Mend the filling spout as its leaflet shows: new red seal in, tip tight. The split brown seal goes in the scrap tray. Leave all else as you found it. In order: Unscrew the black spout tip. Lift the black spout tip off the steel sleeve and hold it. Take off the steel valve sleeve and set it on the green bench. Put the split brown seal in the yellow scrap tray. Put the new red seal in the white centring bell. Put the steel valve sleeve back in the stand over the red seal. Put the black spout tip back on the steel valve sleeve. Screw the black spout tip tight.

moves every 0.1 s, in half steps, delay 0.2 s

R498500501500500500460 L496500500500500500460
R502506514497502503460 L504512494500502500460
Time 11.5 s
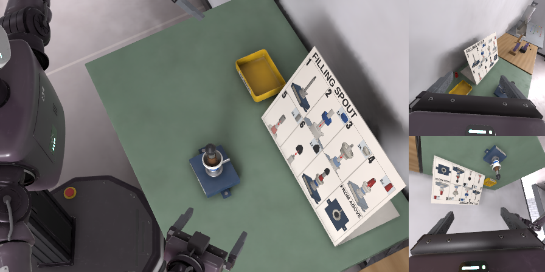C564 R479814344536552577410498544110e386810279 L479814484572551453450491414110e369817539

R507518534495504509460 L517530484501504502460e515494500
R512532554491506515460 L530546475503506507460e557528489
R513542567487508519460e561506523 L541556464507510510460e588552477
R510548575483510521467e560492525 L542566457512514512462e591536473
R505552579482512524500e562482529 L524578461518516516500e568506480
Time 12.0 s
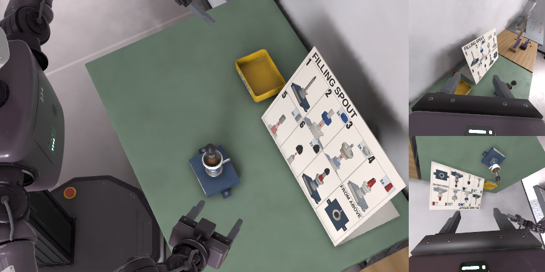C564 R482820355533561572413491548062e396812283 L485823478567555451446491416061e380822537

R499552580480512524500e570474536 L506584471521516517500e551488486
R497550579480512523500e567466540 L498588477524518518500e543492484
R496548577479514521500e568460548 L495590480524518518500e545490484
R494548573477514522500e567454555 L496588482524518518500e544488482
R492546568477514522500e565448565 L497578484523516516500e544490480
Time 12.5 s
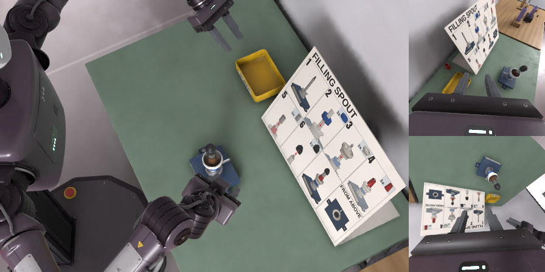C564 R483835376525580555422483560044e413804292 L489847470549574454434497425037e394821532

R487544563476514520500e559446572 L494560487517512514500e536486483
R484540560475514518500e556446580 L492536493512508508500e526486490
R478538558474514516500e552446588 L495514498506504504500
R476538557473516517500e544444596
R475538556473516517500e537448604
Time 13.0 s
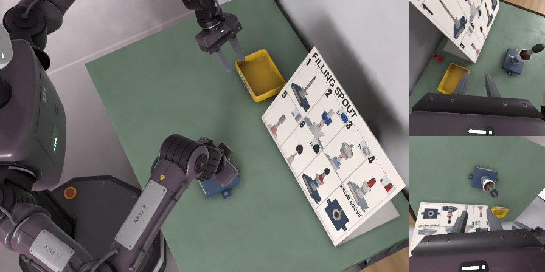C564 R480848394514594532434485574044e429789312 L489861467536585461426500432037e401817529

R474536554474516514500e530456607
R471536551474516514500e521460613
R470534545477516513500e513466609
R474526534482512508500e503476589
R481518520487508506500e501486564
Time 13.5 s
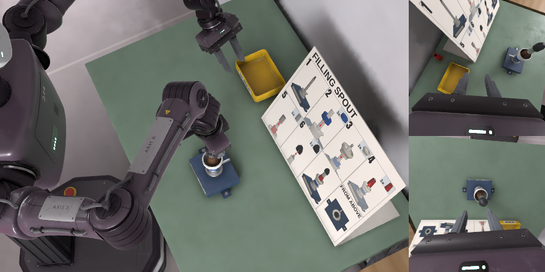C564 R474858409502600506449496586044e436777341 L489861468536585461426500432037e401818529

R490508507
R497500499
hold
hold
hold
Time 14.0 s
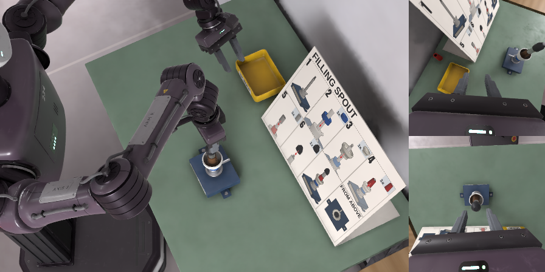C564 R472861412500600500452500588044e436775348 L489861467536585461426500432037e401818529

hold
R495498498 L495496498
hold
hold
hold
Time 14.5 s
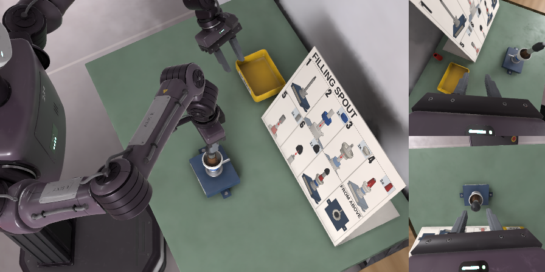C564 R471861412500600500452500588044e436775348 L488861468536585461426500432037e401817529

R497498497500546500500e492484512
R497498497500592500500e487474515
R497498497499608498500e494490511
R498498496500610500500e499498507
R498500496500610500500e503504505
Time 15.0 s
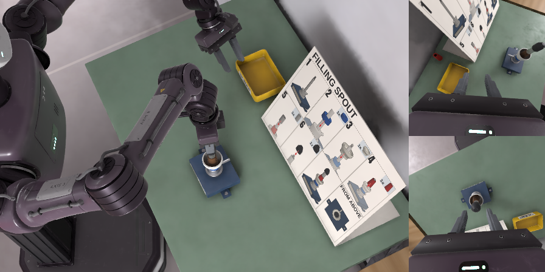C564 R471860412500600500505500600044e434771349 L488861468536585461426500432037e401818529

R499500498500610500500e503502505
R497500499500610500500e501500506
R497498497500610500500e502504504
R497498497500610500500e500502504
R498502496500604500500
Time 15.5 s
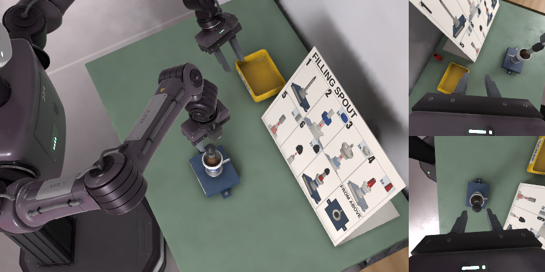C564 R471860412500600500589500545044e434771349 L488861468536585461426500432037e401818529

R498516496500578500500e512520501
R498532496500552500500
R500540496500540500500
R500540496500538500500
R498538496500536500500
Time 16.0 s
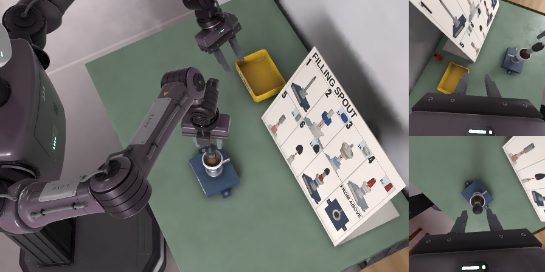C564 R471868412499600500597501475044e436776349 L488861468536585461426500432037e401817529

R498534496502530499500
R498520496502518499500
hold
R497498499
hold
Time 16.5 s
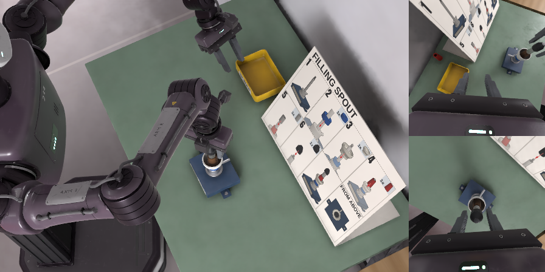C564 R472874412499600500591501457044e439782348 L488861468536585461426500432037e401817529

R497498499500500500460
R497498497500500500460
R497498497500500500460
hold
R497500499500500500470
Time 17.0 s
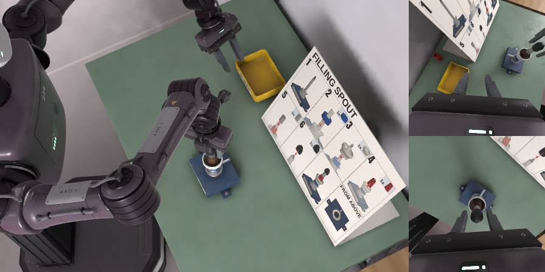C564 R472874412499600500591501458030e439782348 L488861468536585461426500432037e401817529

hold
R497500499500492500500
R497500499500456500500
R497498499500416500500e491478515
R497498499500398500500
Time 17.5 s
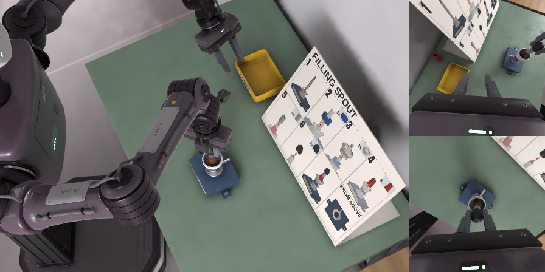C564 R472874412499600500596501471026e438781349 L488861468536585461426500432037e401817529

R497498499500396500500
R497498499500394500500e489474518
R497500499500394500500
R497500499500396500500
R497500499500396500500e485474520
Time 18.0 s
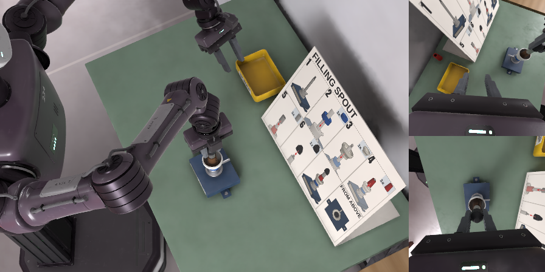C564 R472874412500600499577501564026e435773352 L488861468536585461426500432037e401817529

R497500499500396500500
R497498497500396500500
R497498497500396500500e495494509
R497498497500396500500e502504504
R497498497500396500500e502504504
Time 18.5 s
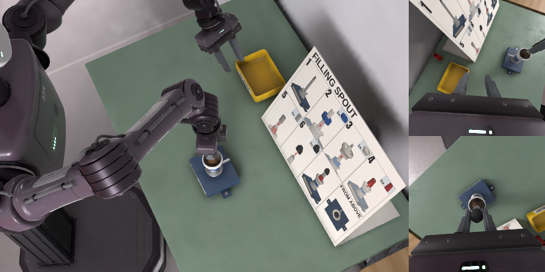C564 R472874412500600499488501599026e431767356 L488861468536585461426500432037e401817529

R497498497500396500500e501502506
R497498497500396500500e503504505
R497500497500394500500e503506503
R497500497500394500500e501502506
R497498497500396500500e501502506
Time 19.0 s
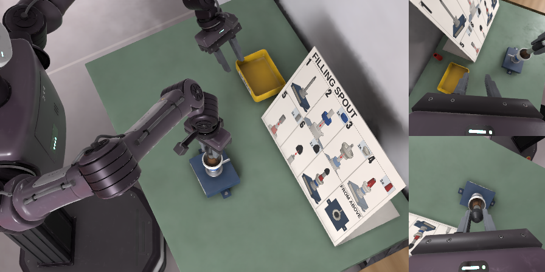C564 R472873412501600500410501544026e431767356 L488861468536585461426500432037e401818529

R497498497500396500500e504506505
R498498496500396500500e504506505
R498498496500396500500e503504505
R498498496500396500500e503504507
R498498496500396500500
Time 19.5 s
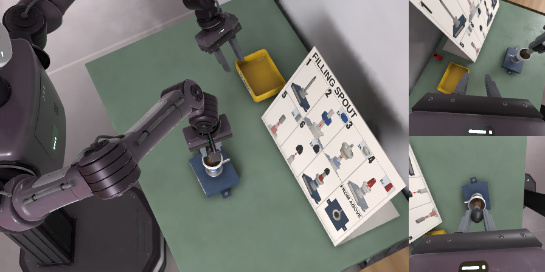C564 R472873412500600501420501440026e431767355 L488861468536585461426500432037e401818529

R498498496500402500500
R498498496500440500500
R499500498500478500500
hold
hold
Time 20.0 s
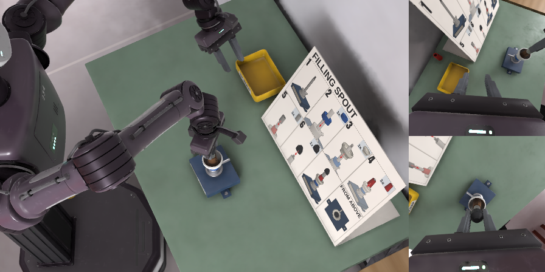C564 R472873412500600501465501406026e429764358 L488861468536585461426500432037e401817529

R498500496500502500515
R498500496500502500511
hold
hold
hold
R497498499
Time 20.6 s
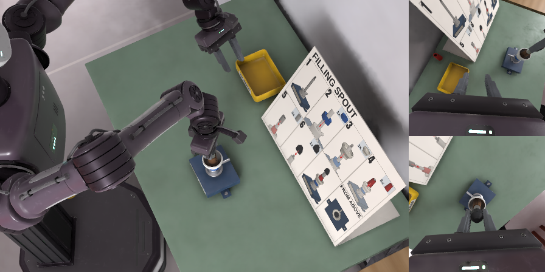C564 R472873412500600501465501406035e429764358 L488861468536585461426500432037e401817529

R497498499500508500500
R497498499499546498500
R497498499500586500500
R499498498500606500500
R498500496500610500500
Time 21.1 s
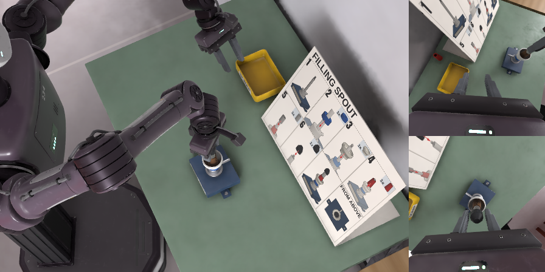C564 R472873412500600500436500424037e431767356 L488861468536585461426500432037e401817529

R498500496500610500500
R497498497500608500500
R497498497500608500500
R497498499499608498500
R497500499499610498500
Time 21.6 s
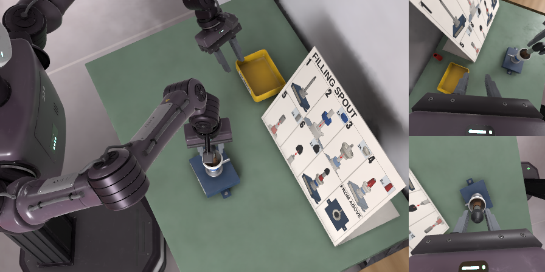C564 R472873412500600500400500507037e436775351 L488861468536585461426500432037e401817529

R497500499500610500500
R497498497500608500500
R498498496500610500500e502506504
R498500496500610500500e499500507
R497498499500608500500e501502506
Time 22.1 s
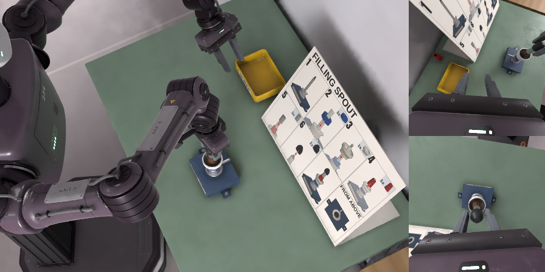C564 R472873412500600499456500590037e438781349 L488861468536585461426500432037e401817529

R497498499500608500500e501500506
R497498497500610500500e502502504
R497500497499610498500e502504504
R498500496500610500500e502506504
R499498498500608500500e501502506
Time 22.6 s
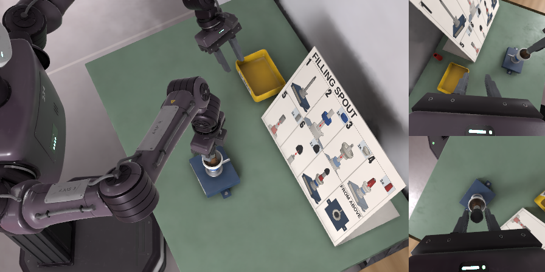C564 R472873412500600500556500583037e438781349 L488861468536585461426500432037e401817529

R497498499500610500500e501502506
R497498499500610500500e500500504
R497498497500608500500e503506503
R498498496500608500500e502502504
R498500496500610500500e500500504
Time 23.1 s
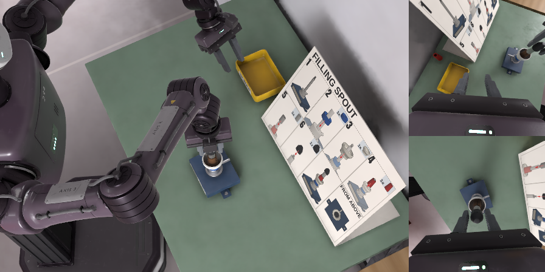C564 R472873412500600500599500483037e438781348 L488861468536585461426500432037e401817529

R497500499500610500500e502506504
R497498499500602500500
R497498497500564500500
hold
hold
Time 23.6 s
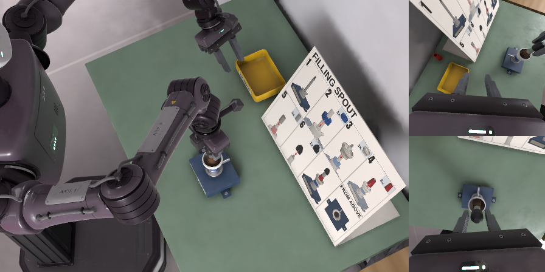C564 R472873412500600500548500412037e439783348 L488861468536585461426500432037e401818529

hold
R497498499500500500463
hold
hold
hold
hold
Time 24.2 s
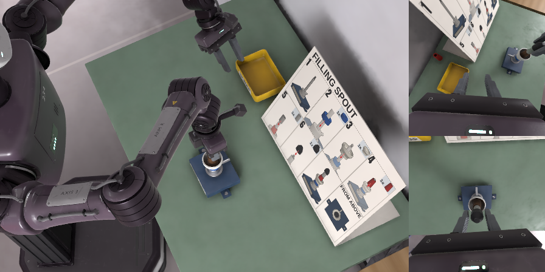C564 R472873412499600500547500412037e439783348 L488861468536585461426500432037e401818529

hold
hold
hold
R497500497502474499500
R497500497502430499500e493480510
R497500497500402500500
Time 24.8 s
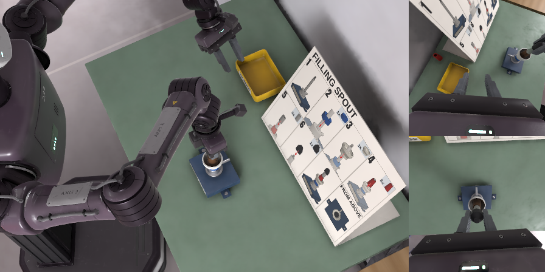C564 R472873412500600500549500413027e439783348 L488861468536585461426500432037e401818529

R497500497500392500500
R497500497500390500500
R497500497500390500500e489474518
R497500497500390500500
R497500497500390500500
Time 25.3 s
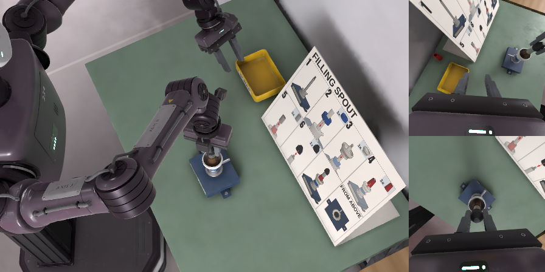C564 R472873412500600500599500489027e436775351 L488861468536585461426500432037e401817529

R497500497500392500500e484474523
R497500497500390500500
R497500497500390500500
R498500496500390500500e496492515
R498500496500392500500e502502508
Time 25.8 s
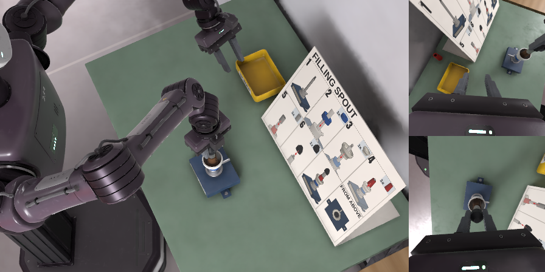C564 R472873412500600500550500586027e431768355 L488861468536585461426500432037e401818529

R498500496500392500500e504506505
R498500496500390500500e504506505
R499500498500390500500e503504505
R497500499500392500500e503504505
R497500499500390500500e504506505
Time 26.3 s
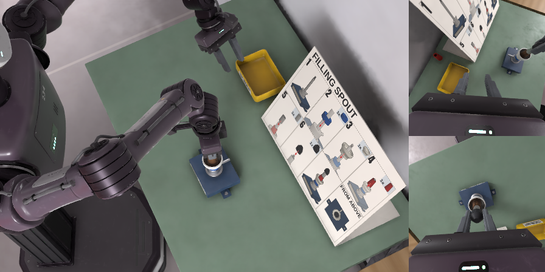C564 R472873412500600500460500592027e431767356 L488861468536585461426500432037e401817529

R497500499500390500500e503506505
R497500499500390500500e499502507
R499500498500390500500e501502506
R497500499500390500500e503502505
R497500499500390500500e501502506
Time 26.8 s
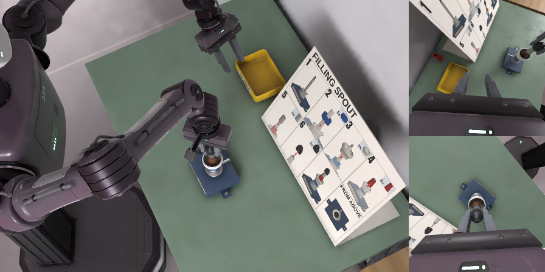C564 R472873412500600500401500511027e431767356 L488861468536585461426500432037e401818529

R497500499500390500500e500502504
R497500499500390500500
R497500499500392500500
R497500499500416500500
R497500497500460500500
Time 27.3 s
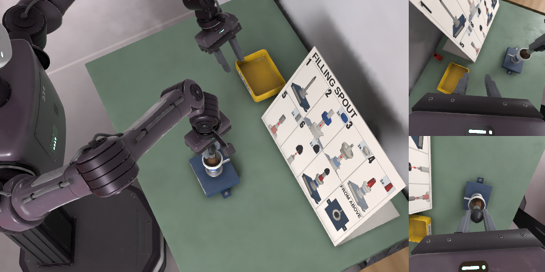C564 R472873412500600500441500420027e429764358 L488861468536585461426500432037e401818529

R497500497500490500500
hold
hold
R497500499500500500515
R497500499500500500510
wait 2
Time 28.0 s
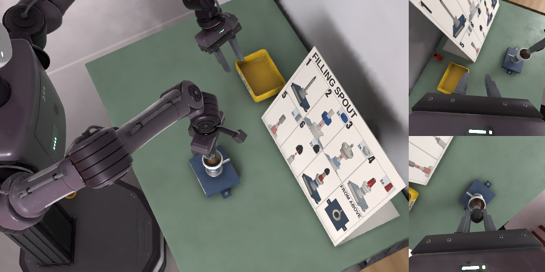C564 R472873412500600500466500406027e428763359 L488861468536585461426500432037e401818529

hold
hold
R498498496502526499500
R498498496502570499500
R498498496500600500500
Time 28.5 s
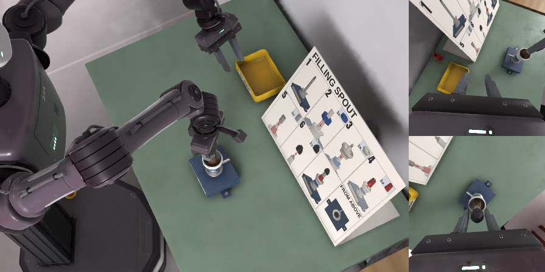C564 R472873412500600500463500407037e429764358 L488861468536585461426500432037e401818529

R499498498500608500500
R499498498500608500500
R497500497500610500500
R497500497500610500500
R498498496500610500500
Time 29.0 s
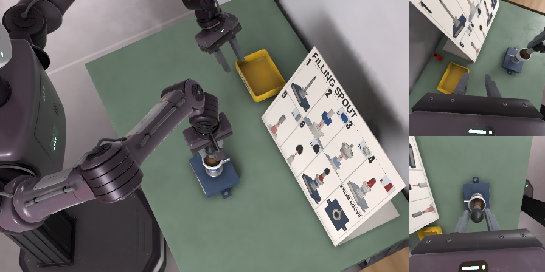C564 R472873412500600500403500476037e434771353 L488861468536585461426500432037e401818529

R498498496500610500500
R497500499500608500500
R497500499500608500500
R497498499500610500500
R497498497500610500500e504510505
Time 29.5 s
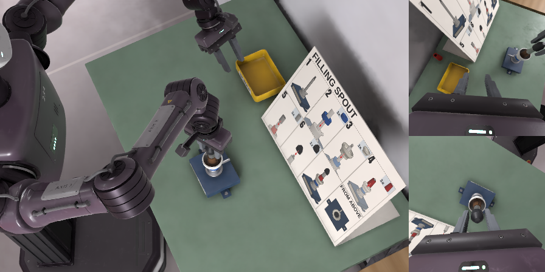C564 R472873412500600500430500572037e438779349 L488861468536585461426500432037e401818529

R497500497500608500500e502502508
R497498499500608500500e502502508
R497498499500610500500e500498509
R498498496500610500500e500498509
R498500496500610500500e503506505
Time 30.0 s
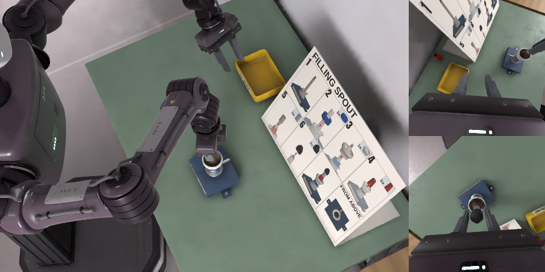C564 R472873412500600500527500596037e438780349 L488861468536585461426500432037e401818529

R499500498500608500500e504510505
R497498499500608500500e501502506
R497498497500610500500e502504504
R497498497500610500500e500500504
R497500497500610500500e502504504
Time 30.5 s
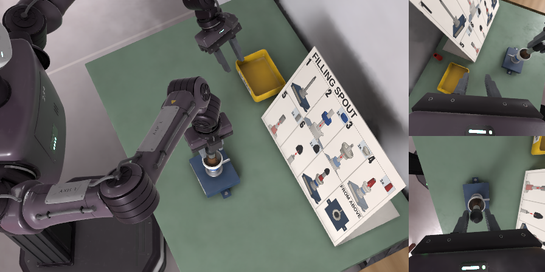C564 R472873412500600500597500525037e438781348 L488861468536585461426500432037e401818529

R497500497500610500500e503504505
R499498498500610500500e502502504
R499498498500608500500e500500504
R497500497500584500500
R497498497500540500500
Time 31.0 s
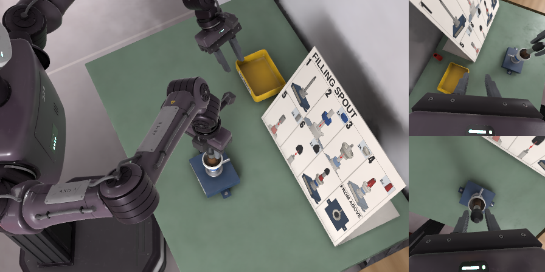C564 R472873412500600500562500422037e438781348 L488861468536585461426500432037e401817529

hold
hold
hold
R497500499500500500463
hold
hold
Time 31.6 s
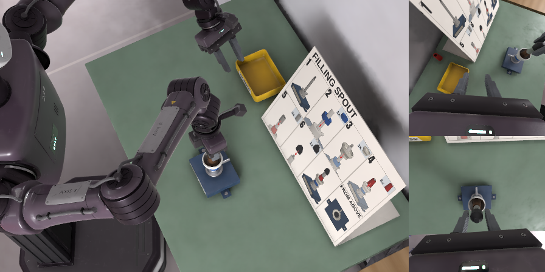C564 R472873412500600500547500412037e439782348 L488861468536585461426500432037e401818529

hold
hold
hold
R497498497502474499500
R497498497502430499500
R497498497502402499500e491476513
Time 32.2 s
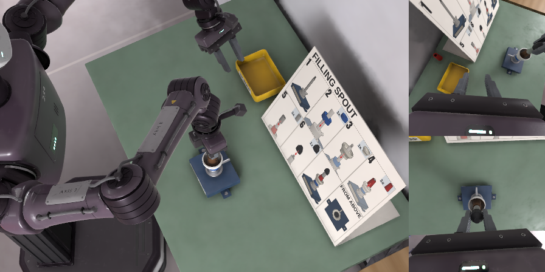C564 R472873412500600500549500413026e438781348 L488861468536585461426500432037e401818529

R497498497500392500500
R497498497500390500500
R497498497501390502500e489474518
R497498497501392502500
R497498497500392500500
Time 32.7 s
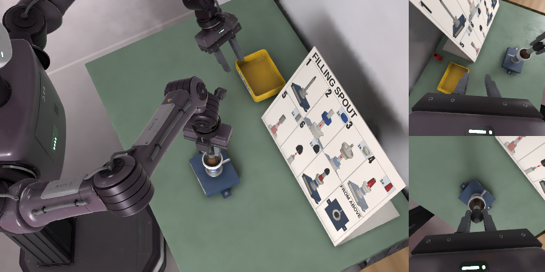C564 R472873412500600500599500489026e435774352 L488861468536585461426500432037e401818529

R498498496500390500500e485474525
R498498496500390500500
R498498496500392500500e490488518
R498498496500392500500e500502509
R498498496500390500500e503504505
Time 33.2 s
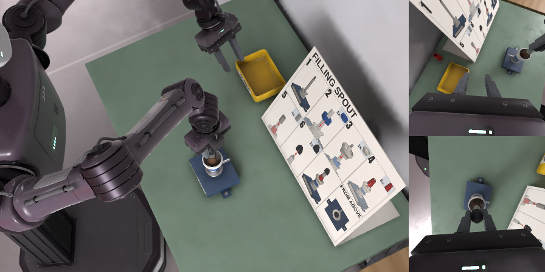C564 R472873412500600500559500581026e431767356 L488861468536585461426500432037e401818529

R498498496500390500500e502502508
R499498498500390500500e502504508
R499498498500390500500e504506505
R499498498500392500500e504506505
R499498498500392500500e501502506
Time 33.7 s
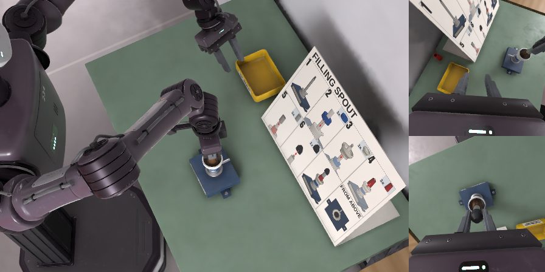C564 R472873412500600500460500592026e431767355 L488861468536585461426500432037e401818529

R499498498500390500500e501502506
R499498498500390500500e503506503
R497498499500390500500e501500506
R497498499500390500500e499498507
R497498499500390500500e500502504
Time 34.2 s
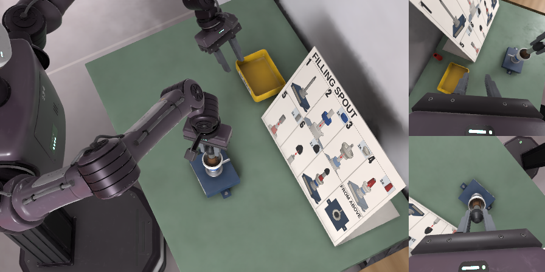C564 R472873412500600500401500512026e431767356 L488861468536585461426500432037e401817529

R497498499500390500500e502504504
R497498499500390500500e499500507
R497498499500390500500
R497498499500416500500
R497498499500460500500
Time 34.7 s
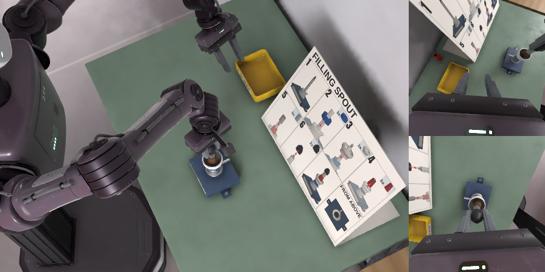C564 R472873412500600500441500420026e430765357 L488861468536585461426500432037e401818529

hold
hold
R497498497500500500515
R497498497500500500511
hold
hold
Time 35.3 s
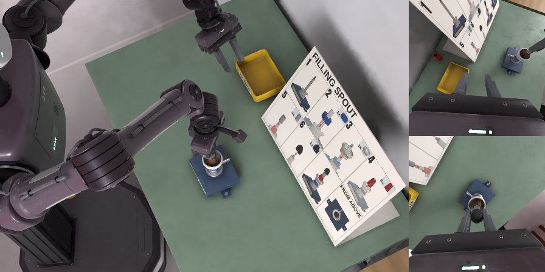C564 R472873412500600500466500406026e429764358 L488861468536585461426500432037e401818529

hold
R499498498
R499500498502508499500
R499500498502548499500
R498498496500588500500
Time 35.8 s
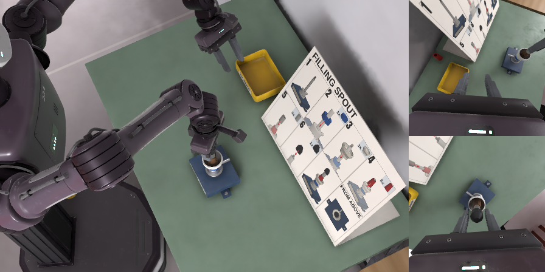C564 R472873412500600500465500406037e429764358 L488861468536585461426500432037e401818529

R498498496500606500500
R497500497500608500500
R497500497500610500500
R497498499500610500500
R499498498500610500500
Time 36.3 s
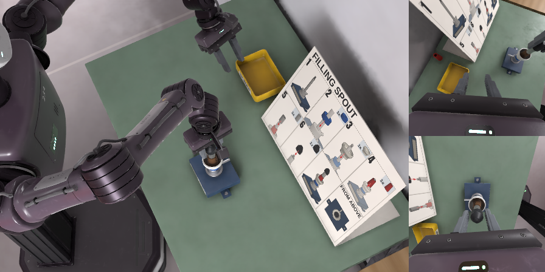C564 R472873412500600500406500466037e434771352 L488861468536585461426500432037e401818529

R497500497500608500500
R497500497500608500500
R499498498500610500500
R499498498500610500500e511524499
R497500497500608500500e503508503
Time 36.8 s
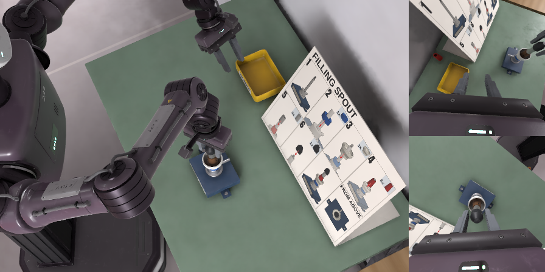C564 R472873412500600500423500564037e438780349 L488861468536585461426500432037e401818529

R497500497500608500500e501502506
R497498497500610500500e500500509
R497498499500610500500
R497498499500610500500e503506507
R498500496500610500500e500496509
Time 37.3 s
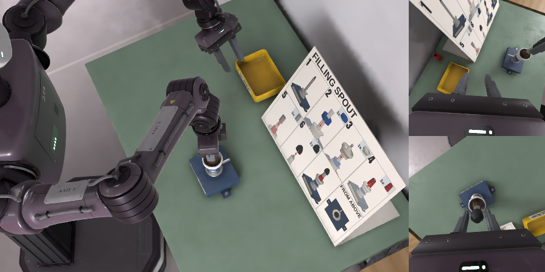C564 R472873412500600500517500598037e438781348 L488861468536585461426500432037e401818529

R497498499500608500500e501500506
R497498497500608500500e501500506
R498498496500610500500e501502506
R497498497500610500500e501502506
R497500499500610500500e503506505
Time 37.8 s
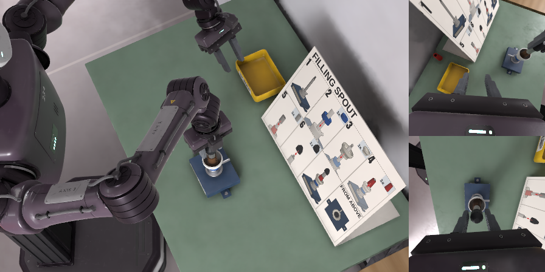C564 R472873412500600500594500535037e438780348 L488861468536585461426500432037e401818529

R499500498500610500500e503504505
R498500496500610500500e502502504
R497498497500608500500e502504504
R497498499500602500500
R497498499500564500500
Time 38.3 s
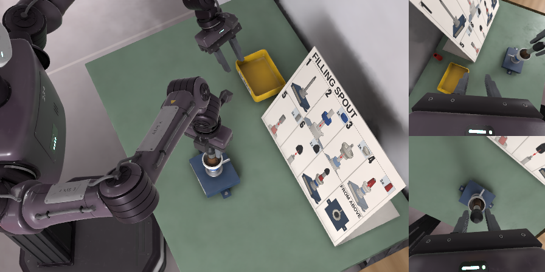C564 R472873412500600500570500429037e438781348 L488861468536585461426500432037e401817529

hold
hold
hold
R497498497500500500463
hold
hold
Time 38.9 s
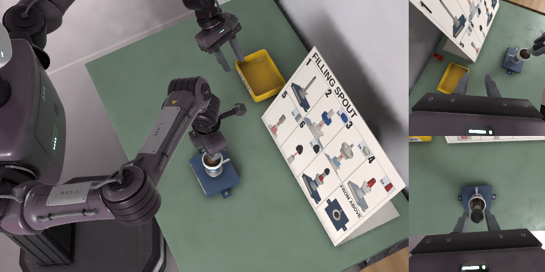C564 R471873412500600500547500412037e439783348 L488861468536585461426500432037e401818529

hold
hold
hold
hold
hold
R499500498502476499500
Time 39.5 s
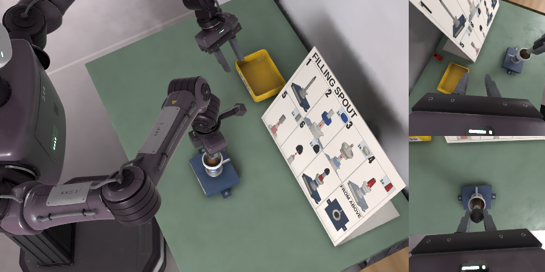C564 R472873412500600500547500412026e439783348 L488861468536585461426500432037e401818529

R497498499502430499500e493482510
R497498499500400500500
R497498499500392500500
R497498499502392499500e490474516
R497498499500390500500
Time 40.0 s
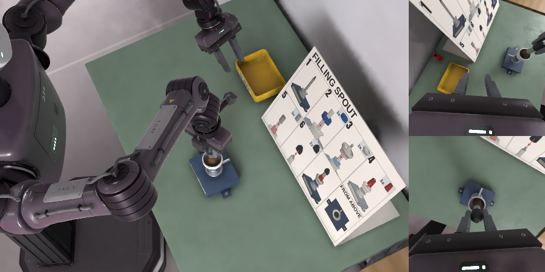C564 R472873412500600500591500459026e437778350 L488861468536585461426500432037e401818529

R497500499500390500500
R497498499501390502500e487474519
R497498499500390500500
R497498499500390500500
R497498497500392500500
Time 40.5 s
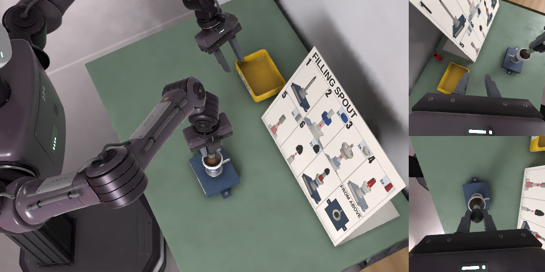C564 R472873412500600500581500559026e433770354 L488861468536585461426500432037e401817529

R497498497500392500500e491490515
R497498497500390500500e500500509
R497498497500390500500e504506505
R497498497500392500500e503506505
R497498497500392500500e502504508
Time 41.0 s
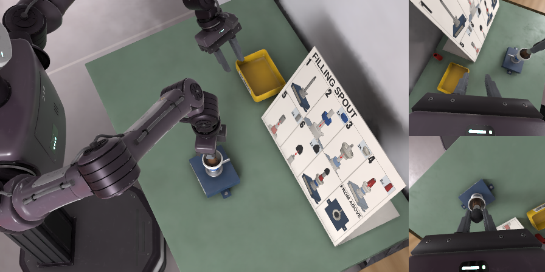C564 R472873412500600500490500599026e431767355 L488861468536585461426500432037e401817529

R497498497500390500500e503504507
R497498497500390500500e504506505
R497498497500390500500e503506505
R497498497500390500500e502502508
R497498497500390500500e502502508
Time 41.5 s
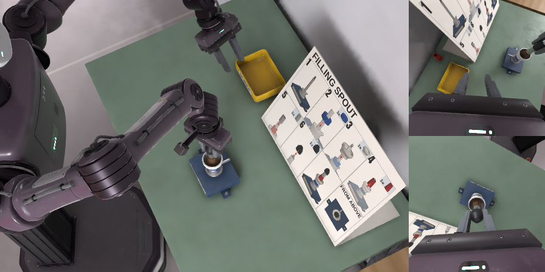C564 R472873412500600500409500541026e431767355 L488861468536585461426500432037e401818529

R498498496499390498500e504506505
R498498496499392498500
R498498496500392500500e500500509
R498498496499390498500
R499498498499390498500
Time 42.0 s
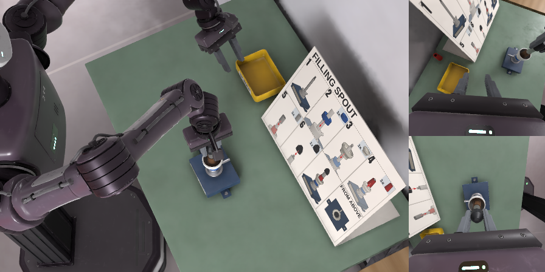C564 R472873412500600500418500442026e431766356 L488861468536585461426500432037e401817529

R499498498500416500500
R499498498500460500500
hold
hold
R498498496502500499514
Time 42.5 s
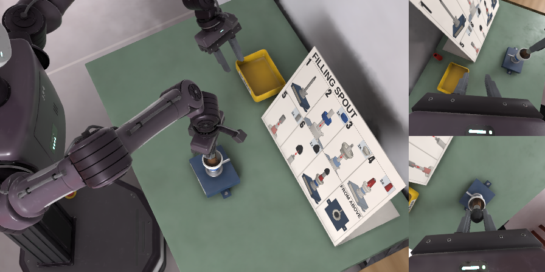C564 R472873412500600500465500406026e428763359 L488861468536585461426500432037e401817529

R498498496500500500510
hold
hold
hold
R497500499
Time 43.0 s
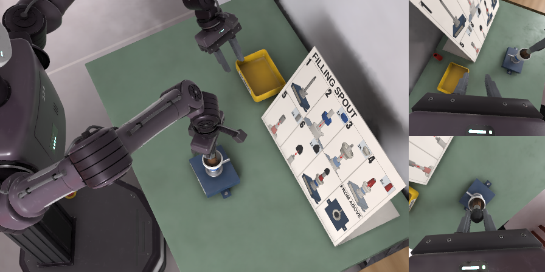C564 R472872412500600500465500406036e428763359 L488861468536585461426500432037e401817529

R497500499500508500500
R497500499502546499500
R497498499501588497500
R498498496500606500500
R498500496500610500500
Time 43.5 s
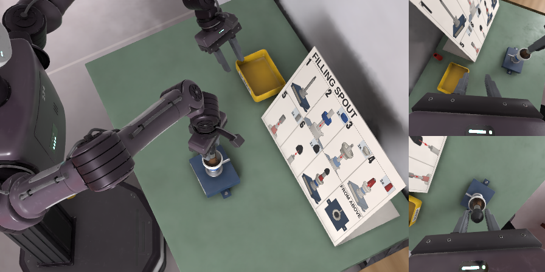C564 R472873412500600501436501424036e430765356 L488861468536585461426500432037e401817529

R497500497500610500500
R497498499500608500500
R497498499500608500500
R497500497500610500500
R498500496500610500500
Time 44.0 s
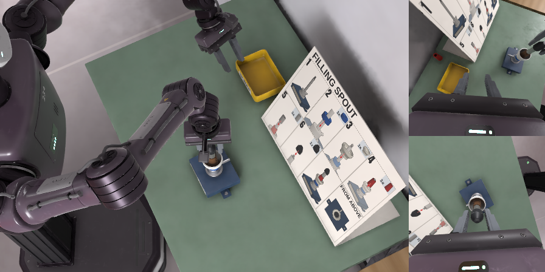C564 R472873412500600500402500517036e435773351 L488861468536585461426500432037e401817529

R499498498500608500500
R497498497500608500500
R497500497500610500500e507518501
R497500499500610500500e502504508
R497498499500610500500e500500509
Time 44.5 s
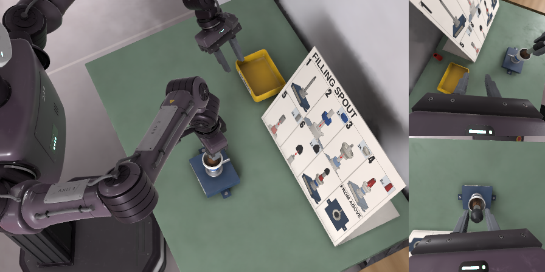C564 R472873412500600500466500594036e438780348 L488861468536585461426500432037e401818529

R497498497500610500500e503504505
R498498496500608500500e503504505
R498498496500608500500e503506505
R497500499500610500500e502502508
R497500499500610500500e501502506
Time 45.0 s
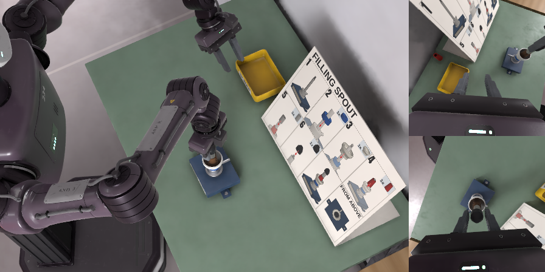C564 R472873412500600500564500577036e438781348 L488861468536585461426500432037e401818529

R497498497500608500500e501502506
R497498497500608500500e501500506
R498498496500610500500e503504505
R499500498500610500500e503506505
R499500498500602500500e502506504
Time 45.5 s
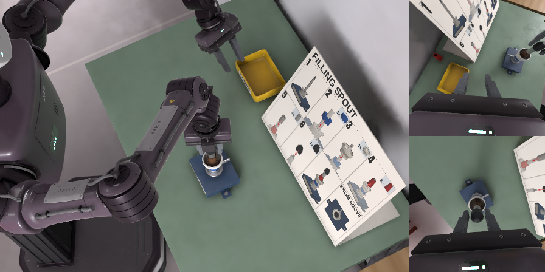C564 R472873412500600500599500483036e438780348 L488861468536585461426500432037e401817529

R497498497500562500500
R497498497500522500500
hold
hold
R497498499500498500463
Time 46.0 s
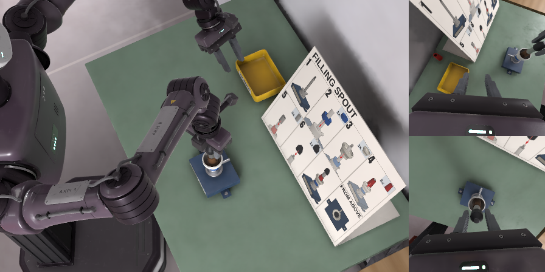C564 R472873412500600500578500438036e438781348 L488861468536585461426500432037e401818529

hold
hold
hold
hold
hold
R497498497500492500500
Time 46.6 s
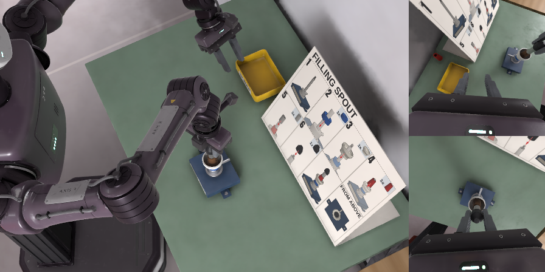C564 R472873412499600500579500439026e438781348 L488861468536585461426500432037e401818529

R497498497500454500500
R497498497500414500500e492478512
R497498497500394500500
R497498497500390500500
R498498496500390500500e486474517
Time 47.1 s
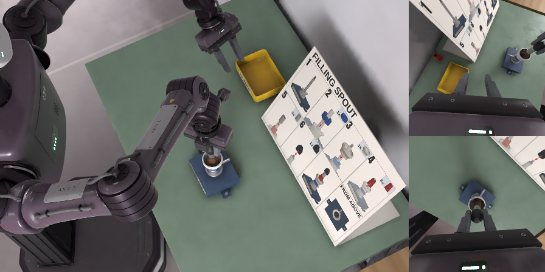C564 R472873412499600500598500479026e437777350 L488861468536585461426500432037e401817529

R498498496500390500500
R498498496500392500500
R498498496500392500500e484472523
R498498496500390500500
R498498496500390500500e491486515
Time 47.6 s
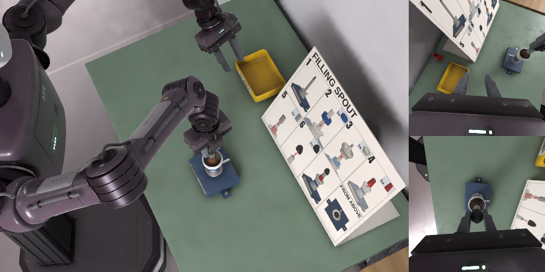C564 R472873412500600499559501581026e432769354 L488861468536585461426500432037e401818529

R499498498500392500500e501500506
R499498498500390500500e501502506
R499498498500390500500e501502506
R499498498500390500500e502504504
R499498498500392500500e501500506
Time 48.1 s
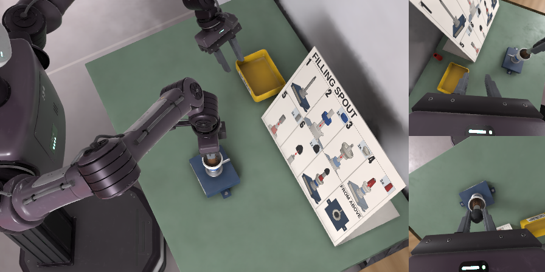C564 R472872412500600499469501595026e431767356 L488861468536585461426500432037e401818529

R499498498500392500500e499498507
R499496498500390500500e500502504
R497496499500390500500e502504504
R497494499500390500500e500500504
R497494499500390500500e501500506
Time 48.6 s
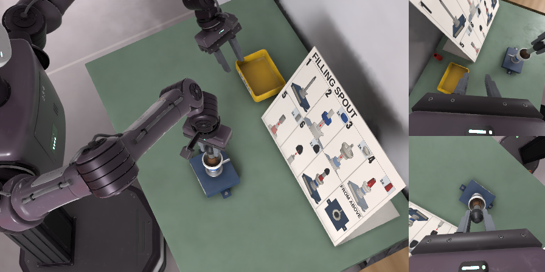C564 R472872412501600500402501522026e431766356 L488861468536585461426500432037e401818529

R497494499500390500500e502504504
R497492499500390500500
R497494497500390500500
R497498497500398500500
R498500496500438500500
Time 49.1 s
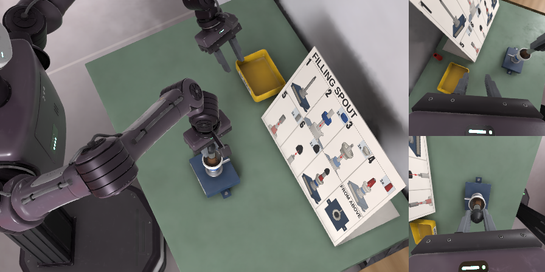C564 R472871412500600501433501426026e428763357 L488861468536585461426500432037e401818529

hold
R499498498500498500500
hold
R497494497
R496474495
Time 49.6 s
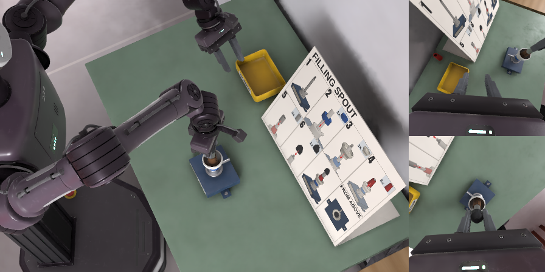C564 R472871412500600500465500406026e427762359 L488861468536585461426500432037e401818529

R497454488501504497500
R495458465505512491500
R493474442508520483500
R493484426509526481500
R491488423509528481500e483498406 L497498493
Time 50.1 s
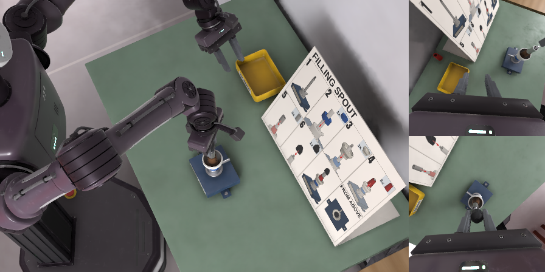C564 R471863405507600503457506410026e422756349 L488861468536585461426500432037e401818529

R491490423511528480500e489516395 L489502472500494500500e507494497
R491492423511528480500e486528392 L480504447501488502500e515492493
R490490421508530479500e480538395 L470504426503486503500e527496483
R490490421508530479500e477548398 L463506409504484505500e540492473
R492490420509528481500e470554401 L462506403504482505500e551480468
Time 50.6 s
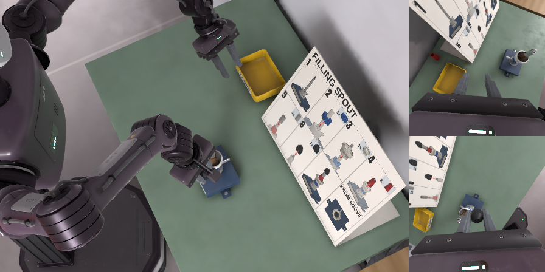C564 R469861386526596508439522424026e416760320 L486861460537585464430500428037e403817528

R493490422509526481500e465560408 L462506403504480505500e556466459
R491492433507524481500e465556424 L463508405504480505500e561456450
R493492451507520486500e472548445 L463506405503482505500e565448439
R496496473503510492500e485528472 L462506407503482505500e563440427
R498498492 L464510411503482503500e560436415
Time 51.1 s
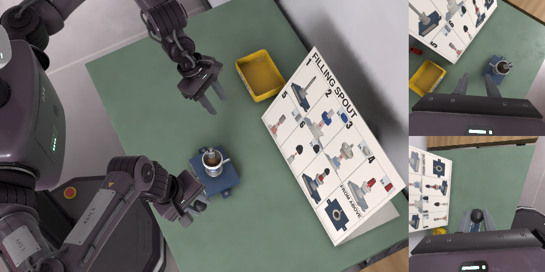C564 R467858365546589507428541445026e406775296 L475864431539589474445500416037e419806516

L475518426503484503500e548454423
L488526446502488504500e536484435
L502536466e523506459
L511542482e515522475
L513542490e509524487
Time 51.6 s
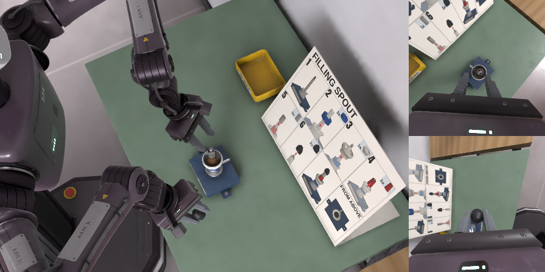C564 R467858364547588506428542445026e406776295 L470869413539590482456501410037e430797497

L513534494e506522493
L505520497
hold
R496498502500502500500
hold
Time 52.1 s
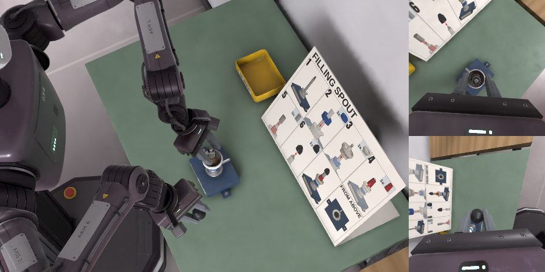C564 R467858364547588506428542445026e405776295 L473878411539590482456501410037e432802494

hold
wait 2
L498498501
R499498503
hold
hold
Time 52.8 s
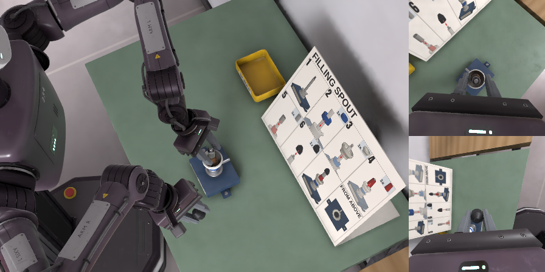C564 R467858364547588506427542446026e406776296 L473878411539590481456500410037e432802495

hold
L498498501500498500462
hold
hold
hold
hold
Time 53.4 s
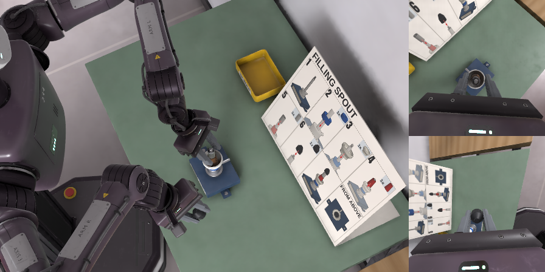C564 R467858364547588506427542446026e406776296 L473878410539590482457500410035e432802494

hold
L496500500
hold
L496484500
L496458500
L496436500
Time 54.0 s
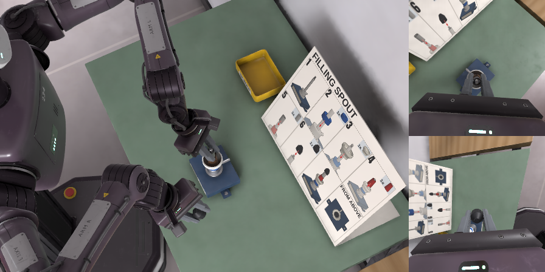C564 R468858364547588506427542446026e406776296 L473878411539590482457501410016e432801494

L496426500e491446500
L488450512e486448509
L474492534500496500500
L462532552500490500500
L456558562500488500500
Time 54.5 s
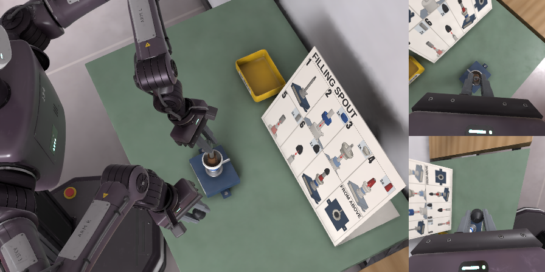C564 R467858364547588506427542446026e406776296 L471864412539590482457501410016e429792497

L450568565500490500500
L449568565500490500500
L450568565500490500500
L450572563500488500500
L458576552500490500500
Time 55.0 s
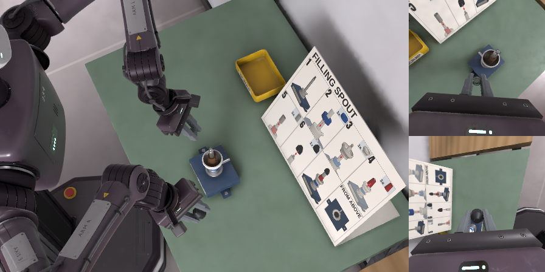C564 R467858364547588506427542446026e406776296 L459881429541590486466500406016e422801512

L472582535500494500500
L485576520
L494556507
L496538502
L497526499
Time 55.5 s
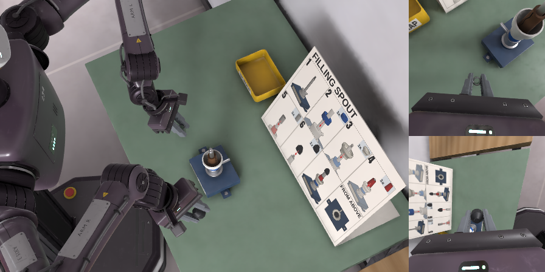C564 R467858364547588506427542446026e406776296 L452902440541590489472500404016e416813518

L497516499
L498506501
L498500501
hold
hold
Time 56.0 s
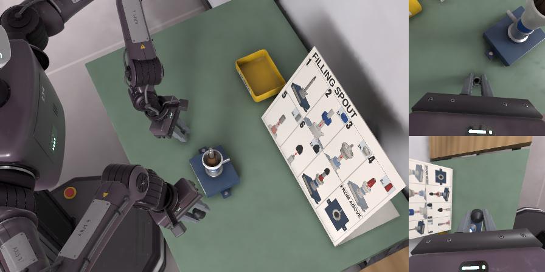C564 R467858364547588506427542446026e406776296 L452907439541590488472500404016e416815518

L498500501500500500528
hold
hold
hold
hold
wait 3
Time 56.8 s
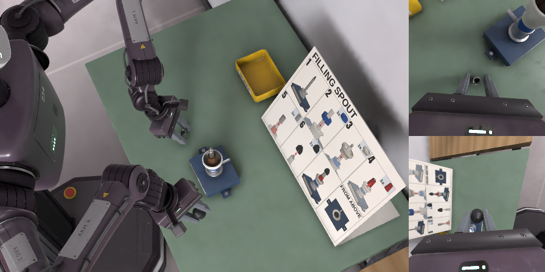C564 R467858364547588506427542446026e406776296 L452907440541590488472500404044e416815518

L496484500
L492458502
L495434494499502498500
L502422479499504498500
L516420462500508496500
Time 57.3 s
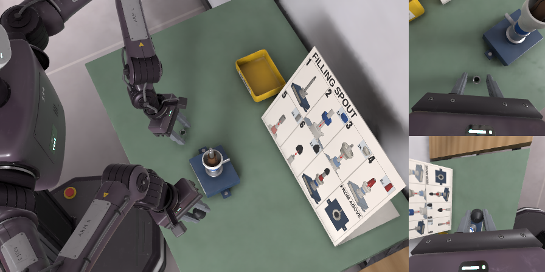C564 R468858364547588506427542446026e406776296 L451901440542590488472500404044e415812519

L530422445499510494500e533458463
Re504504498 L536424435497512493500e535458457
L538426434497514493500
R496500500 L536434439497512493500
L537444441497510493500
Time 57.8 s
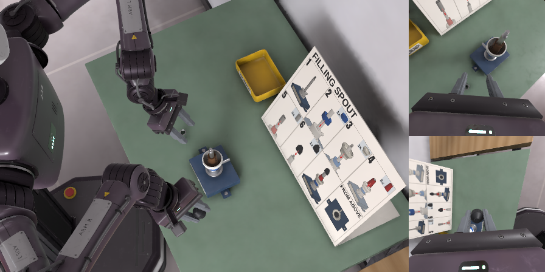C564 R467859364547588506427542446026e406777295 L458880426545588482463500407044e423801509

L534478454497508495500
L532510470
L527532483499502498500
L523540487
L522540490
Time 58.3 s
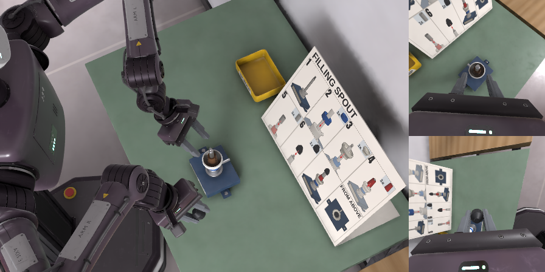C564 R467858364547588506427542446026e406776296 L468874414547585478457500410044e429801501

L518538492
L513526494
L504512498
hold
hold
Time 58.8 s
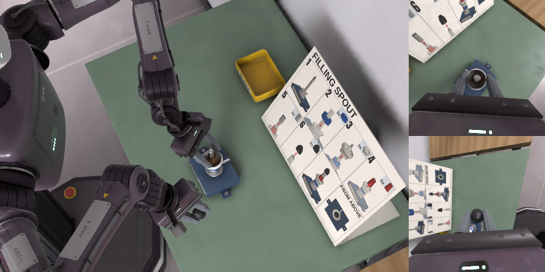C564 R467858364547588506427542446026e406776295 L473883411547585477457500410044e430806498

hold
hold
L498498501500500500460
L498498501500500500460
L498498501500500500460
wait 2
L498498501500500500465
hold
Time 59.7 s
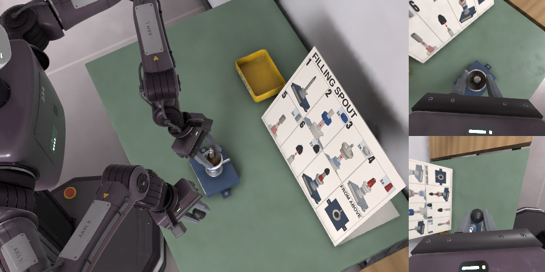C564 R467858364547588506427542446026e406776295 L473883411547585477457500410027e430806498

hold
L496484502
L496458502
L498438501e497464499
L498430501e496458500
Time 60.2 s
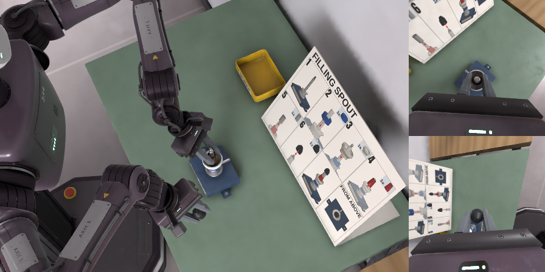C564 R468858364547588506427542446026e406776295 L473879411547585477456500410023e430804499

L496426502
L498426501
L502436508500498500500
L508448523500496500500
L518476544500490500500
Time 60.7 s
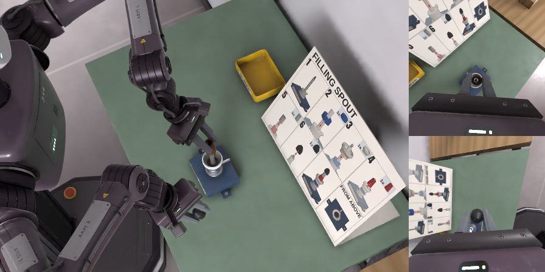C564 R467858364547588506427542446026e406777295 L474859412548585477457500410023e428793499

L530510570500484500500
L537532586500482500500
L540540592500480500500
L538540593499480498500
L537538591499480498500e473518537
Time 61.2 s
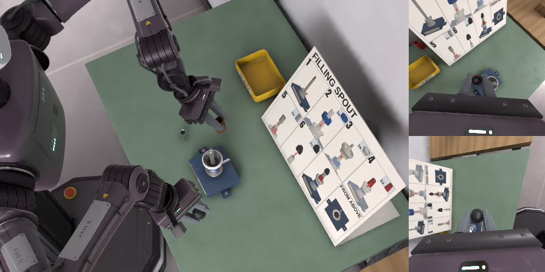C564 R467858364547588506427542446026e406777295 L483864432550585485472500404023e422796510

L537538591502480499500
L538536588502480499500
L536538589500478500500
L536538589499480498500
L536538589500480500500
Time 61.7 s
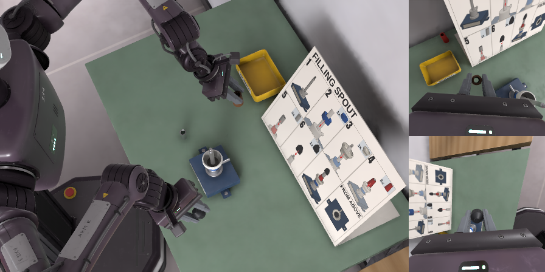C564 R467858364547588506427542446026e406777295 L494874455552585495490500401023e415802519

L537536591500480500500
L536536587500480500500
L537534584501480497500e499512503
L532530574501484497500e502506499
L523520555500488500500e505510497
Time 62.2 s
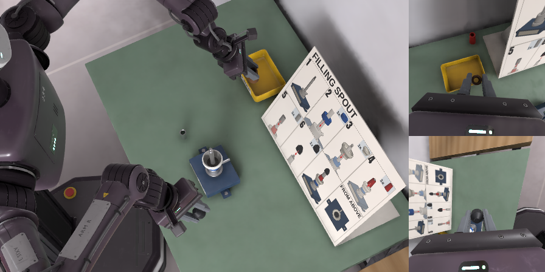C564 R467858364547588506427542446026e406777295 L504885479552585505509500400023e412807522

L511512533500492500500e505510497
L501504513e505502497
hold
hold
hold
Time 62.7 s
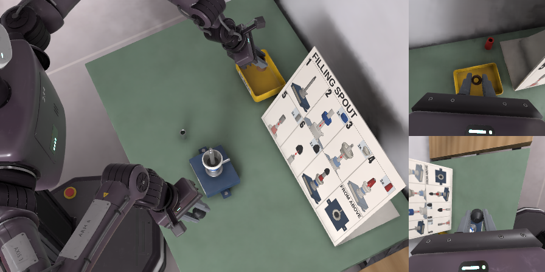C564 R467858364547588506427542446026e406777295 L508888488552585508515500401023e412807522

hold
hold
L498498496
hold
L499498498
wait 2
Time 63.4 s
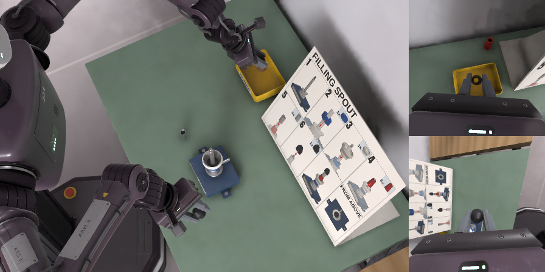C564 R467858364547588506427542446026e406777295 L508888487552585508515500401023e412807522

L497522499
L498542501501500502500
L498546501499500503500
L499538498499500503500
L497528499
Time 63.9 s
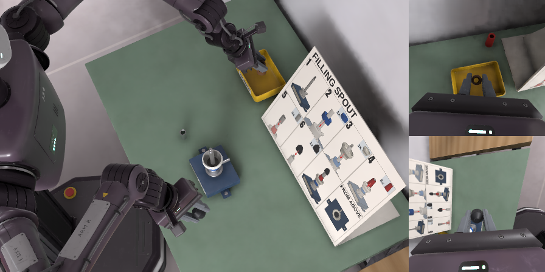C564 R467858364547588506427542446026e406777295 L508897487550586508515500401023e413810521

L497518499
L498508501
hold
hold
hold
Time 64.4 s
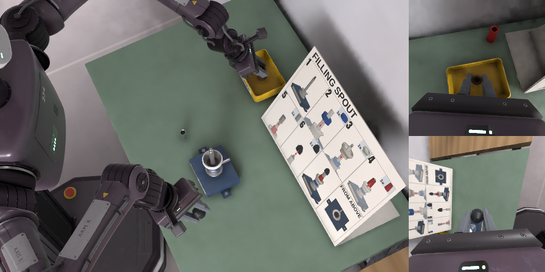C564 R467858364547588506427542446026e406777295 L509900487550586508515500401023e414812520

hold
L497500499500500500521
hold
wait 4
L496482500
L491456500
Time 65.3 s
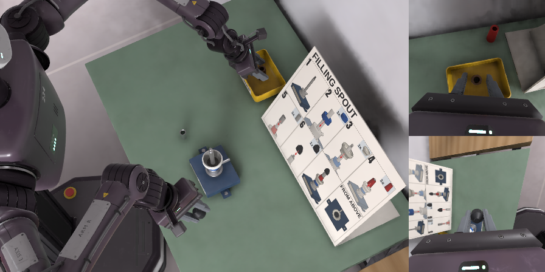C564 R467858364547588506427542446026e406777295 L508901487550586508515500401044e414812520

L490436498
L492424497502502499500
L509438496500512496500
L535470495498522492500
L555496495498528490500
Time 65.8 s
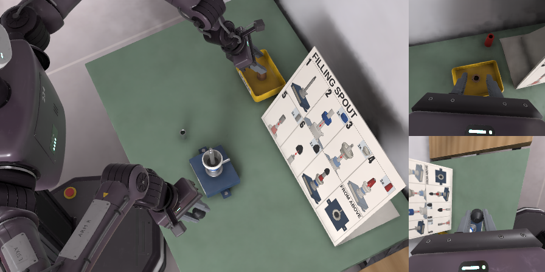C564 R467858364547588506427542446026e406777295 L507886487552585507513500401044e411807523

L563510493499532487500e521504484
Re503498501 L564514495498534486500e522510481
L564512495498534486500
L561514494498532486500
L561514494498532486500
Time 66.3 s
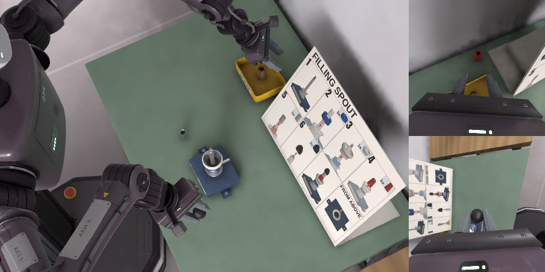C564 R468858364547588506427542446026e406776295 L523887485559580489484499401044e415809519

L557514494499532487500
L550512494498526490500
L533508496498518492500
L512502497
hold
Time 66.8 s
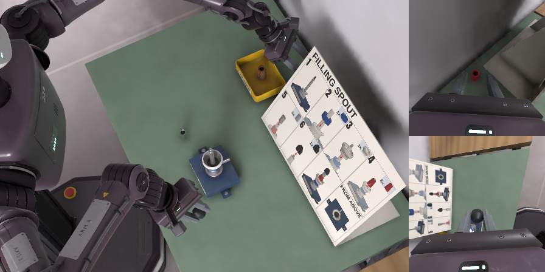C564 R468858364547588506427542446026e406776295 L540891484562573470457500410044e424815509

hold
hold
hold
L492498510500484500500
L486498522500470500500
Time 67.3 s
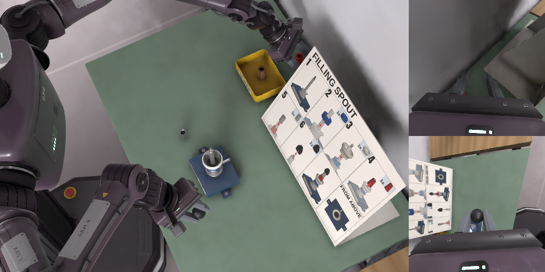C564 R467858364547588506427542446026e406776295 L540891484562572470456500410044e424815509

L481496526500464500500
L483496525499464498500
L483496525499464498500
L483498525500462500500
L483500525501462502500
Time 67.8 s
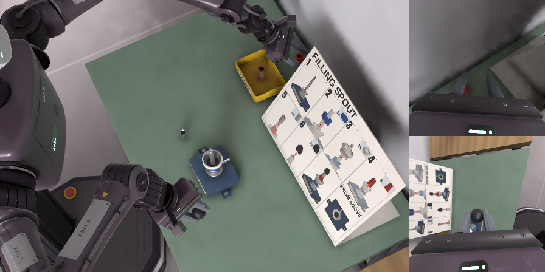C564 R467858364547588506427542446026e406776295 L537891490569572488483500401044e419815515

L485504525500466500500
L493518523500470500500
L499532518500478500500
L509538509500488500500
L511536506
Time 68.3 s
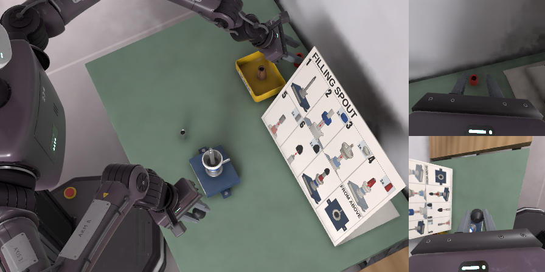C564 R467858364547588506427542446026e406776295 L534895497568572511517500401044e419818514

L507520501
L500504500
hold
hold
hold
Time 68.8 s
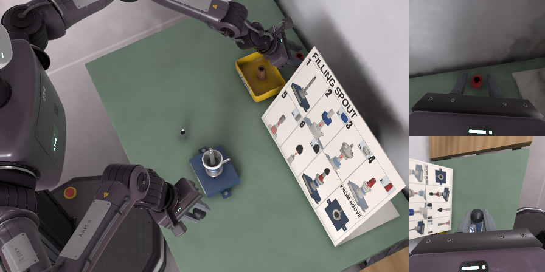C564 R467858364547588506427542446026e406776295 L536901498568572513519500402044e421821511

hold
L497498499500500500460
L497498499500500500460
L497496499500500500460
hold
L497498499500500500468
hold
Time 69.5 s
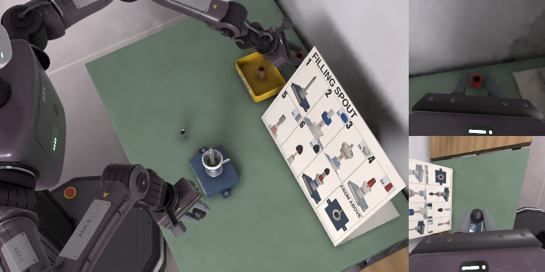C564 R467858364547588506427542446026e406776295 L536901498568572513519500402025e421821511

L497486497
L493462494
L482442480499504498500
L466440454500510500500e483468525
L453444436500514500500e482470524
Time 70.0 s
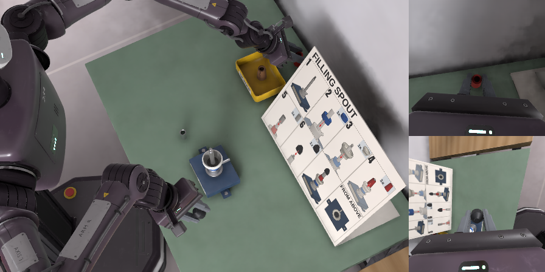C564 R468858364547588506427542446026e406776295 L535895497568572513518500402022e419817514

L447450428500516500500e481476522
L445454424500516500500e485478516
L445454424500516500500
L444454422501516502500
L444454422501516502500
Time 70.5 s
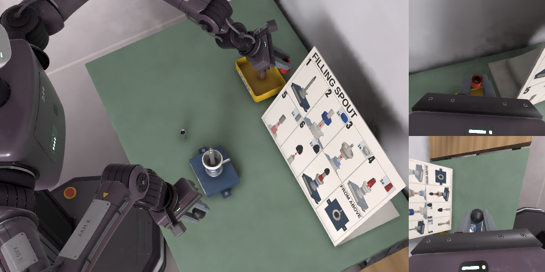C564 R467858364547588506427542446026e406776295 L522881478570572503505500400022e414810520

L444454422500516500500
L445452424500516500500
L443454423500516500500
L443454423500518500500
L444458420500518500500
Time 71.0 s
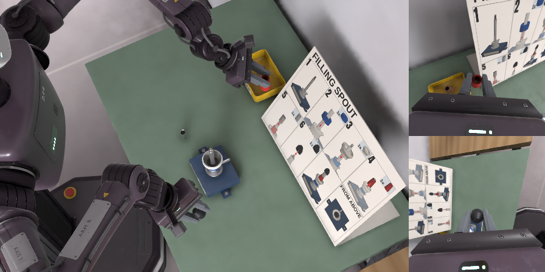C564 R467858364547588506427542446026e406776296 L507868458569572493490500401022e413806521

L443464418498516501500e518476481
L442472421500516500500e524476476
L443478425501516502500e524490476
L447486428501516502500e527494472
L448496429500516500500e528494470
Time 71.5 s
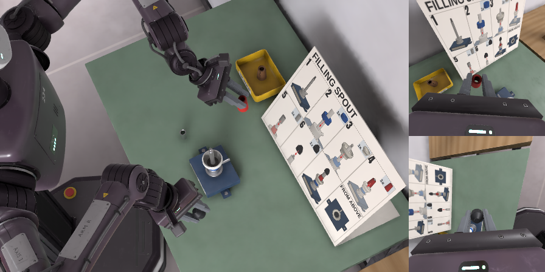C564 R467858364547588506427542446026e406776295 L491859436567572482474500404022e417801517

L446500430500514500500
L447502432498514501500
L454504438498514501500
L462504451500512500500
L475502470
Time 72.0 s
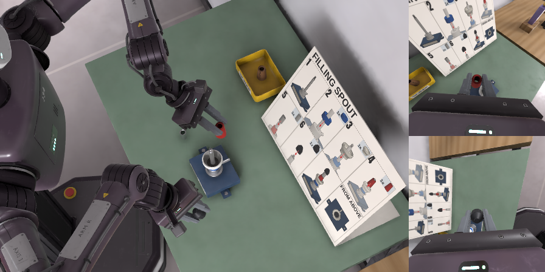C564 R467858364547588506427542446026e406776296 L477859417563572472460500408022e424800508

L488500488
hold
L496498502
hold
L498504501
L498514501
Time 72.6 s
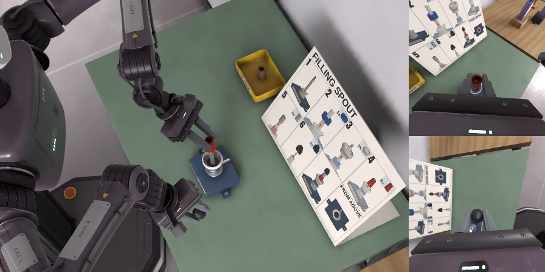C564 R467858364547588506427542446026e406777296 L473859411562572470457500410022e426800505

L496522502498502501500
L497524503
L497528503
L498534501
L498542501
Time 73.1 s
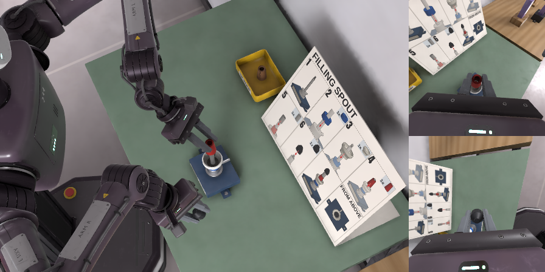C564 R467858364547588506427542446026e406777295 L473864411562572469456499410022e425804507

L498548501e501520502
L496550502
L496548502
L496540502
L498526501
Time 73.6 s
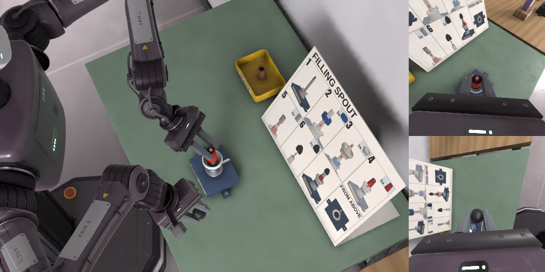C564 R467858364547588506427542446026e406777295 L473877411562572469456499410022e425810507

L498514501
hold
hold
L496502502500500500516
hold
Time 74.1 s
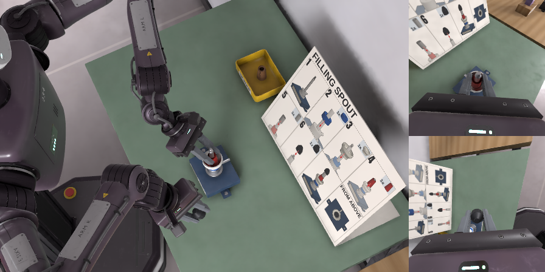C564 R467858364547588506427542446026e406777295 L473882411562572469456499410022e425812507

hold
hold
hold
hold
L496492502
L482476508
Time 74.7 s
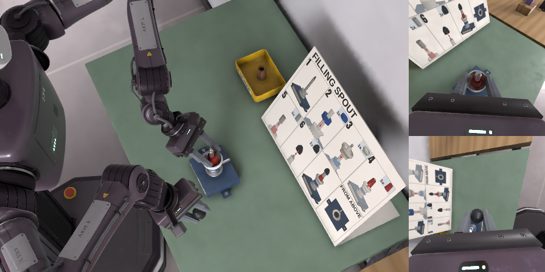C564 R467858364547588506427542446026e406777296 L473883411562572469456499410038e425813507

L465456516
L453442522
L449446528501498502500
L451482542504494509500
L454524554508490516500
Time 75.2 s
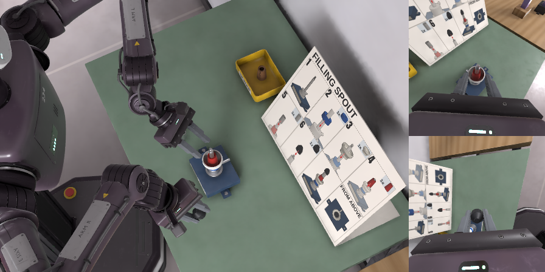C564 R467858364547588506427542446026e406777295 L464872416562572469457499410038e422807512

L459558563510488522500e482508519
L462576566511486524500e483518521
L462580566509486524500e480520523
L462574561508488523500
L470558549508490516500
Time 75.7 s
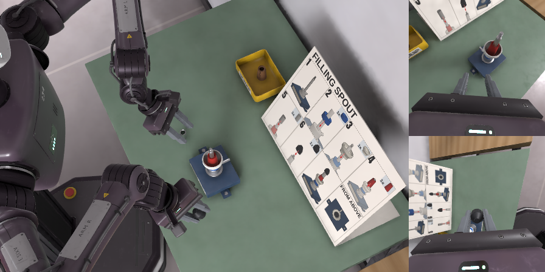C564 R467858364547588506427542446026e406776296 L453887432549585482467499406038e417810518

L478540534506492513500
L489520518
hold
hold
hold
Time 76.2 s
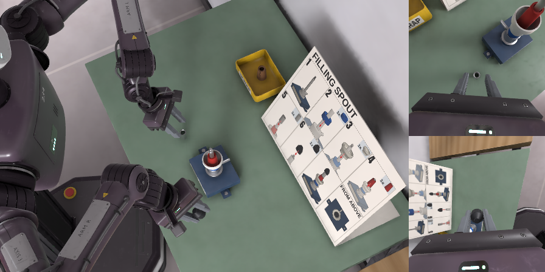C564 R467858364547588506427542446026e406777296 L449897440541590488473500404038e414813520

L503520497
L509542496
L512546497
L510538498
L504522498
hold
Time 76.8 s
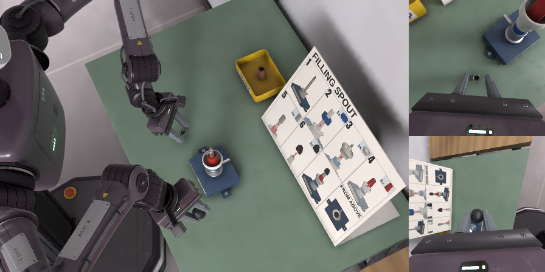C564 R467858364547588506427542446026e406777296 L451905440541590488473500404038e415818519

L496500500500500500500
hold
hold
L500498500
hold
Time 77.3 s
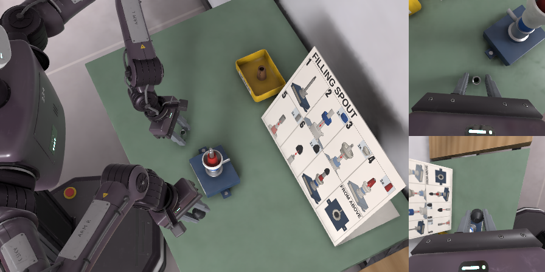C564 R467858364547588506427542446026e406777296 L451907439541590488473500404038e415818519

L500496500
hold
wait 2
L498500501500500500462
hold
hold
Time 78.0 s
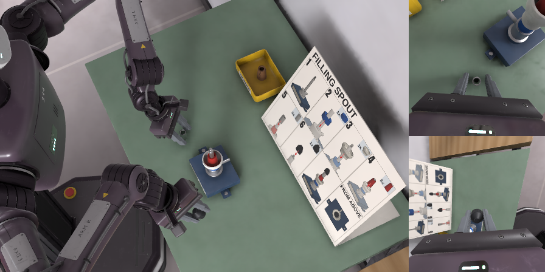C564 R467858364547588506427542446026e406777296 L452907439541590488473500404038e415818519

hold
hold
hold
L499486498
L501462497
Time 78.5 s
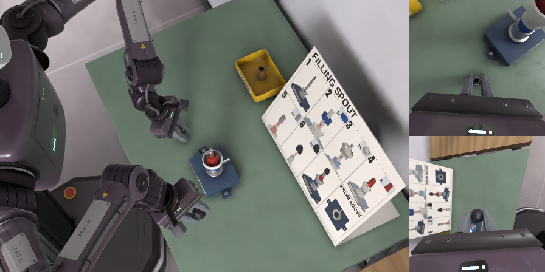C564 R467858364547588506427542446026e406777296 L452907439541590488473500404016e415818519

L506440489500502500500
L516426477500504500500e523458478
L524420467500506500500
L530420460502508499500
L531422457502508499500
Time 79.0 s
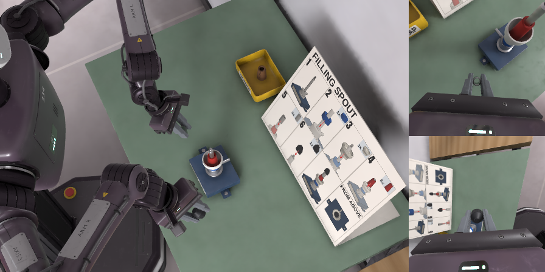C564 R467858364547588506427542446026e406776296 L455891435541590487470500405016e419810515

L531420457500506500500e525444464
L531422457500506500500e522434461
L532424455500510500500e517432459
L535440451500510500500e516444458
L539462447500510500500e520468453
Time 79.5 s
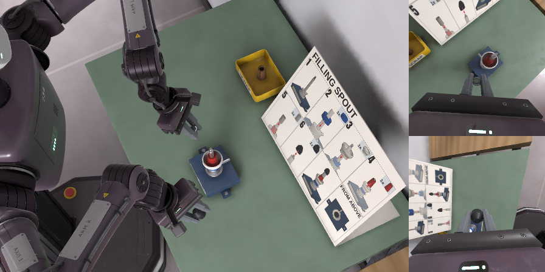C564 R467858364547588506427542446026e406776296 L464870422540590484463500407016e425794505

L537486452500508500500e522492457
L529498462499506498500e517502466
L518504476499506498500
hold
L498498501
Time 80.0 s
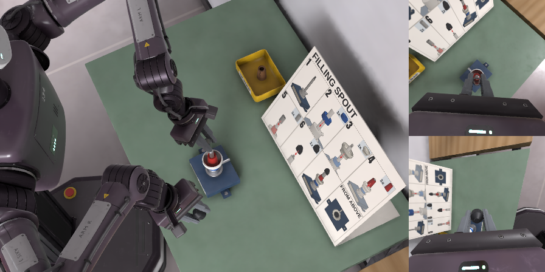C564 R468858364547588506427542446026e406777296 L473866411538591482456501410016e430790494

hold
hold
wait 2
L495500504
hold
hold
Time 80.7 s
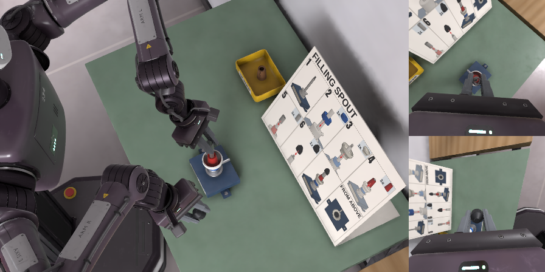C564 R467858364547588506427542446026e406777295 L473866411538590481456500410016e430790494

hold
L498510501
L501520502498500501500
L501524502
L499526503
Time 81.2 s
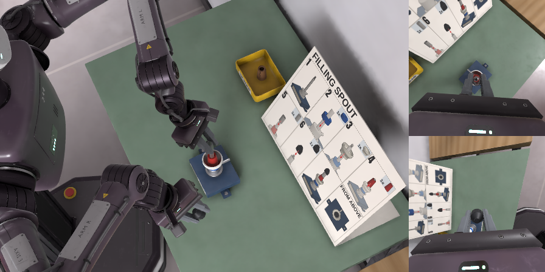C564 R467858364547588506427542446026e406777295 L473868411538591481456500410016e430792494

L496530502
L496534500
L498530501
L498520501
L498508501
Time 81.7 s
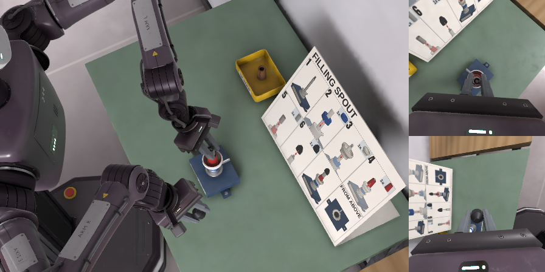C564 R467858364547588506427542446026e406777295 L473877411538591481456500410016e431796494

hold
hold
L496500502500500500521
hold
hold
hold
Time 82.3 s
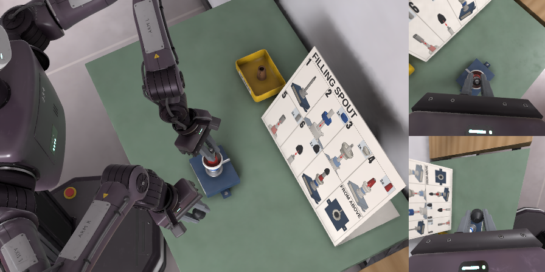C564 R467858364547588506427542446026e406777295 L473878411538590481456500410023e432797494

hold
hold
L494484505
L484462509
L476442515
L473432523500502500500
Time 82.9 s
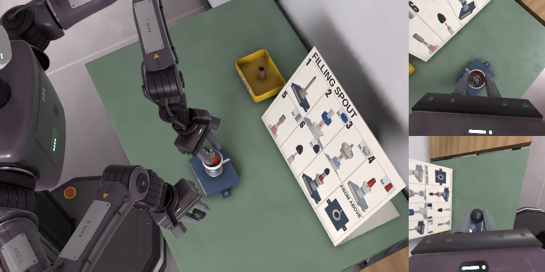C564 R467858364547588506427542446026e406777295 L473876411538590481456500410037e431795495

L481444544499506498500e467474548
L493468571498514496500e448490579
R499500518497494503500 L502484591496520495500
R502504543495486509500 L506492599496522495500
R504508562492480517500 L507494600496522495500
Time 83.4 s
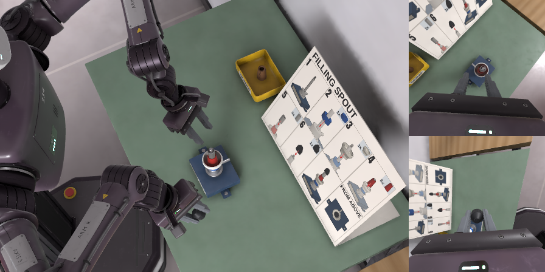C564 R467858364546588506427542445026e407776297 L469863423539589477449500414037e419791513

R503508569491476519500e554472570 L506494599496520495500
R503508573491472519500e552476575 L506494594496520495500
R502510572491472519500e550484576 L503494589497520493500
R504508571493474519500 L504494575497518495500
R504508571493474519500 L503496558498514496500
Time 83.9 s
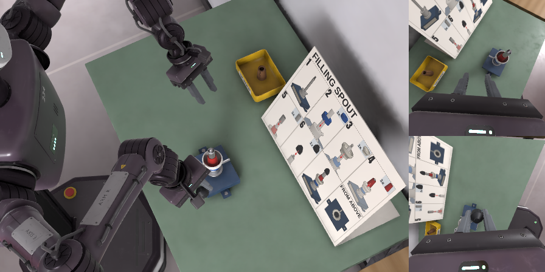C564 R469861382530595507436525427026e421770315 L471861451537586465433499426037e395799532

R503508569491474519500 L501496535499508498500
R503508569491474519500 L499498512
R504510566491474519500
R504510566492474517500 L498498496
R502514552493478514500
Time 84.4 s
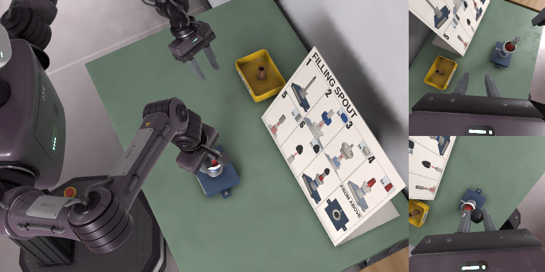C564 R471864402510599504453508412026e431769339 L472861462536585461427500432037e388801535

R500522529497486508500
R501522511499494503500
R498510501
hold
hold
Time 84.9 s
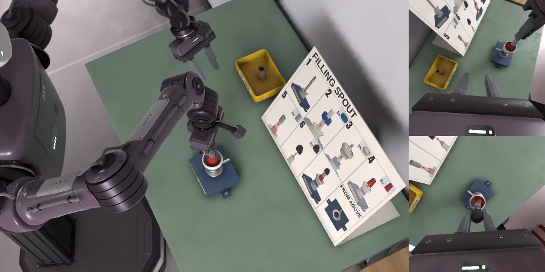C564 R472869412500600500466500406026e434772351 L472861462536585461427500432037e389801535

hold
hold
R498500496
R499500494 L498498496
L497498495
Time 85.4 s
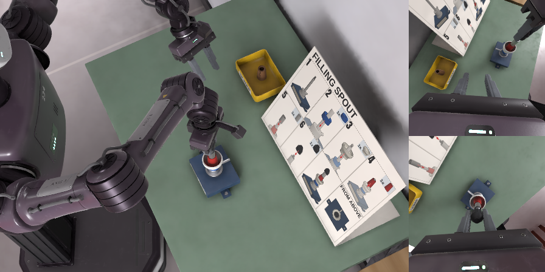C564 R472869412500600500465500406026e434772351 L472861462536585461427500432037e389801535

hold
R497498497
hold
hold
R498504496
R498512496
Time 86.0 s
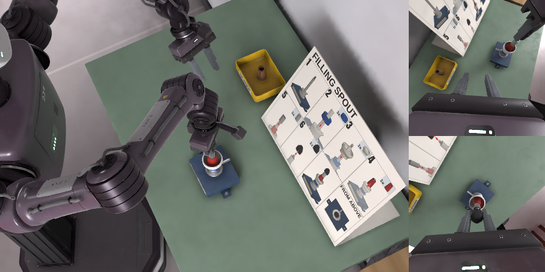C564 R472869412500600500465500406026e434772351 L472861461536585461427500432037e389801535

R497514497
R497512499
R499510498
R497510497501508502500
R495506498501546502500
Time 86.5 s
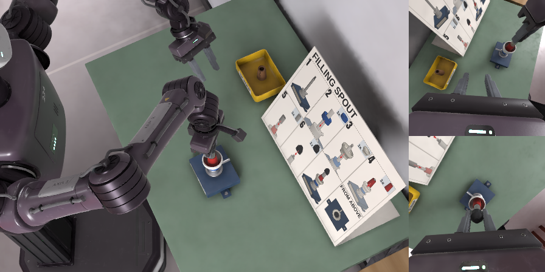C564 R472872412501600500465500406026e435774351 L472861461536585461427500432037e389801535

R497504497500588500500
R497506497500606500500
R497506499501610502500
R497504499501612502500e509524496
R497504499500612500500e504510500
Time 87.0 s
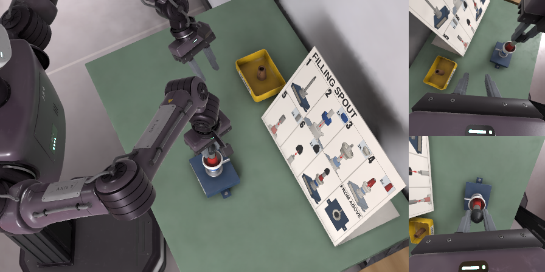C564 R472872412500600500406500465026e438780349 L472861461536585461427500432037e389801535

R497504499500610500500e502504504
R497504499502610499500e503506501
R497504499500612500500e502506504
R497504499500612500500e502504504
R499504498500610500500e502502504
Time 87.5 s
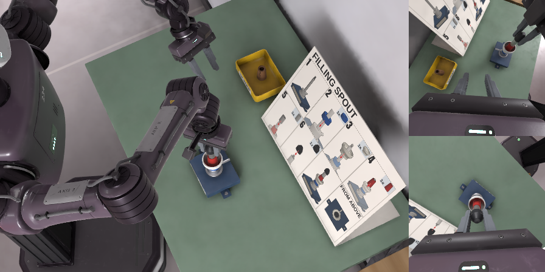C564 R472872412500600500417500556026e438781348 L472861461536585461427500432037e389801535

R499504498500610500500e502504504
R499506498500612500500e502504504
R499504498500612500500e501502506
R499506498500610500500e502504504
R499506498500610500500e502506504
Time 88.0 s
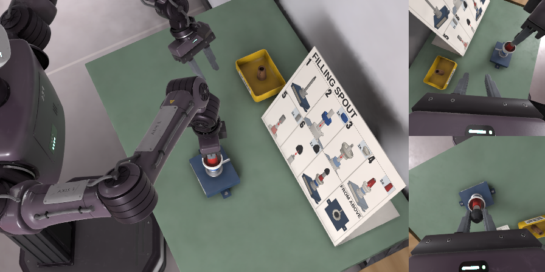C564 R471873412500600500506500600026e438781349 L472861461536585461427500432037e389800535

R498504496500612500500e503508503
R498504496500612500500e503504505
R498504496500610500500e501500506
R498504496500610500500e501502506
R498502496500612500500e501502506
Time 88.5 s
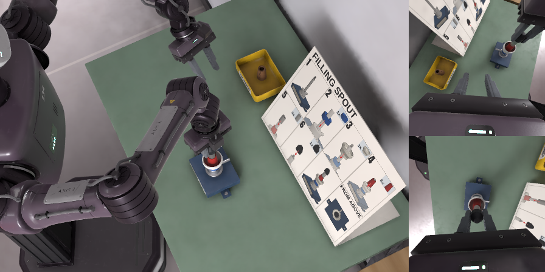C564 R472873412500600500589500545026e438781348 L472861461536585461427500432037e389800535

R498502496500612500500e503506505
R498502496500612500500e501500506
R497500497500610500500
R497500497500610500500e503504505
R497500497500604500500
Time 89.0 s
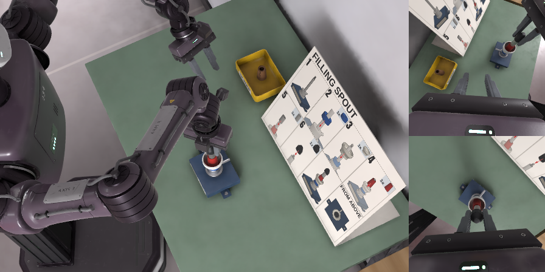C564 R472873412500600500584500445026e438781348 L472861461536585461427500432037e389801535

R497498497500564500500
R497498497500522500500e500500504
hold
hold
R497498497500500500515
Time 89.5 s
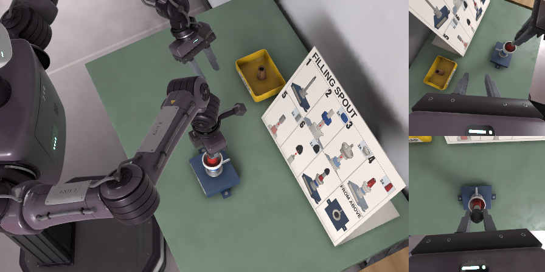C564 R472873412500600500547500412026e438781348 L472861461536585461427500432037e389801535

R497498497500500500511
hold
hold
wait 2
R499500498500492500500
R499500498500454500500
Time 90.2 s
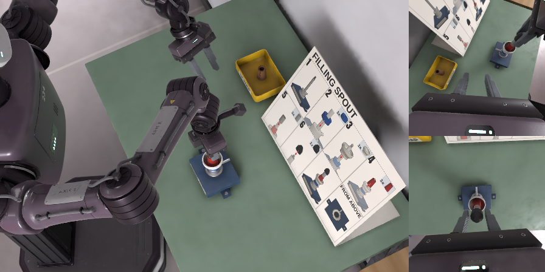C564 R471873412500600500547500412037e438781348 L472861461536585461427500432037e389801535

R497498499500412500500
R497498497500394500500e490474516
R497498497500390500500
R498498496500390500500
R498500496500390500500e489476518
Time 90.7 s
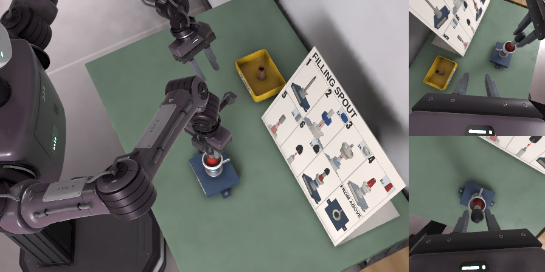C564 R472873412500600500591500459037e436776351 L472861461536585461427500432037e389801535

R499500498500390500500
R497498499500392500500e485474520
R497498499502392499500
R498498496502392499500
R498498496500390500500e494492511
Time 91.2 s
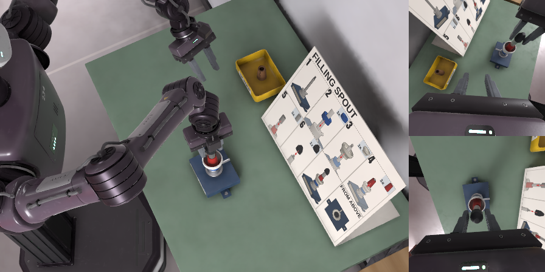C564 R472873412500600499581500559037e432769355 L472861461536585461427500432037e389800535

R497498497500390500500e501502506
R497500499500392500500e503506503
R499498498500392500500
R499498498500390500500e499498507
R497498499502390499500e504506500
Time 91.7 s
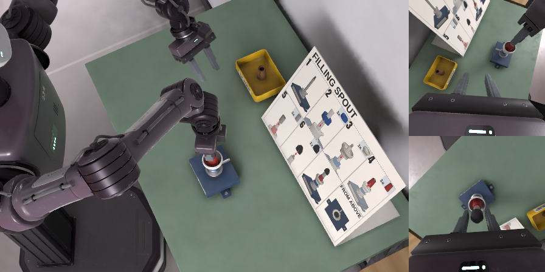C564 R472873412500600500490500600037e431766356 L472861461536585461427500432037e389800535

R497500497500390500500e504508500
R497500497500390500500e502504504
R497498499500392500500e500502504
R499498498500392500500e502504504
R497498497500390500500e503504503
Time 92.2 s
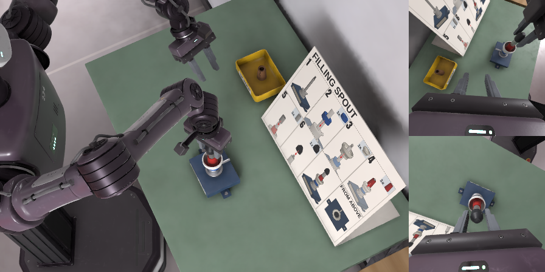C564 R472873412500600500409500541037e431767356 L472861461536585461427500432037e389801535

R497500497500390500500e502502504
R498500496500390500500e501502506
R499498498500390500500e502504504
R497498499500392500500
R497500497500398500500
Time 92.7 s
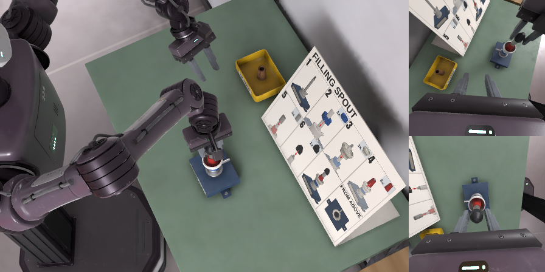C564 R472873412500600500419500442037e431766356 L472861461536585461427500432037e389801535

R497498497500436500500
hold
R499498498500498500500
hold
R499500498500500500463
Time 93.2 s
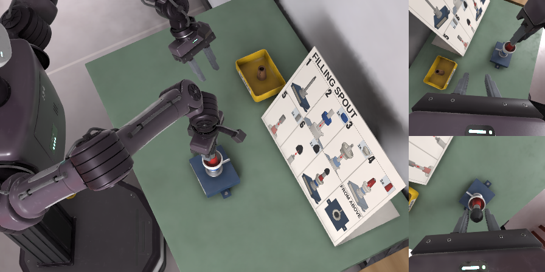C564 R471873412500600500465500406037e429764358 L472861461536585461427500432037e389801535

hold
hold
hold
hold
hold
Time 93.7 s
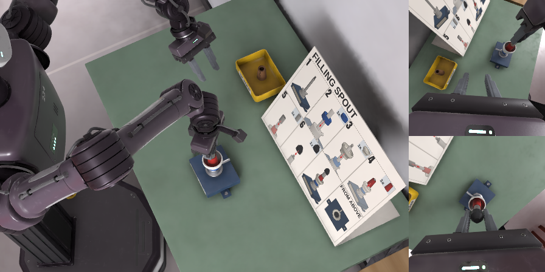C564 R472873412500600500466500406027e429764358 L472861461536585461427500432037e389801535

R498498496500508500500
R498498496500548500500
R498498496500588500500
R499498498502606499500
R499498498500608500500
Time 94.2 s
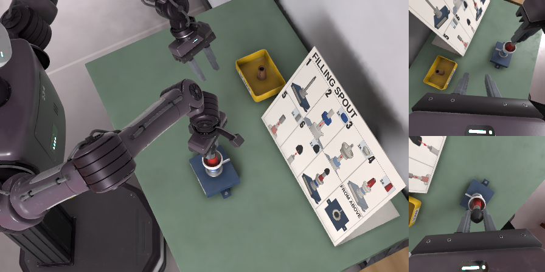C564 R472873412500600500435500424027e431766356 L472861462536585461427500432037e389801535

R497498497500610500500
R497498497500610500500
R497498497500610500500
R497498497500610500500
R497498497500608500500
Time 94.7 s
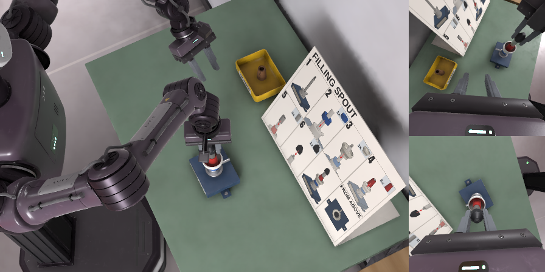C564 R472873412500600500402500518027e435774351 L472861461536585461427500432037e389801535

R497498497500608500500
R497498497500610500500
R497498497500610500500e504508505
R497498497500610500500e500498509
R497498497500610500500e500500509
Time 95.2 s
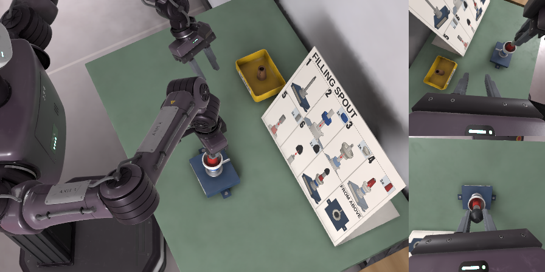C564 R472873412500600500466500594027e438781348 L472861461536585461427500432037e389800535

R497498497500608500500e503506505
R497498497500608500500e503504507
R497498497500610500500e501500506
R497498497500610500500e502502508
R497498497500610500500e500498509
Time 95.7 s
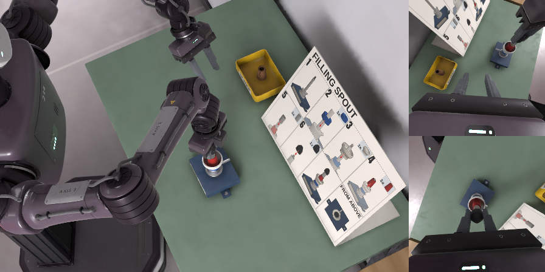C564 R472873412500600500564500577027e438781348 L472861461536585461427500432037e389800535

R497498497500610500500e500500509
R497498497500610500500e502502508
R497498497500610500500e503506505
R497498497500608500500e503504505
R497498497500610500500e501502506
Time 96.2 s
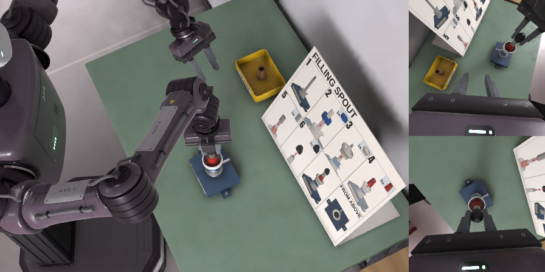C564 R472873412500600500599500483027e438781348 L472861461536585461427500432037e389801535

R497498499500610500500e503506505
R497498499500602500500
R497498499500562500500
R497498497500522500500
hold
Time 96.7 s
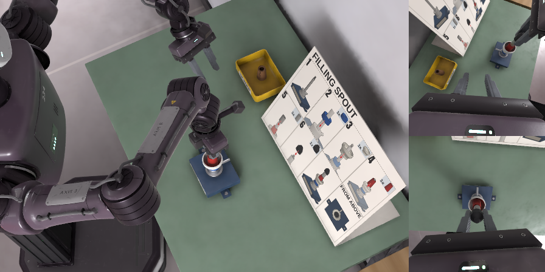C564 R472873412500600500549500413027e439783348 L472861461536585461427500432037e389801535

hold
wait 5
R497498497500500500514
R497498497500500500510
hold
hold
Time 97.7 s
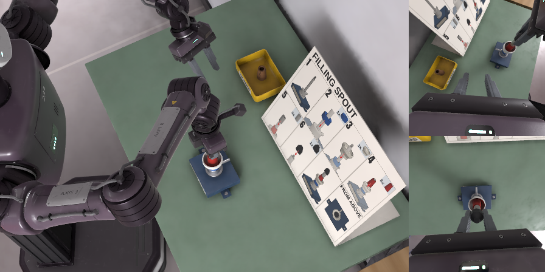C564 R471873412500600500547500412035e439783348 L472861461536585461427500432037e389801535

hold
hold
R497498499500474500500e497490508
R497498497500430500500
R498498496500402500500e491476513
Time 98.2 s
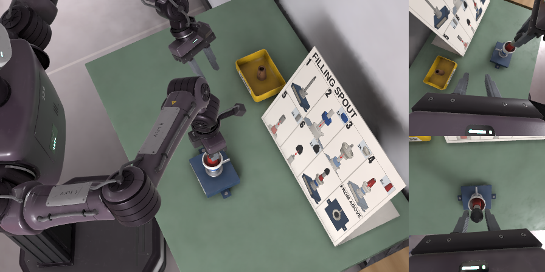C564 R471873412500600500554500416037e439782348 L472861461536585461427500432037e389800535

R499500498500392500500
R497498499500390500500e488472517
R497498497500390500500
R498498496500392500500
R499498498500392500500e487474519
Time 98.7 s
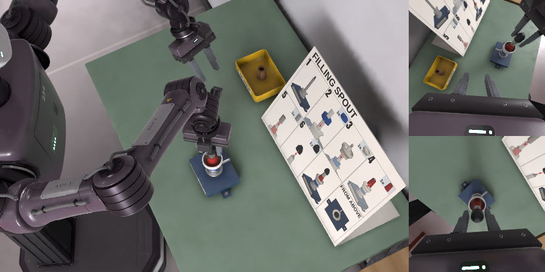C564 R471873412500600499599500511037e436775351 L472861461536585461427500432037e389801535

R497498499500390500500
R497498497500390500500
R498498496500392500500
R499498498502392499500e492490512
R497500499502390499500e500500504
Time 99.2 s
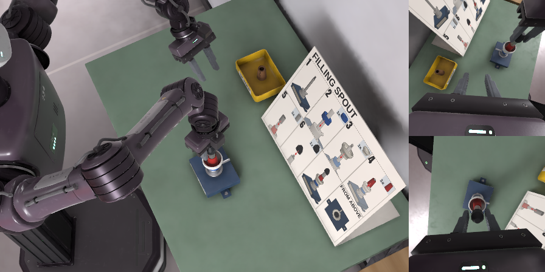C564 R471873411500600499550501586037e432768355 L472861461536585461427500432037e389800535

R497500497500390500500e503506501
R498498496500390500500e503506503
R499498498500392500500e502502504
R497498499500392500500e502502504
R497498497500390500500e501502506
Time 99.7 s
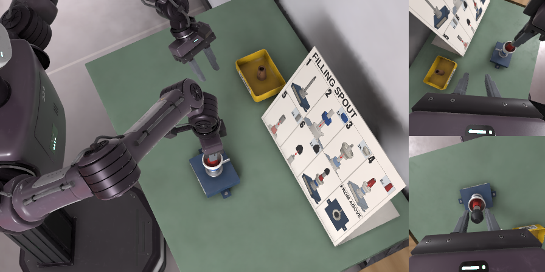C564 R472873412500600500451500587037e431767355 L472861461536585461427500432037e389800535

R497498497500390500500e499500507
R499498498500390500500e501502506
R497500499500390500500e503506503
R497500497500392500500e503504503
R497498497500392500500e501502506
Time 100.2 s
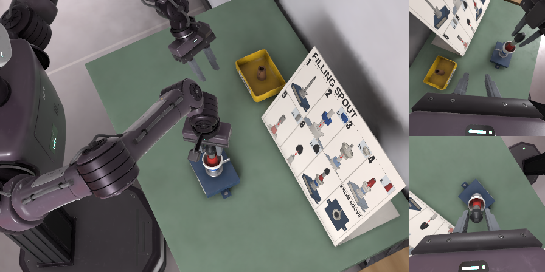C564 R471873412500600500400500501037e431767356 L472861461536585461427500432037e389801535

R499498498500390500500e501502506
R497500499500390500500
R497500497500390500500
R498498496500416500500
R499496498500460500500
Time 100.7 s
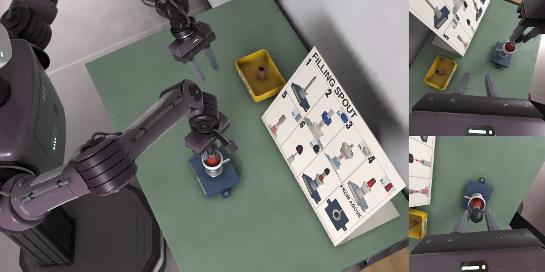C564 R471873412500600500449500414037e429764358 L472861461536585461427500432037e389801535

hold
hold
hold
R497500497
R497500497500500500463
hold
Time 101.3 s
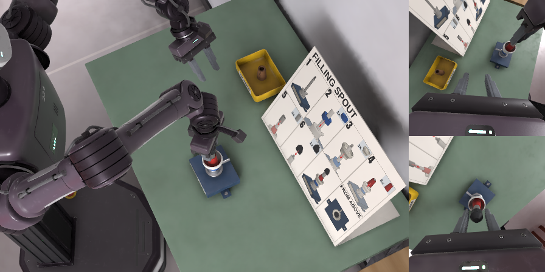C564 R471873412500600500465500406037e428763359 L472861461536585461427500432037e389801535

hold
hold
hold
hold
R498498496500526500500
R498498496500570500500
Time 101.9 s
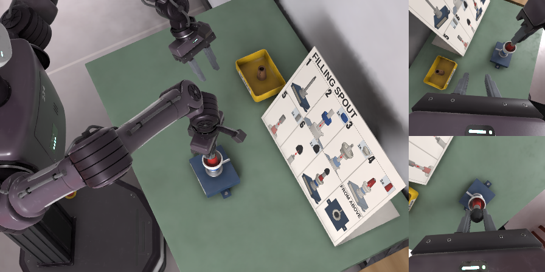C564 R471873412500600500466500406026e428763359 L472861462536585461427500432037e389801535

R498498496500600500500
R498498496500610500500
R498498496500610500500
R496498495500610500500
R496498495500610500500
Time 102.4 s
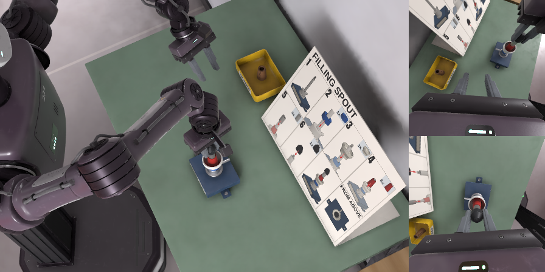C564 R472873412500600500410500456026e433769354 L472861462536585461427500432037e389800535

R496498495500608500500
R496498495500608500500
R496498495500610500500
R496498495500610500500
R496498495500610500500
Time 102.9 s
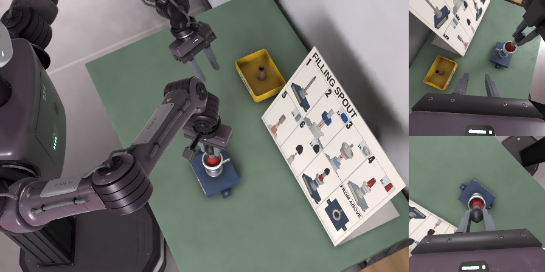C564 R472873412500600500417500556026e437778349 L472861462536585461427500432037e389800535

R494498496500610500500e504510500
R494498496500610500500e502504504
R494498496500608500500e500502504
R494498496500608500500e500502504
R494498496500610500500e501498506
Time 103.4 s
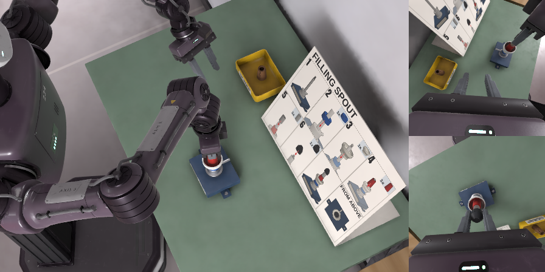C564 R472873412500600500507500600026e438781348 L472861461536585461427500432037e389801535

R495498498500610500500e501498506
R495498498500608500500e501502506
R495498498500608500500e499500507
R495498498500610500500e503506505
R495498498500610500500e503504505
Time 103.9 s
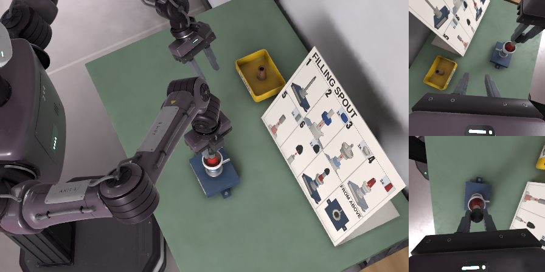C564 R472873411500600500590500544026e438781348 L472861461536585461427500432037e389801535

R495498498500608500500e502502508
R495498498500608500500e500498509
R497498497500610500500e500498509
R497498497500610500500e502502508
R497498497500584500500
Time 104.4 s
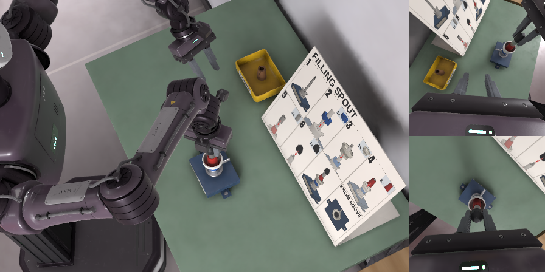C564 R471873412500600500583500444026e438781348 L472861461536585461427500432037e389801535

R497498497500540500500
hold
hold
R497498497498500501515
R497498497498500501511
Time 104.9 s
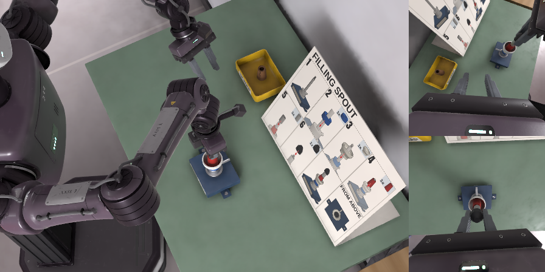C564 R471873412500600500547500412026e438782347 L472861461536585461427500432037e389801535

hold
hold
hold
hold
R499498498500492500500
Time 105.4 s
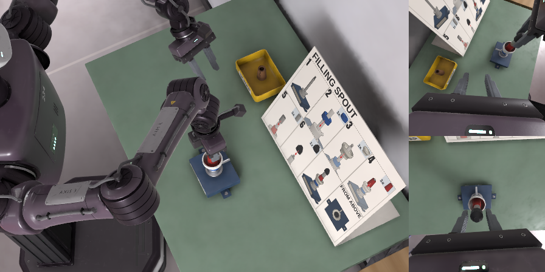C564 R471873411500600500547500412040e438782348 L472861461536585461427500432037e389801535

R499498498502454499500
R497500499502412499500e492478512
R497498497500394500500
R497498497500392500500
R497500497500390500500e487474519
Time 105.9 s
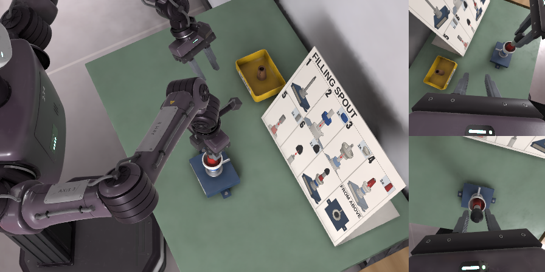C564 R471873412500600500581500441037e437778350 L472861461536585461427500432037e389800535

R499498498500390500500
R499496498500392500500
R498498496500392500500e485474520
R497500497502390499500
R497498497502390499500
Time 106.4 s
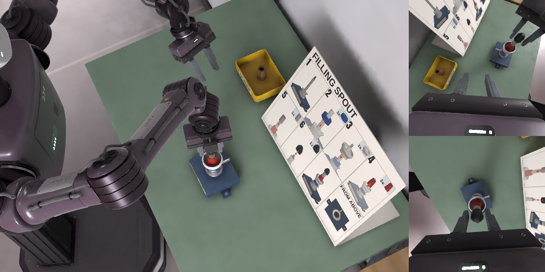C564 R471873412499600499592501540037e433770354 L472861461536585461427500432037e389801535

R498498496500392500500e496492511
R499498498500392500500e503502505
R499500498502390499500e503506501
R499500498502390499500e503506501
R497498497500390500500e502502504
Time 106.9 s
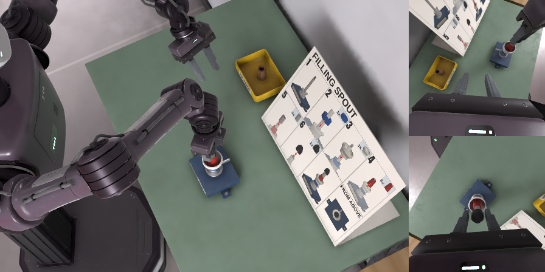C564 R471873412500600500511500599037e431767356 L472861461536585461427500432037e389801535

R497498497500390500500e503502505
R497498499500392500500e503506503
R497498499500392500500e503506501
R499498498502390499500e502502504
R498498496502390499500e500500504
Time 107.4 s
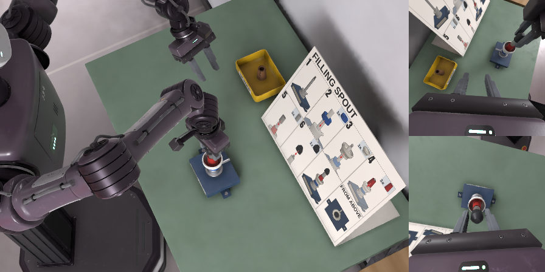C564 R471873412500600500414500551037e431767355 L472861461536585461427500432037e389801535

R497498497500390500500e502504504
R497500497500392500500e504506505
R497500499500392500500e503504505
R499498498500390500500e501502506
R499498498500390500500
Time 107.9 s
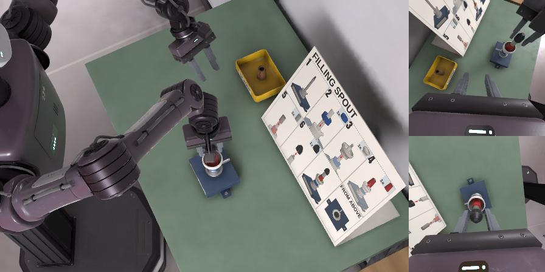C564 R471873412500600500408500460037e431767355 L472861461536585461427500432037e389800535

R497498497500398500500
R497500497500436500500
hold
hold
hold
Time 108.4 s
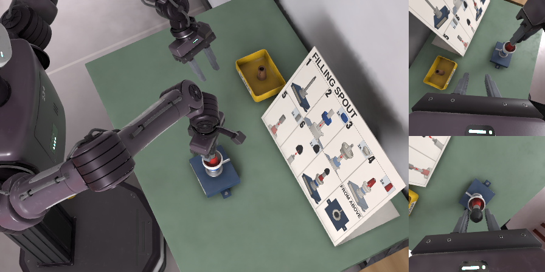C564 R471873412500600500465500406037e429764358 L472861461536585461427500432037e389800535

hold
hold
R497498497500500500463
hold
hold
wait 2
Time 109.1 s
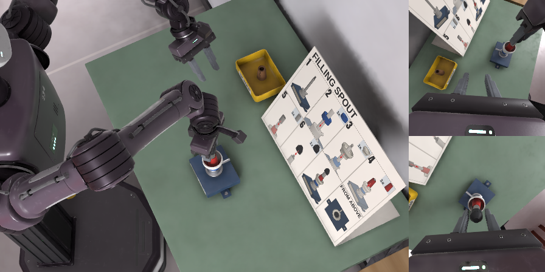C564 R471873411499600500465500406037e429764358 L472861461536585461427500432037e389800535

hold
hold
hold
R497498497500524500500
R497498497500570500500
R497498497500600500500
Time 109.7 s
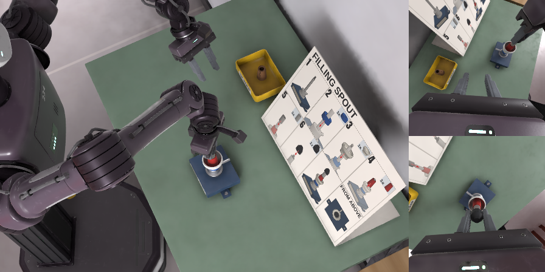C564 R471873412500600500458500409026e429765357 L472861462536585461427500432037e389800535

R497498497500608500500
R497498497500610500500
R496498495500610500500
R496498495500608500500
R496498495500608500500
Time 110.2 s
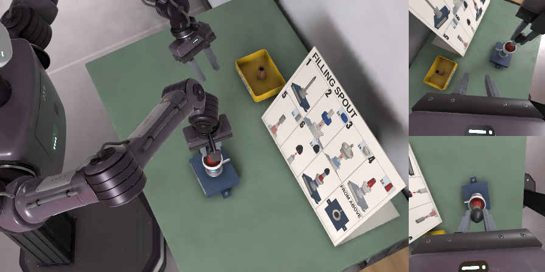C564 R472873412500600500400500497026e434772352 L472861462536585461427500432037e389800535

R496498495500610500500
R496498495500610500500
R496498495500610500500
R496498495500610500500e509522500
R494498496500610500500e503506505
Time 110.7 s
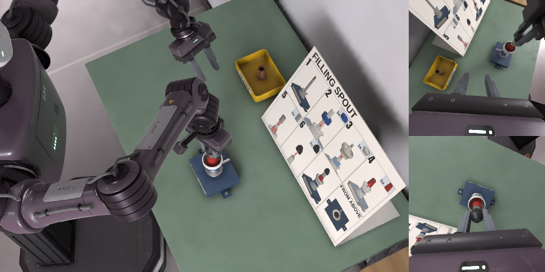C564 R472873412500600500439500579026e438780348 L472861461536585461427500432037e389800535

R494498496500610500500e500498509
R494498496500608500500e501502506
R494498496500608500500e500498509
R494498496500608500500
R495498498500610500500e503504505
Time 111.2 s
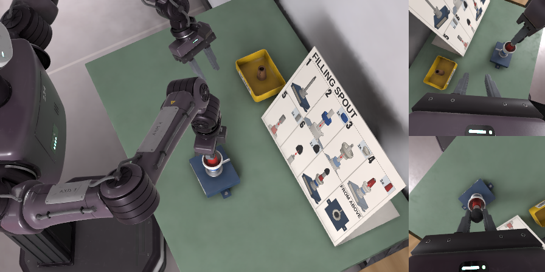C564 R472873412500600500537500593026e438781348 L472861461536585461427500432037e389801535

R495498498500610500500e500498509
R495498498500608500500e499498507
R495498498500608500500e501502506
R495498498500610500500e502504504
R495498498500610500500e499498507
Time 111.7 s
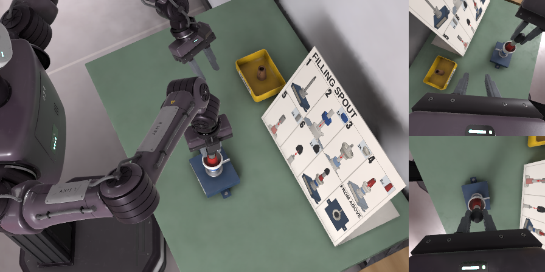C564 R472873412500600499600500504026e438781348 L472861461536585461427500432037e389801535

R495498498500608500500e500500504
R497498497500608500500e502502504
R497498497500610500500e503506503
R497498497500586500500
R497498497500540500500
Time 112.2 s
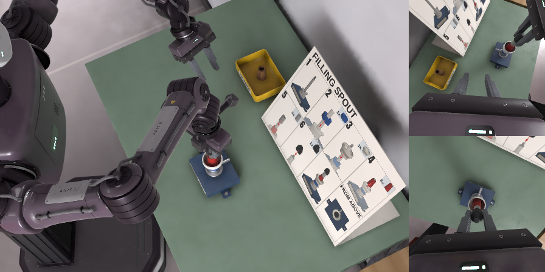C564 R471874412500600500562500422026e438781348 L472861461536585461427500432037e389800535

hold
hold
R497498497500500500514
R497498497500500500511
hold
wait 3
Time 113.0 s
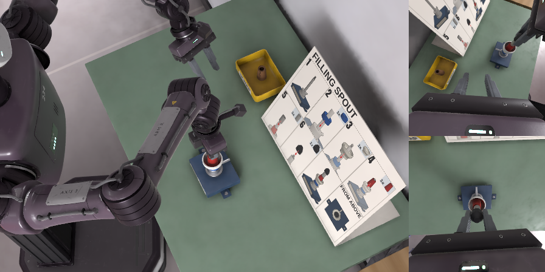C564 R471873411499600500547500412040e439783348 L472861461536585461427500432037e389800535

R499498498500494500500
R499500498500458500500
R497500499502418499500e492480512
R497498499502400499500
R497496497500398500500
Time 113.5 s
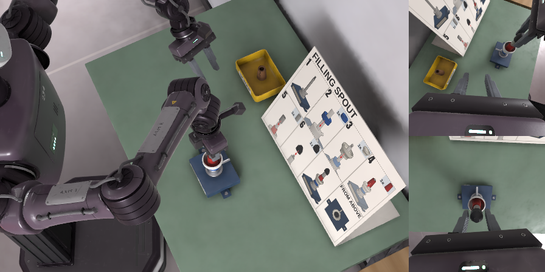C564 R472874411499600500566500425037e438780349 L472861461536585461427500432037e389800535

R497498497500398500500
R499500498500400500500e489474518
R499498498500400500500
R497498499502398499500
R497498497502398499500e486476517
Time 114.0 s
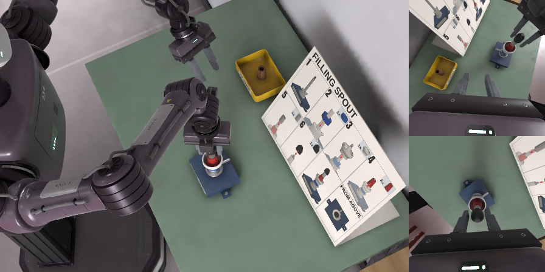C564 R471874412500600499599501512037e435773352 L472861461536585461427500432037e389800535

R498498496500398500500
R499498498500398500500
R497498499500400500500e494492511
R498498496502400499500e501502502
R498500496502398499500e504506498
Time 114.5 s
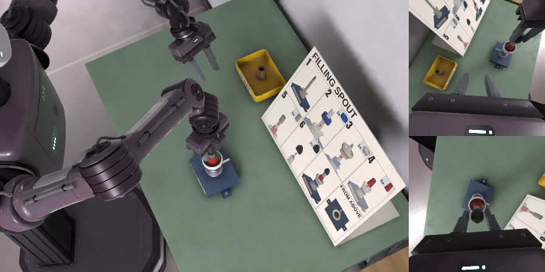C564 R471873412500600499546501589037e431767356 L472861461536585461427500432037e389800535

R498500496500398500500e502502504
R497498499500398500500e501502506
R497498499500400500500e503504501
R497498499500400500500e500502504
R497498499502398499500e500502504
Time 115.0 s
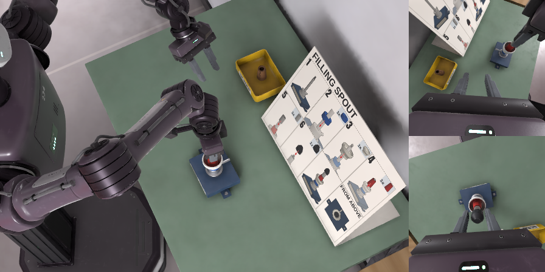C564 R471873412500600500453500588037e431767356 L472861461536585461427500432037e389800535

R497498497502398499500e503504501
R498498496500398500500e503504503
R498500496500398500500e503504505
R497500499500398500500e503504505
R497498499500406500500
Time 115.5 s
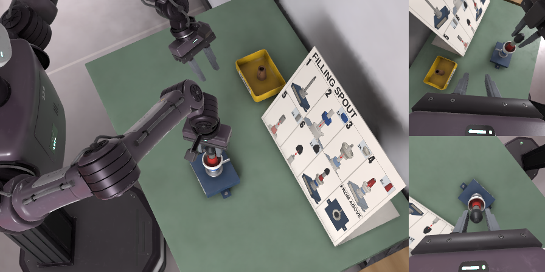C564 R471874412500600500400500501037e431767355 L472861461536585461427500432037e389800535

R497498497500442500500e499500507
R497498497500480500500
hold
hold
hold
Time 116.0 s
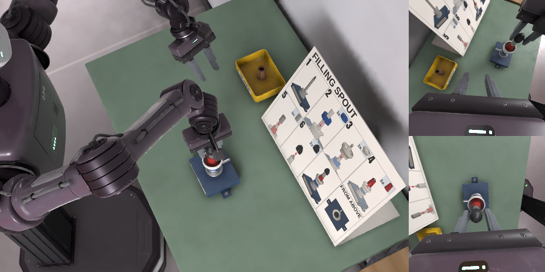C564 R471873412500600500410500457037e431767356 L472861461536585461427500432037e389801535

hold
R499500498500500500463
hold
hold
R497498497
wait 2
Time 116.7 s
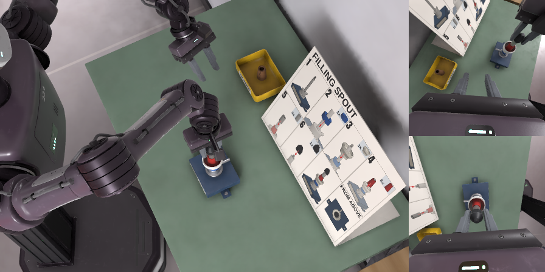C564 R472874412500600500410500457026e431767356 L472861461536585461427500432037e389801535

R497498497500524500500
R497498497500568500500
R497498497500598500500
R497498497500608500500
R497498497500608500500
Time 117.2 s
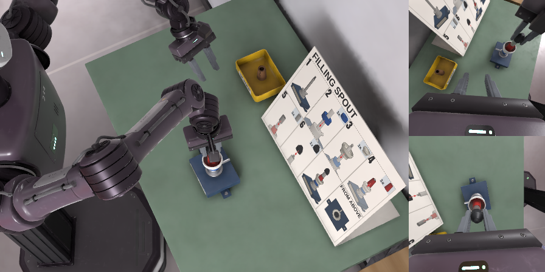C564 R472874412500600500401500489026e433770354 L472861461536585461427500432037e389801535

R497498497500606500500
R497498497500608500500
R497498497500608500500e511524495
R497498497500606500500
R497498497500606500500
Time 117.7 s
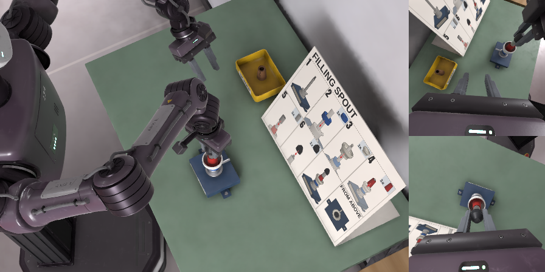C564 R472874412500600500440500580026e437778349 L472861461536585461427500432037e389801535

R497498497500608500500e509520500
R497498497500608500500e504508505
R497498497500608500500e500498509
R497498497500608500500e499498507
R497498497500606500500e501502506
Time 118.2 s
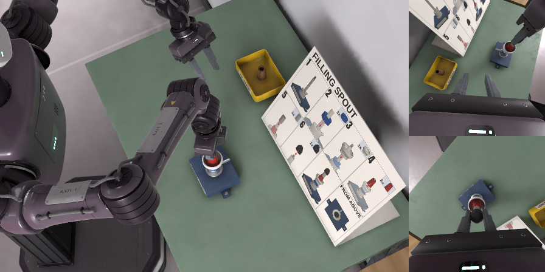C564 R472874412500600500537500593026e438781348 L472861461536585461427500432037e389800535

R497498497500606500500e503506505
R497498497500608500500e501502506
R497498497500608500500e501500506
R497498497500608500500e501502506
R497498497500608500500e503504505
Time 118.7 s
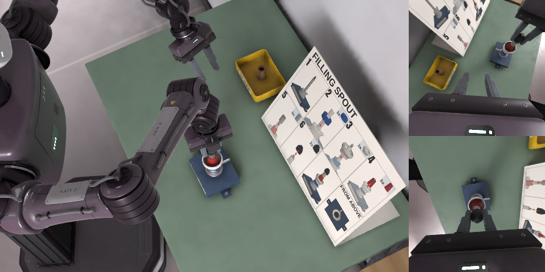C564 R472874412500600500599500517026e438781348 L472861461536585461427500432037e389801535

R496498495500594500500e501502506
R497498497500570500500
R497498497500546500500
hold
hold
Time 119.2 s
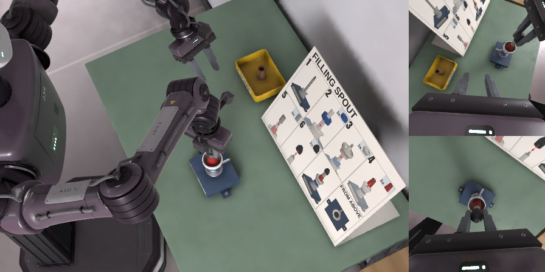C564 R472874412500600500579500439026e438782348 L472861461536585461427500432037e389801535

hold
R497498497500504500534
hold
hold
hold
hold
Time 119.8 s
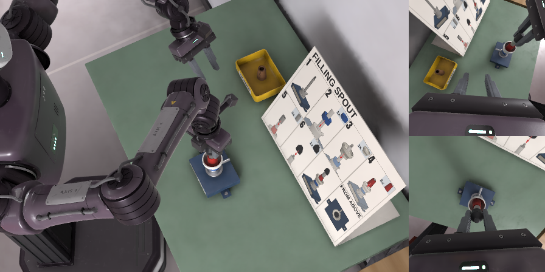C564 R471874411500600499578500437036e439782348 L472861461536585461427500432037e389801535

hold
R497484499e494482507
R497456499e484458509
R499438487502500495500e480454489
R502436466504500489500e477462460
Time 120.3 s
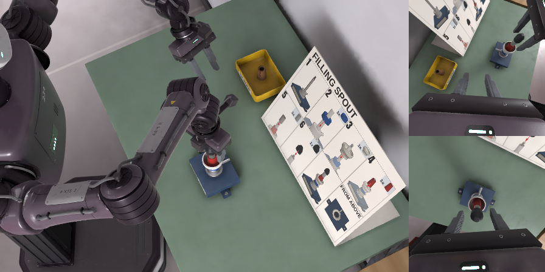C564 R471871412500600500577500437060e437778349 L472861461536585461427500432037e389800535

R507444439506500480500
R512456415508500470500
R511466405509500467500
R511470405509500467500e447498390
R509472419508500470500e446502406
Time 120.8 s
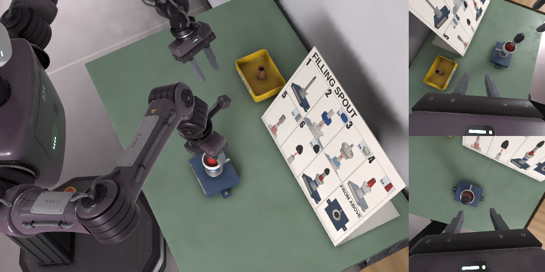C564 R474857397518598505576489436060e427770325 L472861461536585461427500432037e389801535

R505478438504500476500
R504486461502500486500
R501494484
hold
R497500499500502500500
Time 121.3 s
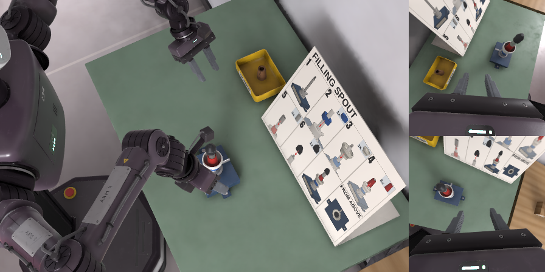C564 R476851380539592510572476435060e417772308 L472861461536585461427500432037e389801535

hold
hold
R497498499
hold
hold
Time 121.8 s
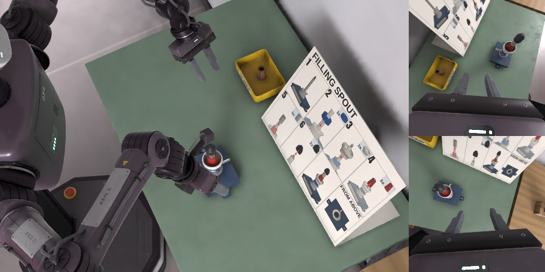C564 R476851380539592510572476435060e417772308 L472861461536585461427500432037e389801535

hold
hold
hold
hold
hold
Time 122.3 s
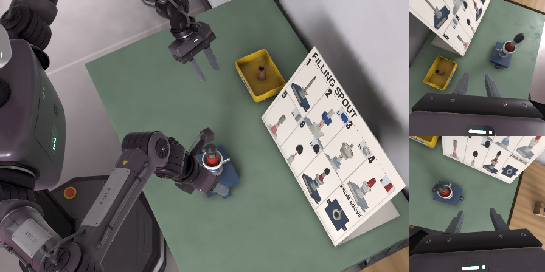C564 R476851380539592510572476435060e417772308 L472861461536585461427500432037e389801535

hold
hold
hold
hold
hold
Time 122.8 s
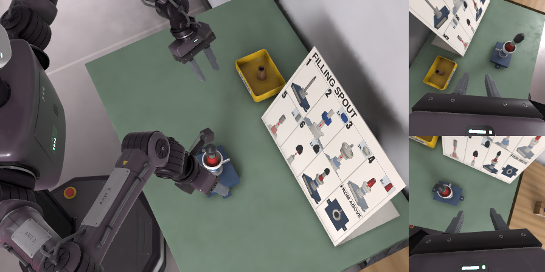C564 R476851380539592510572476435060e417772308 L472861461536585461427500432037e389801535

done
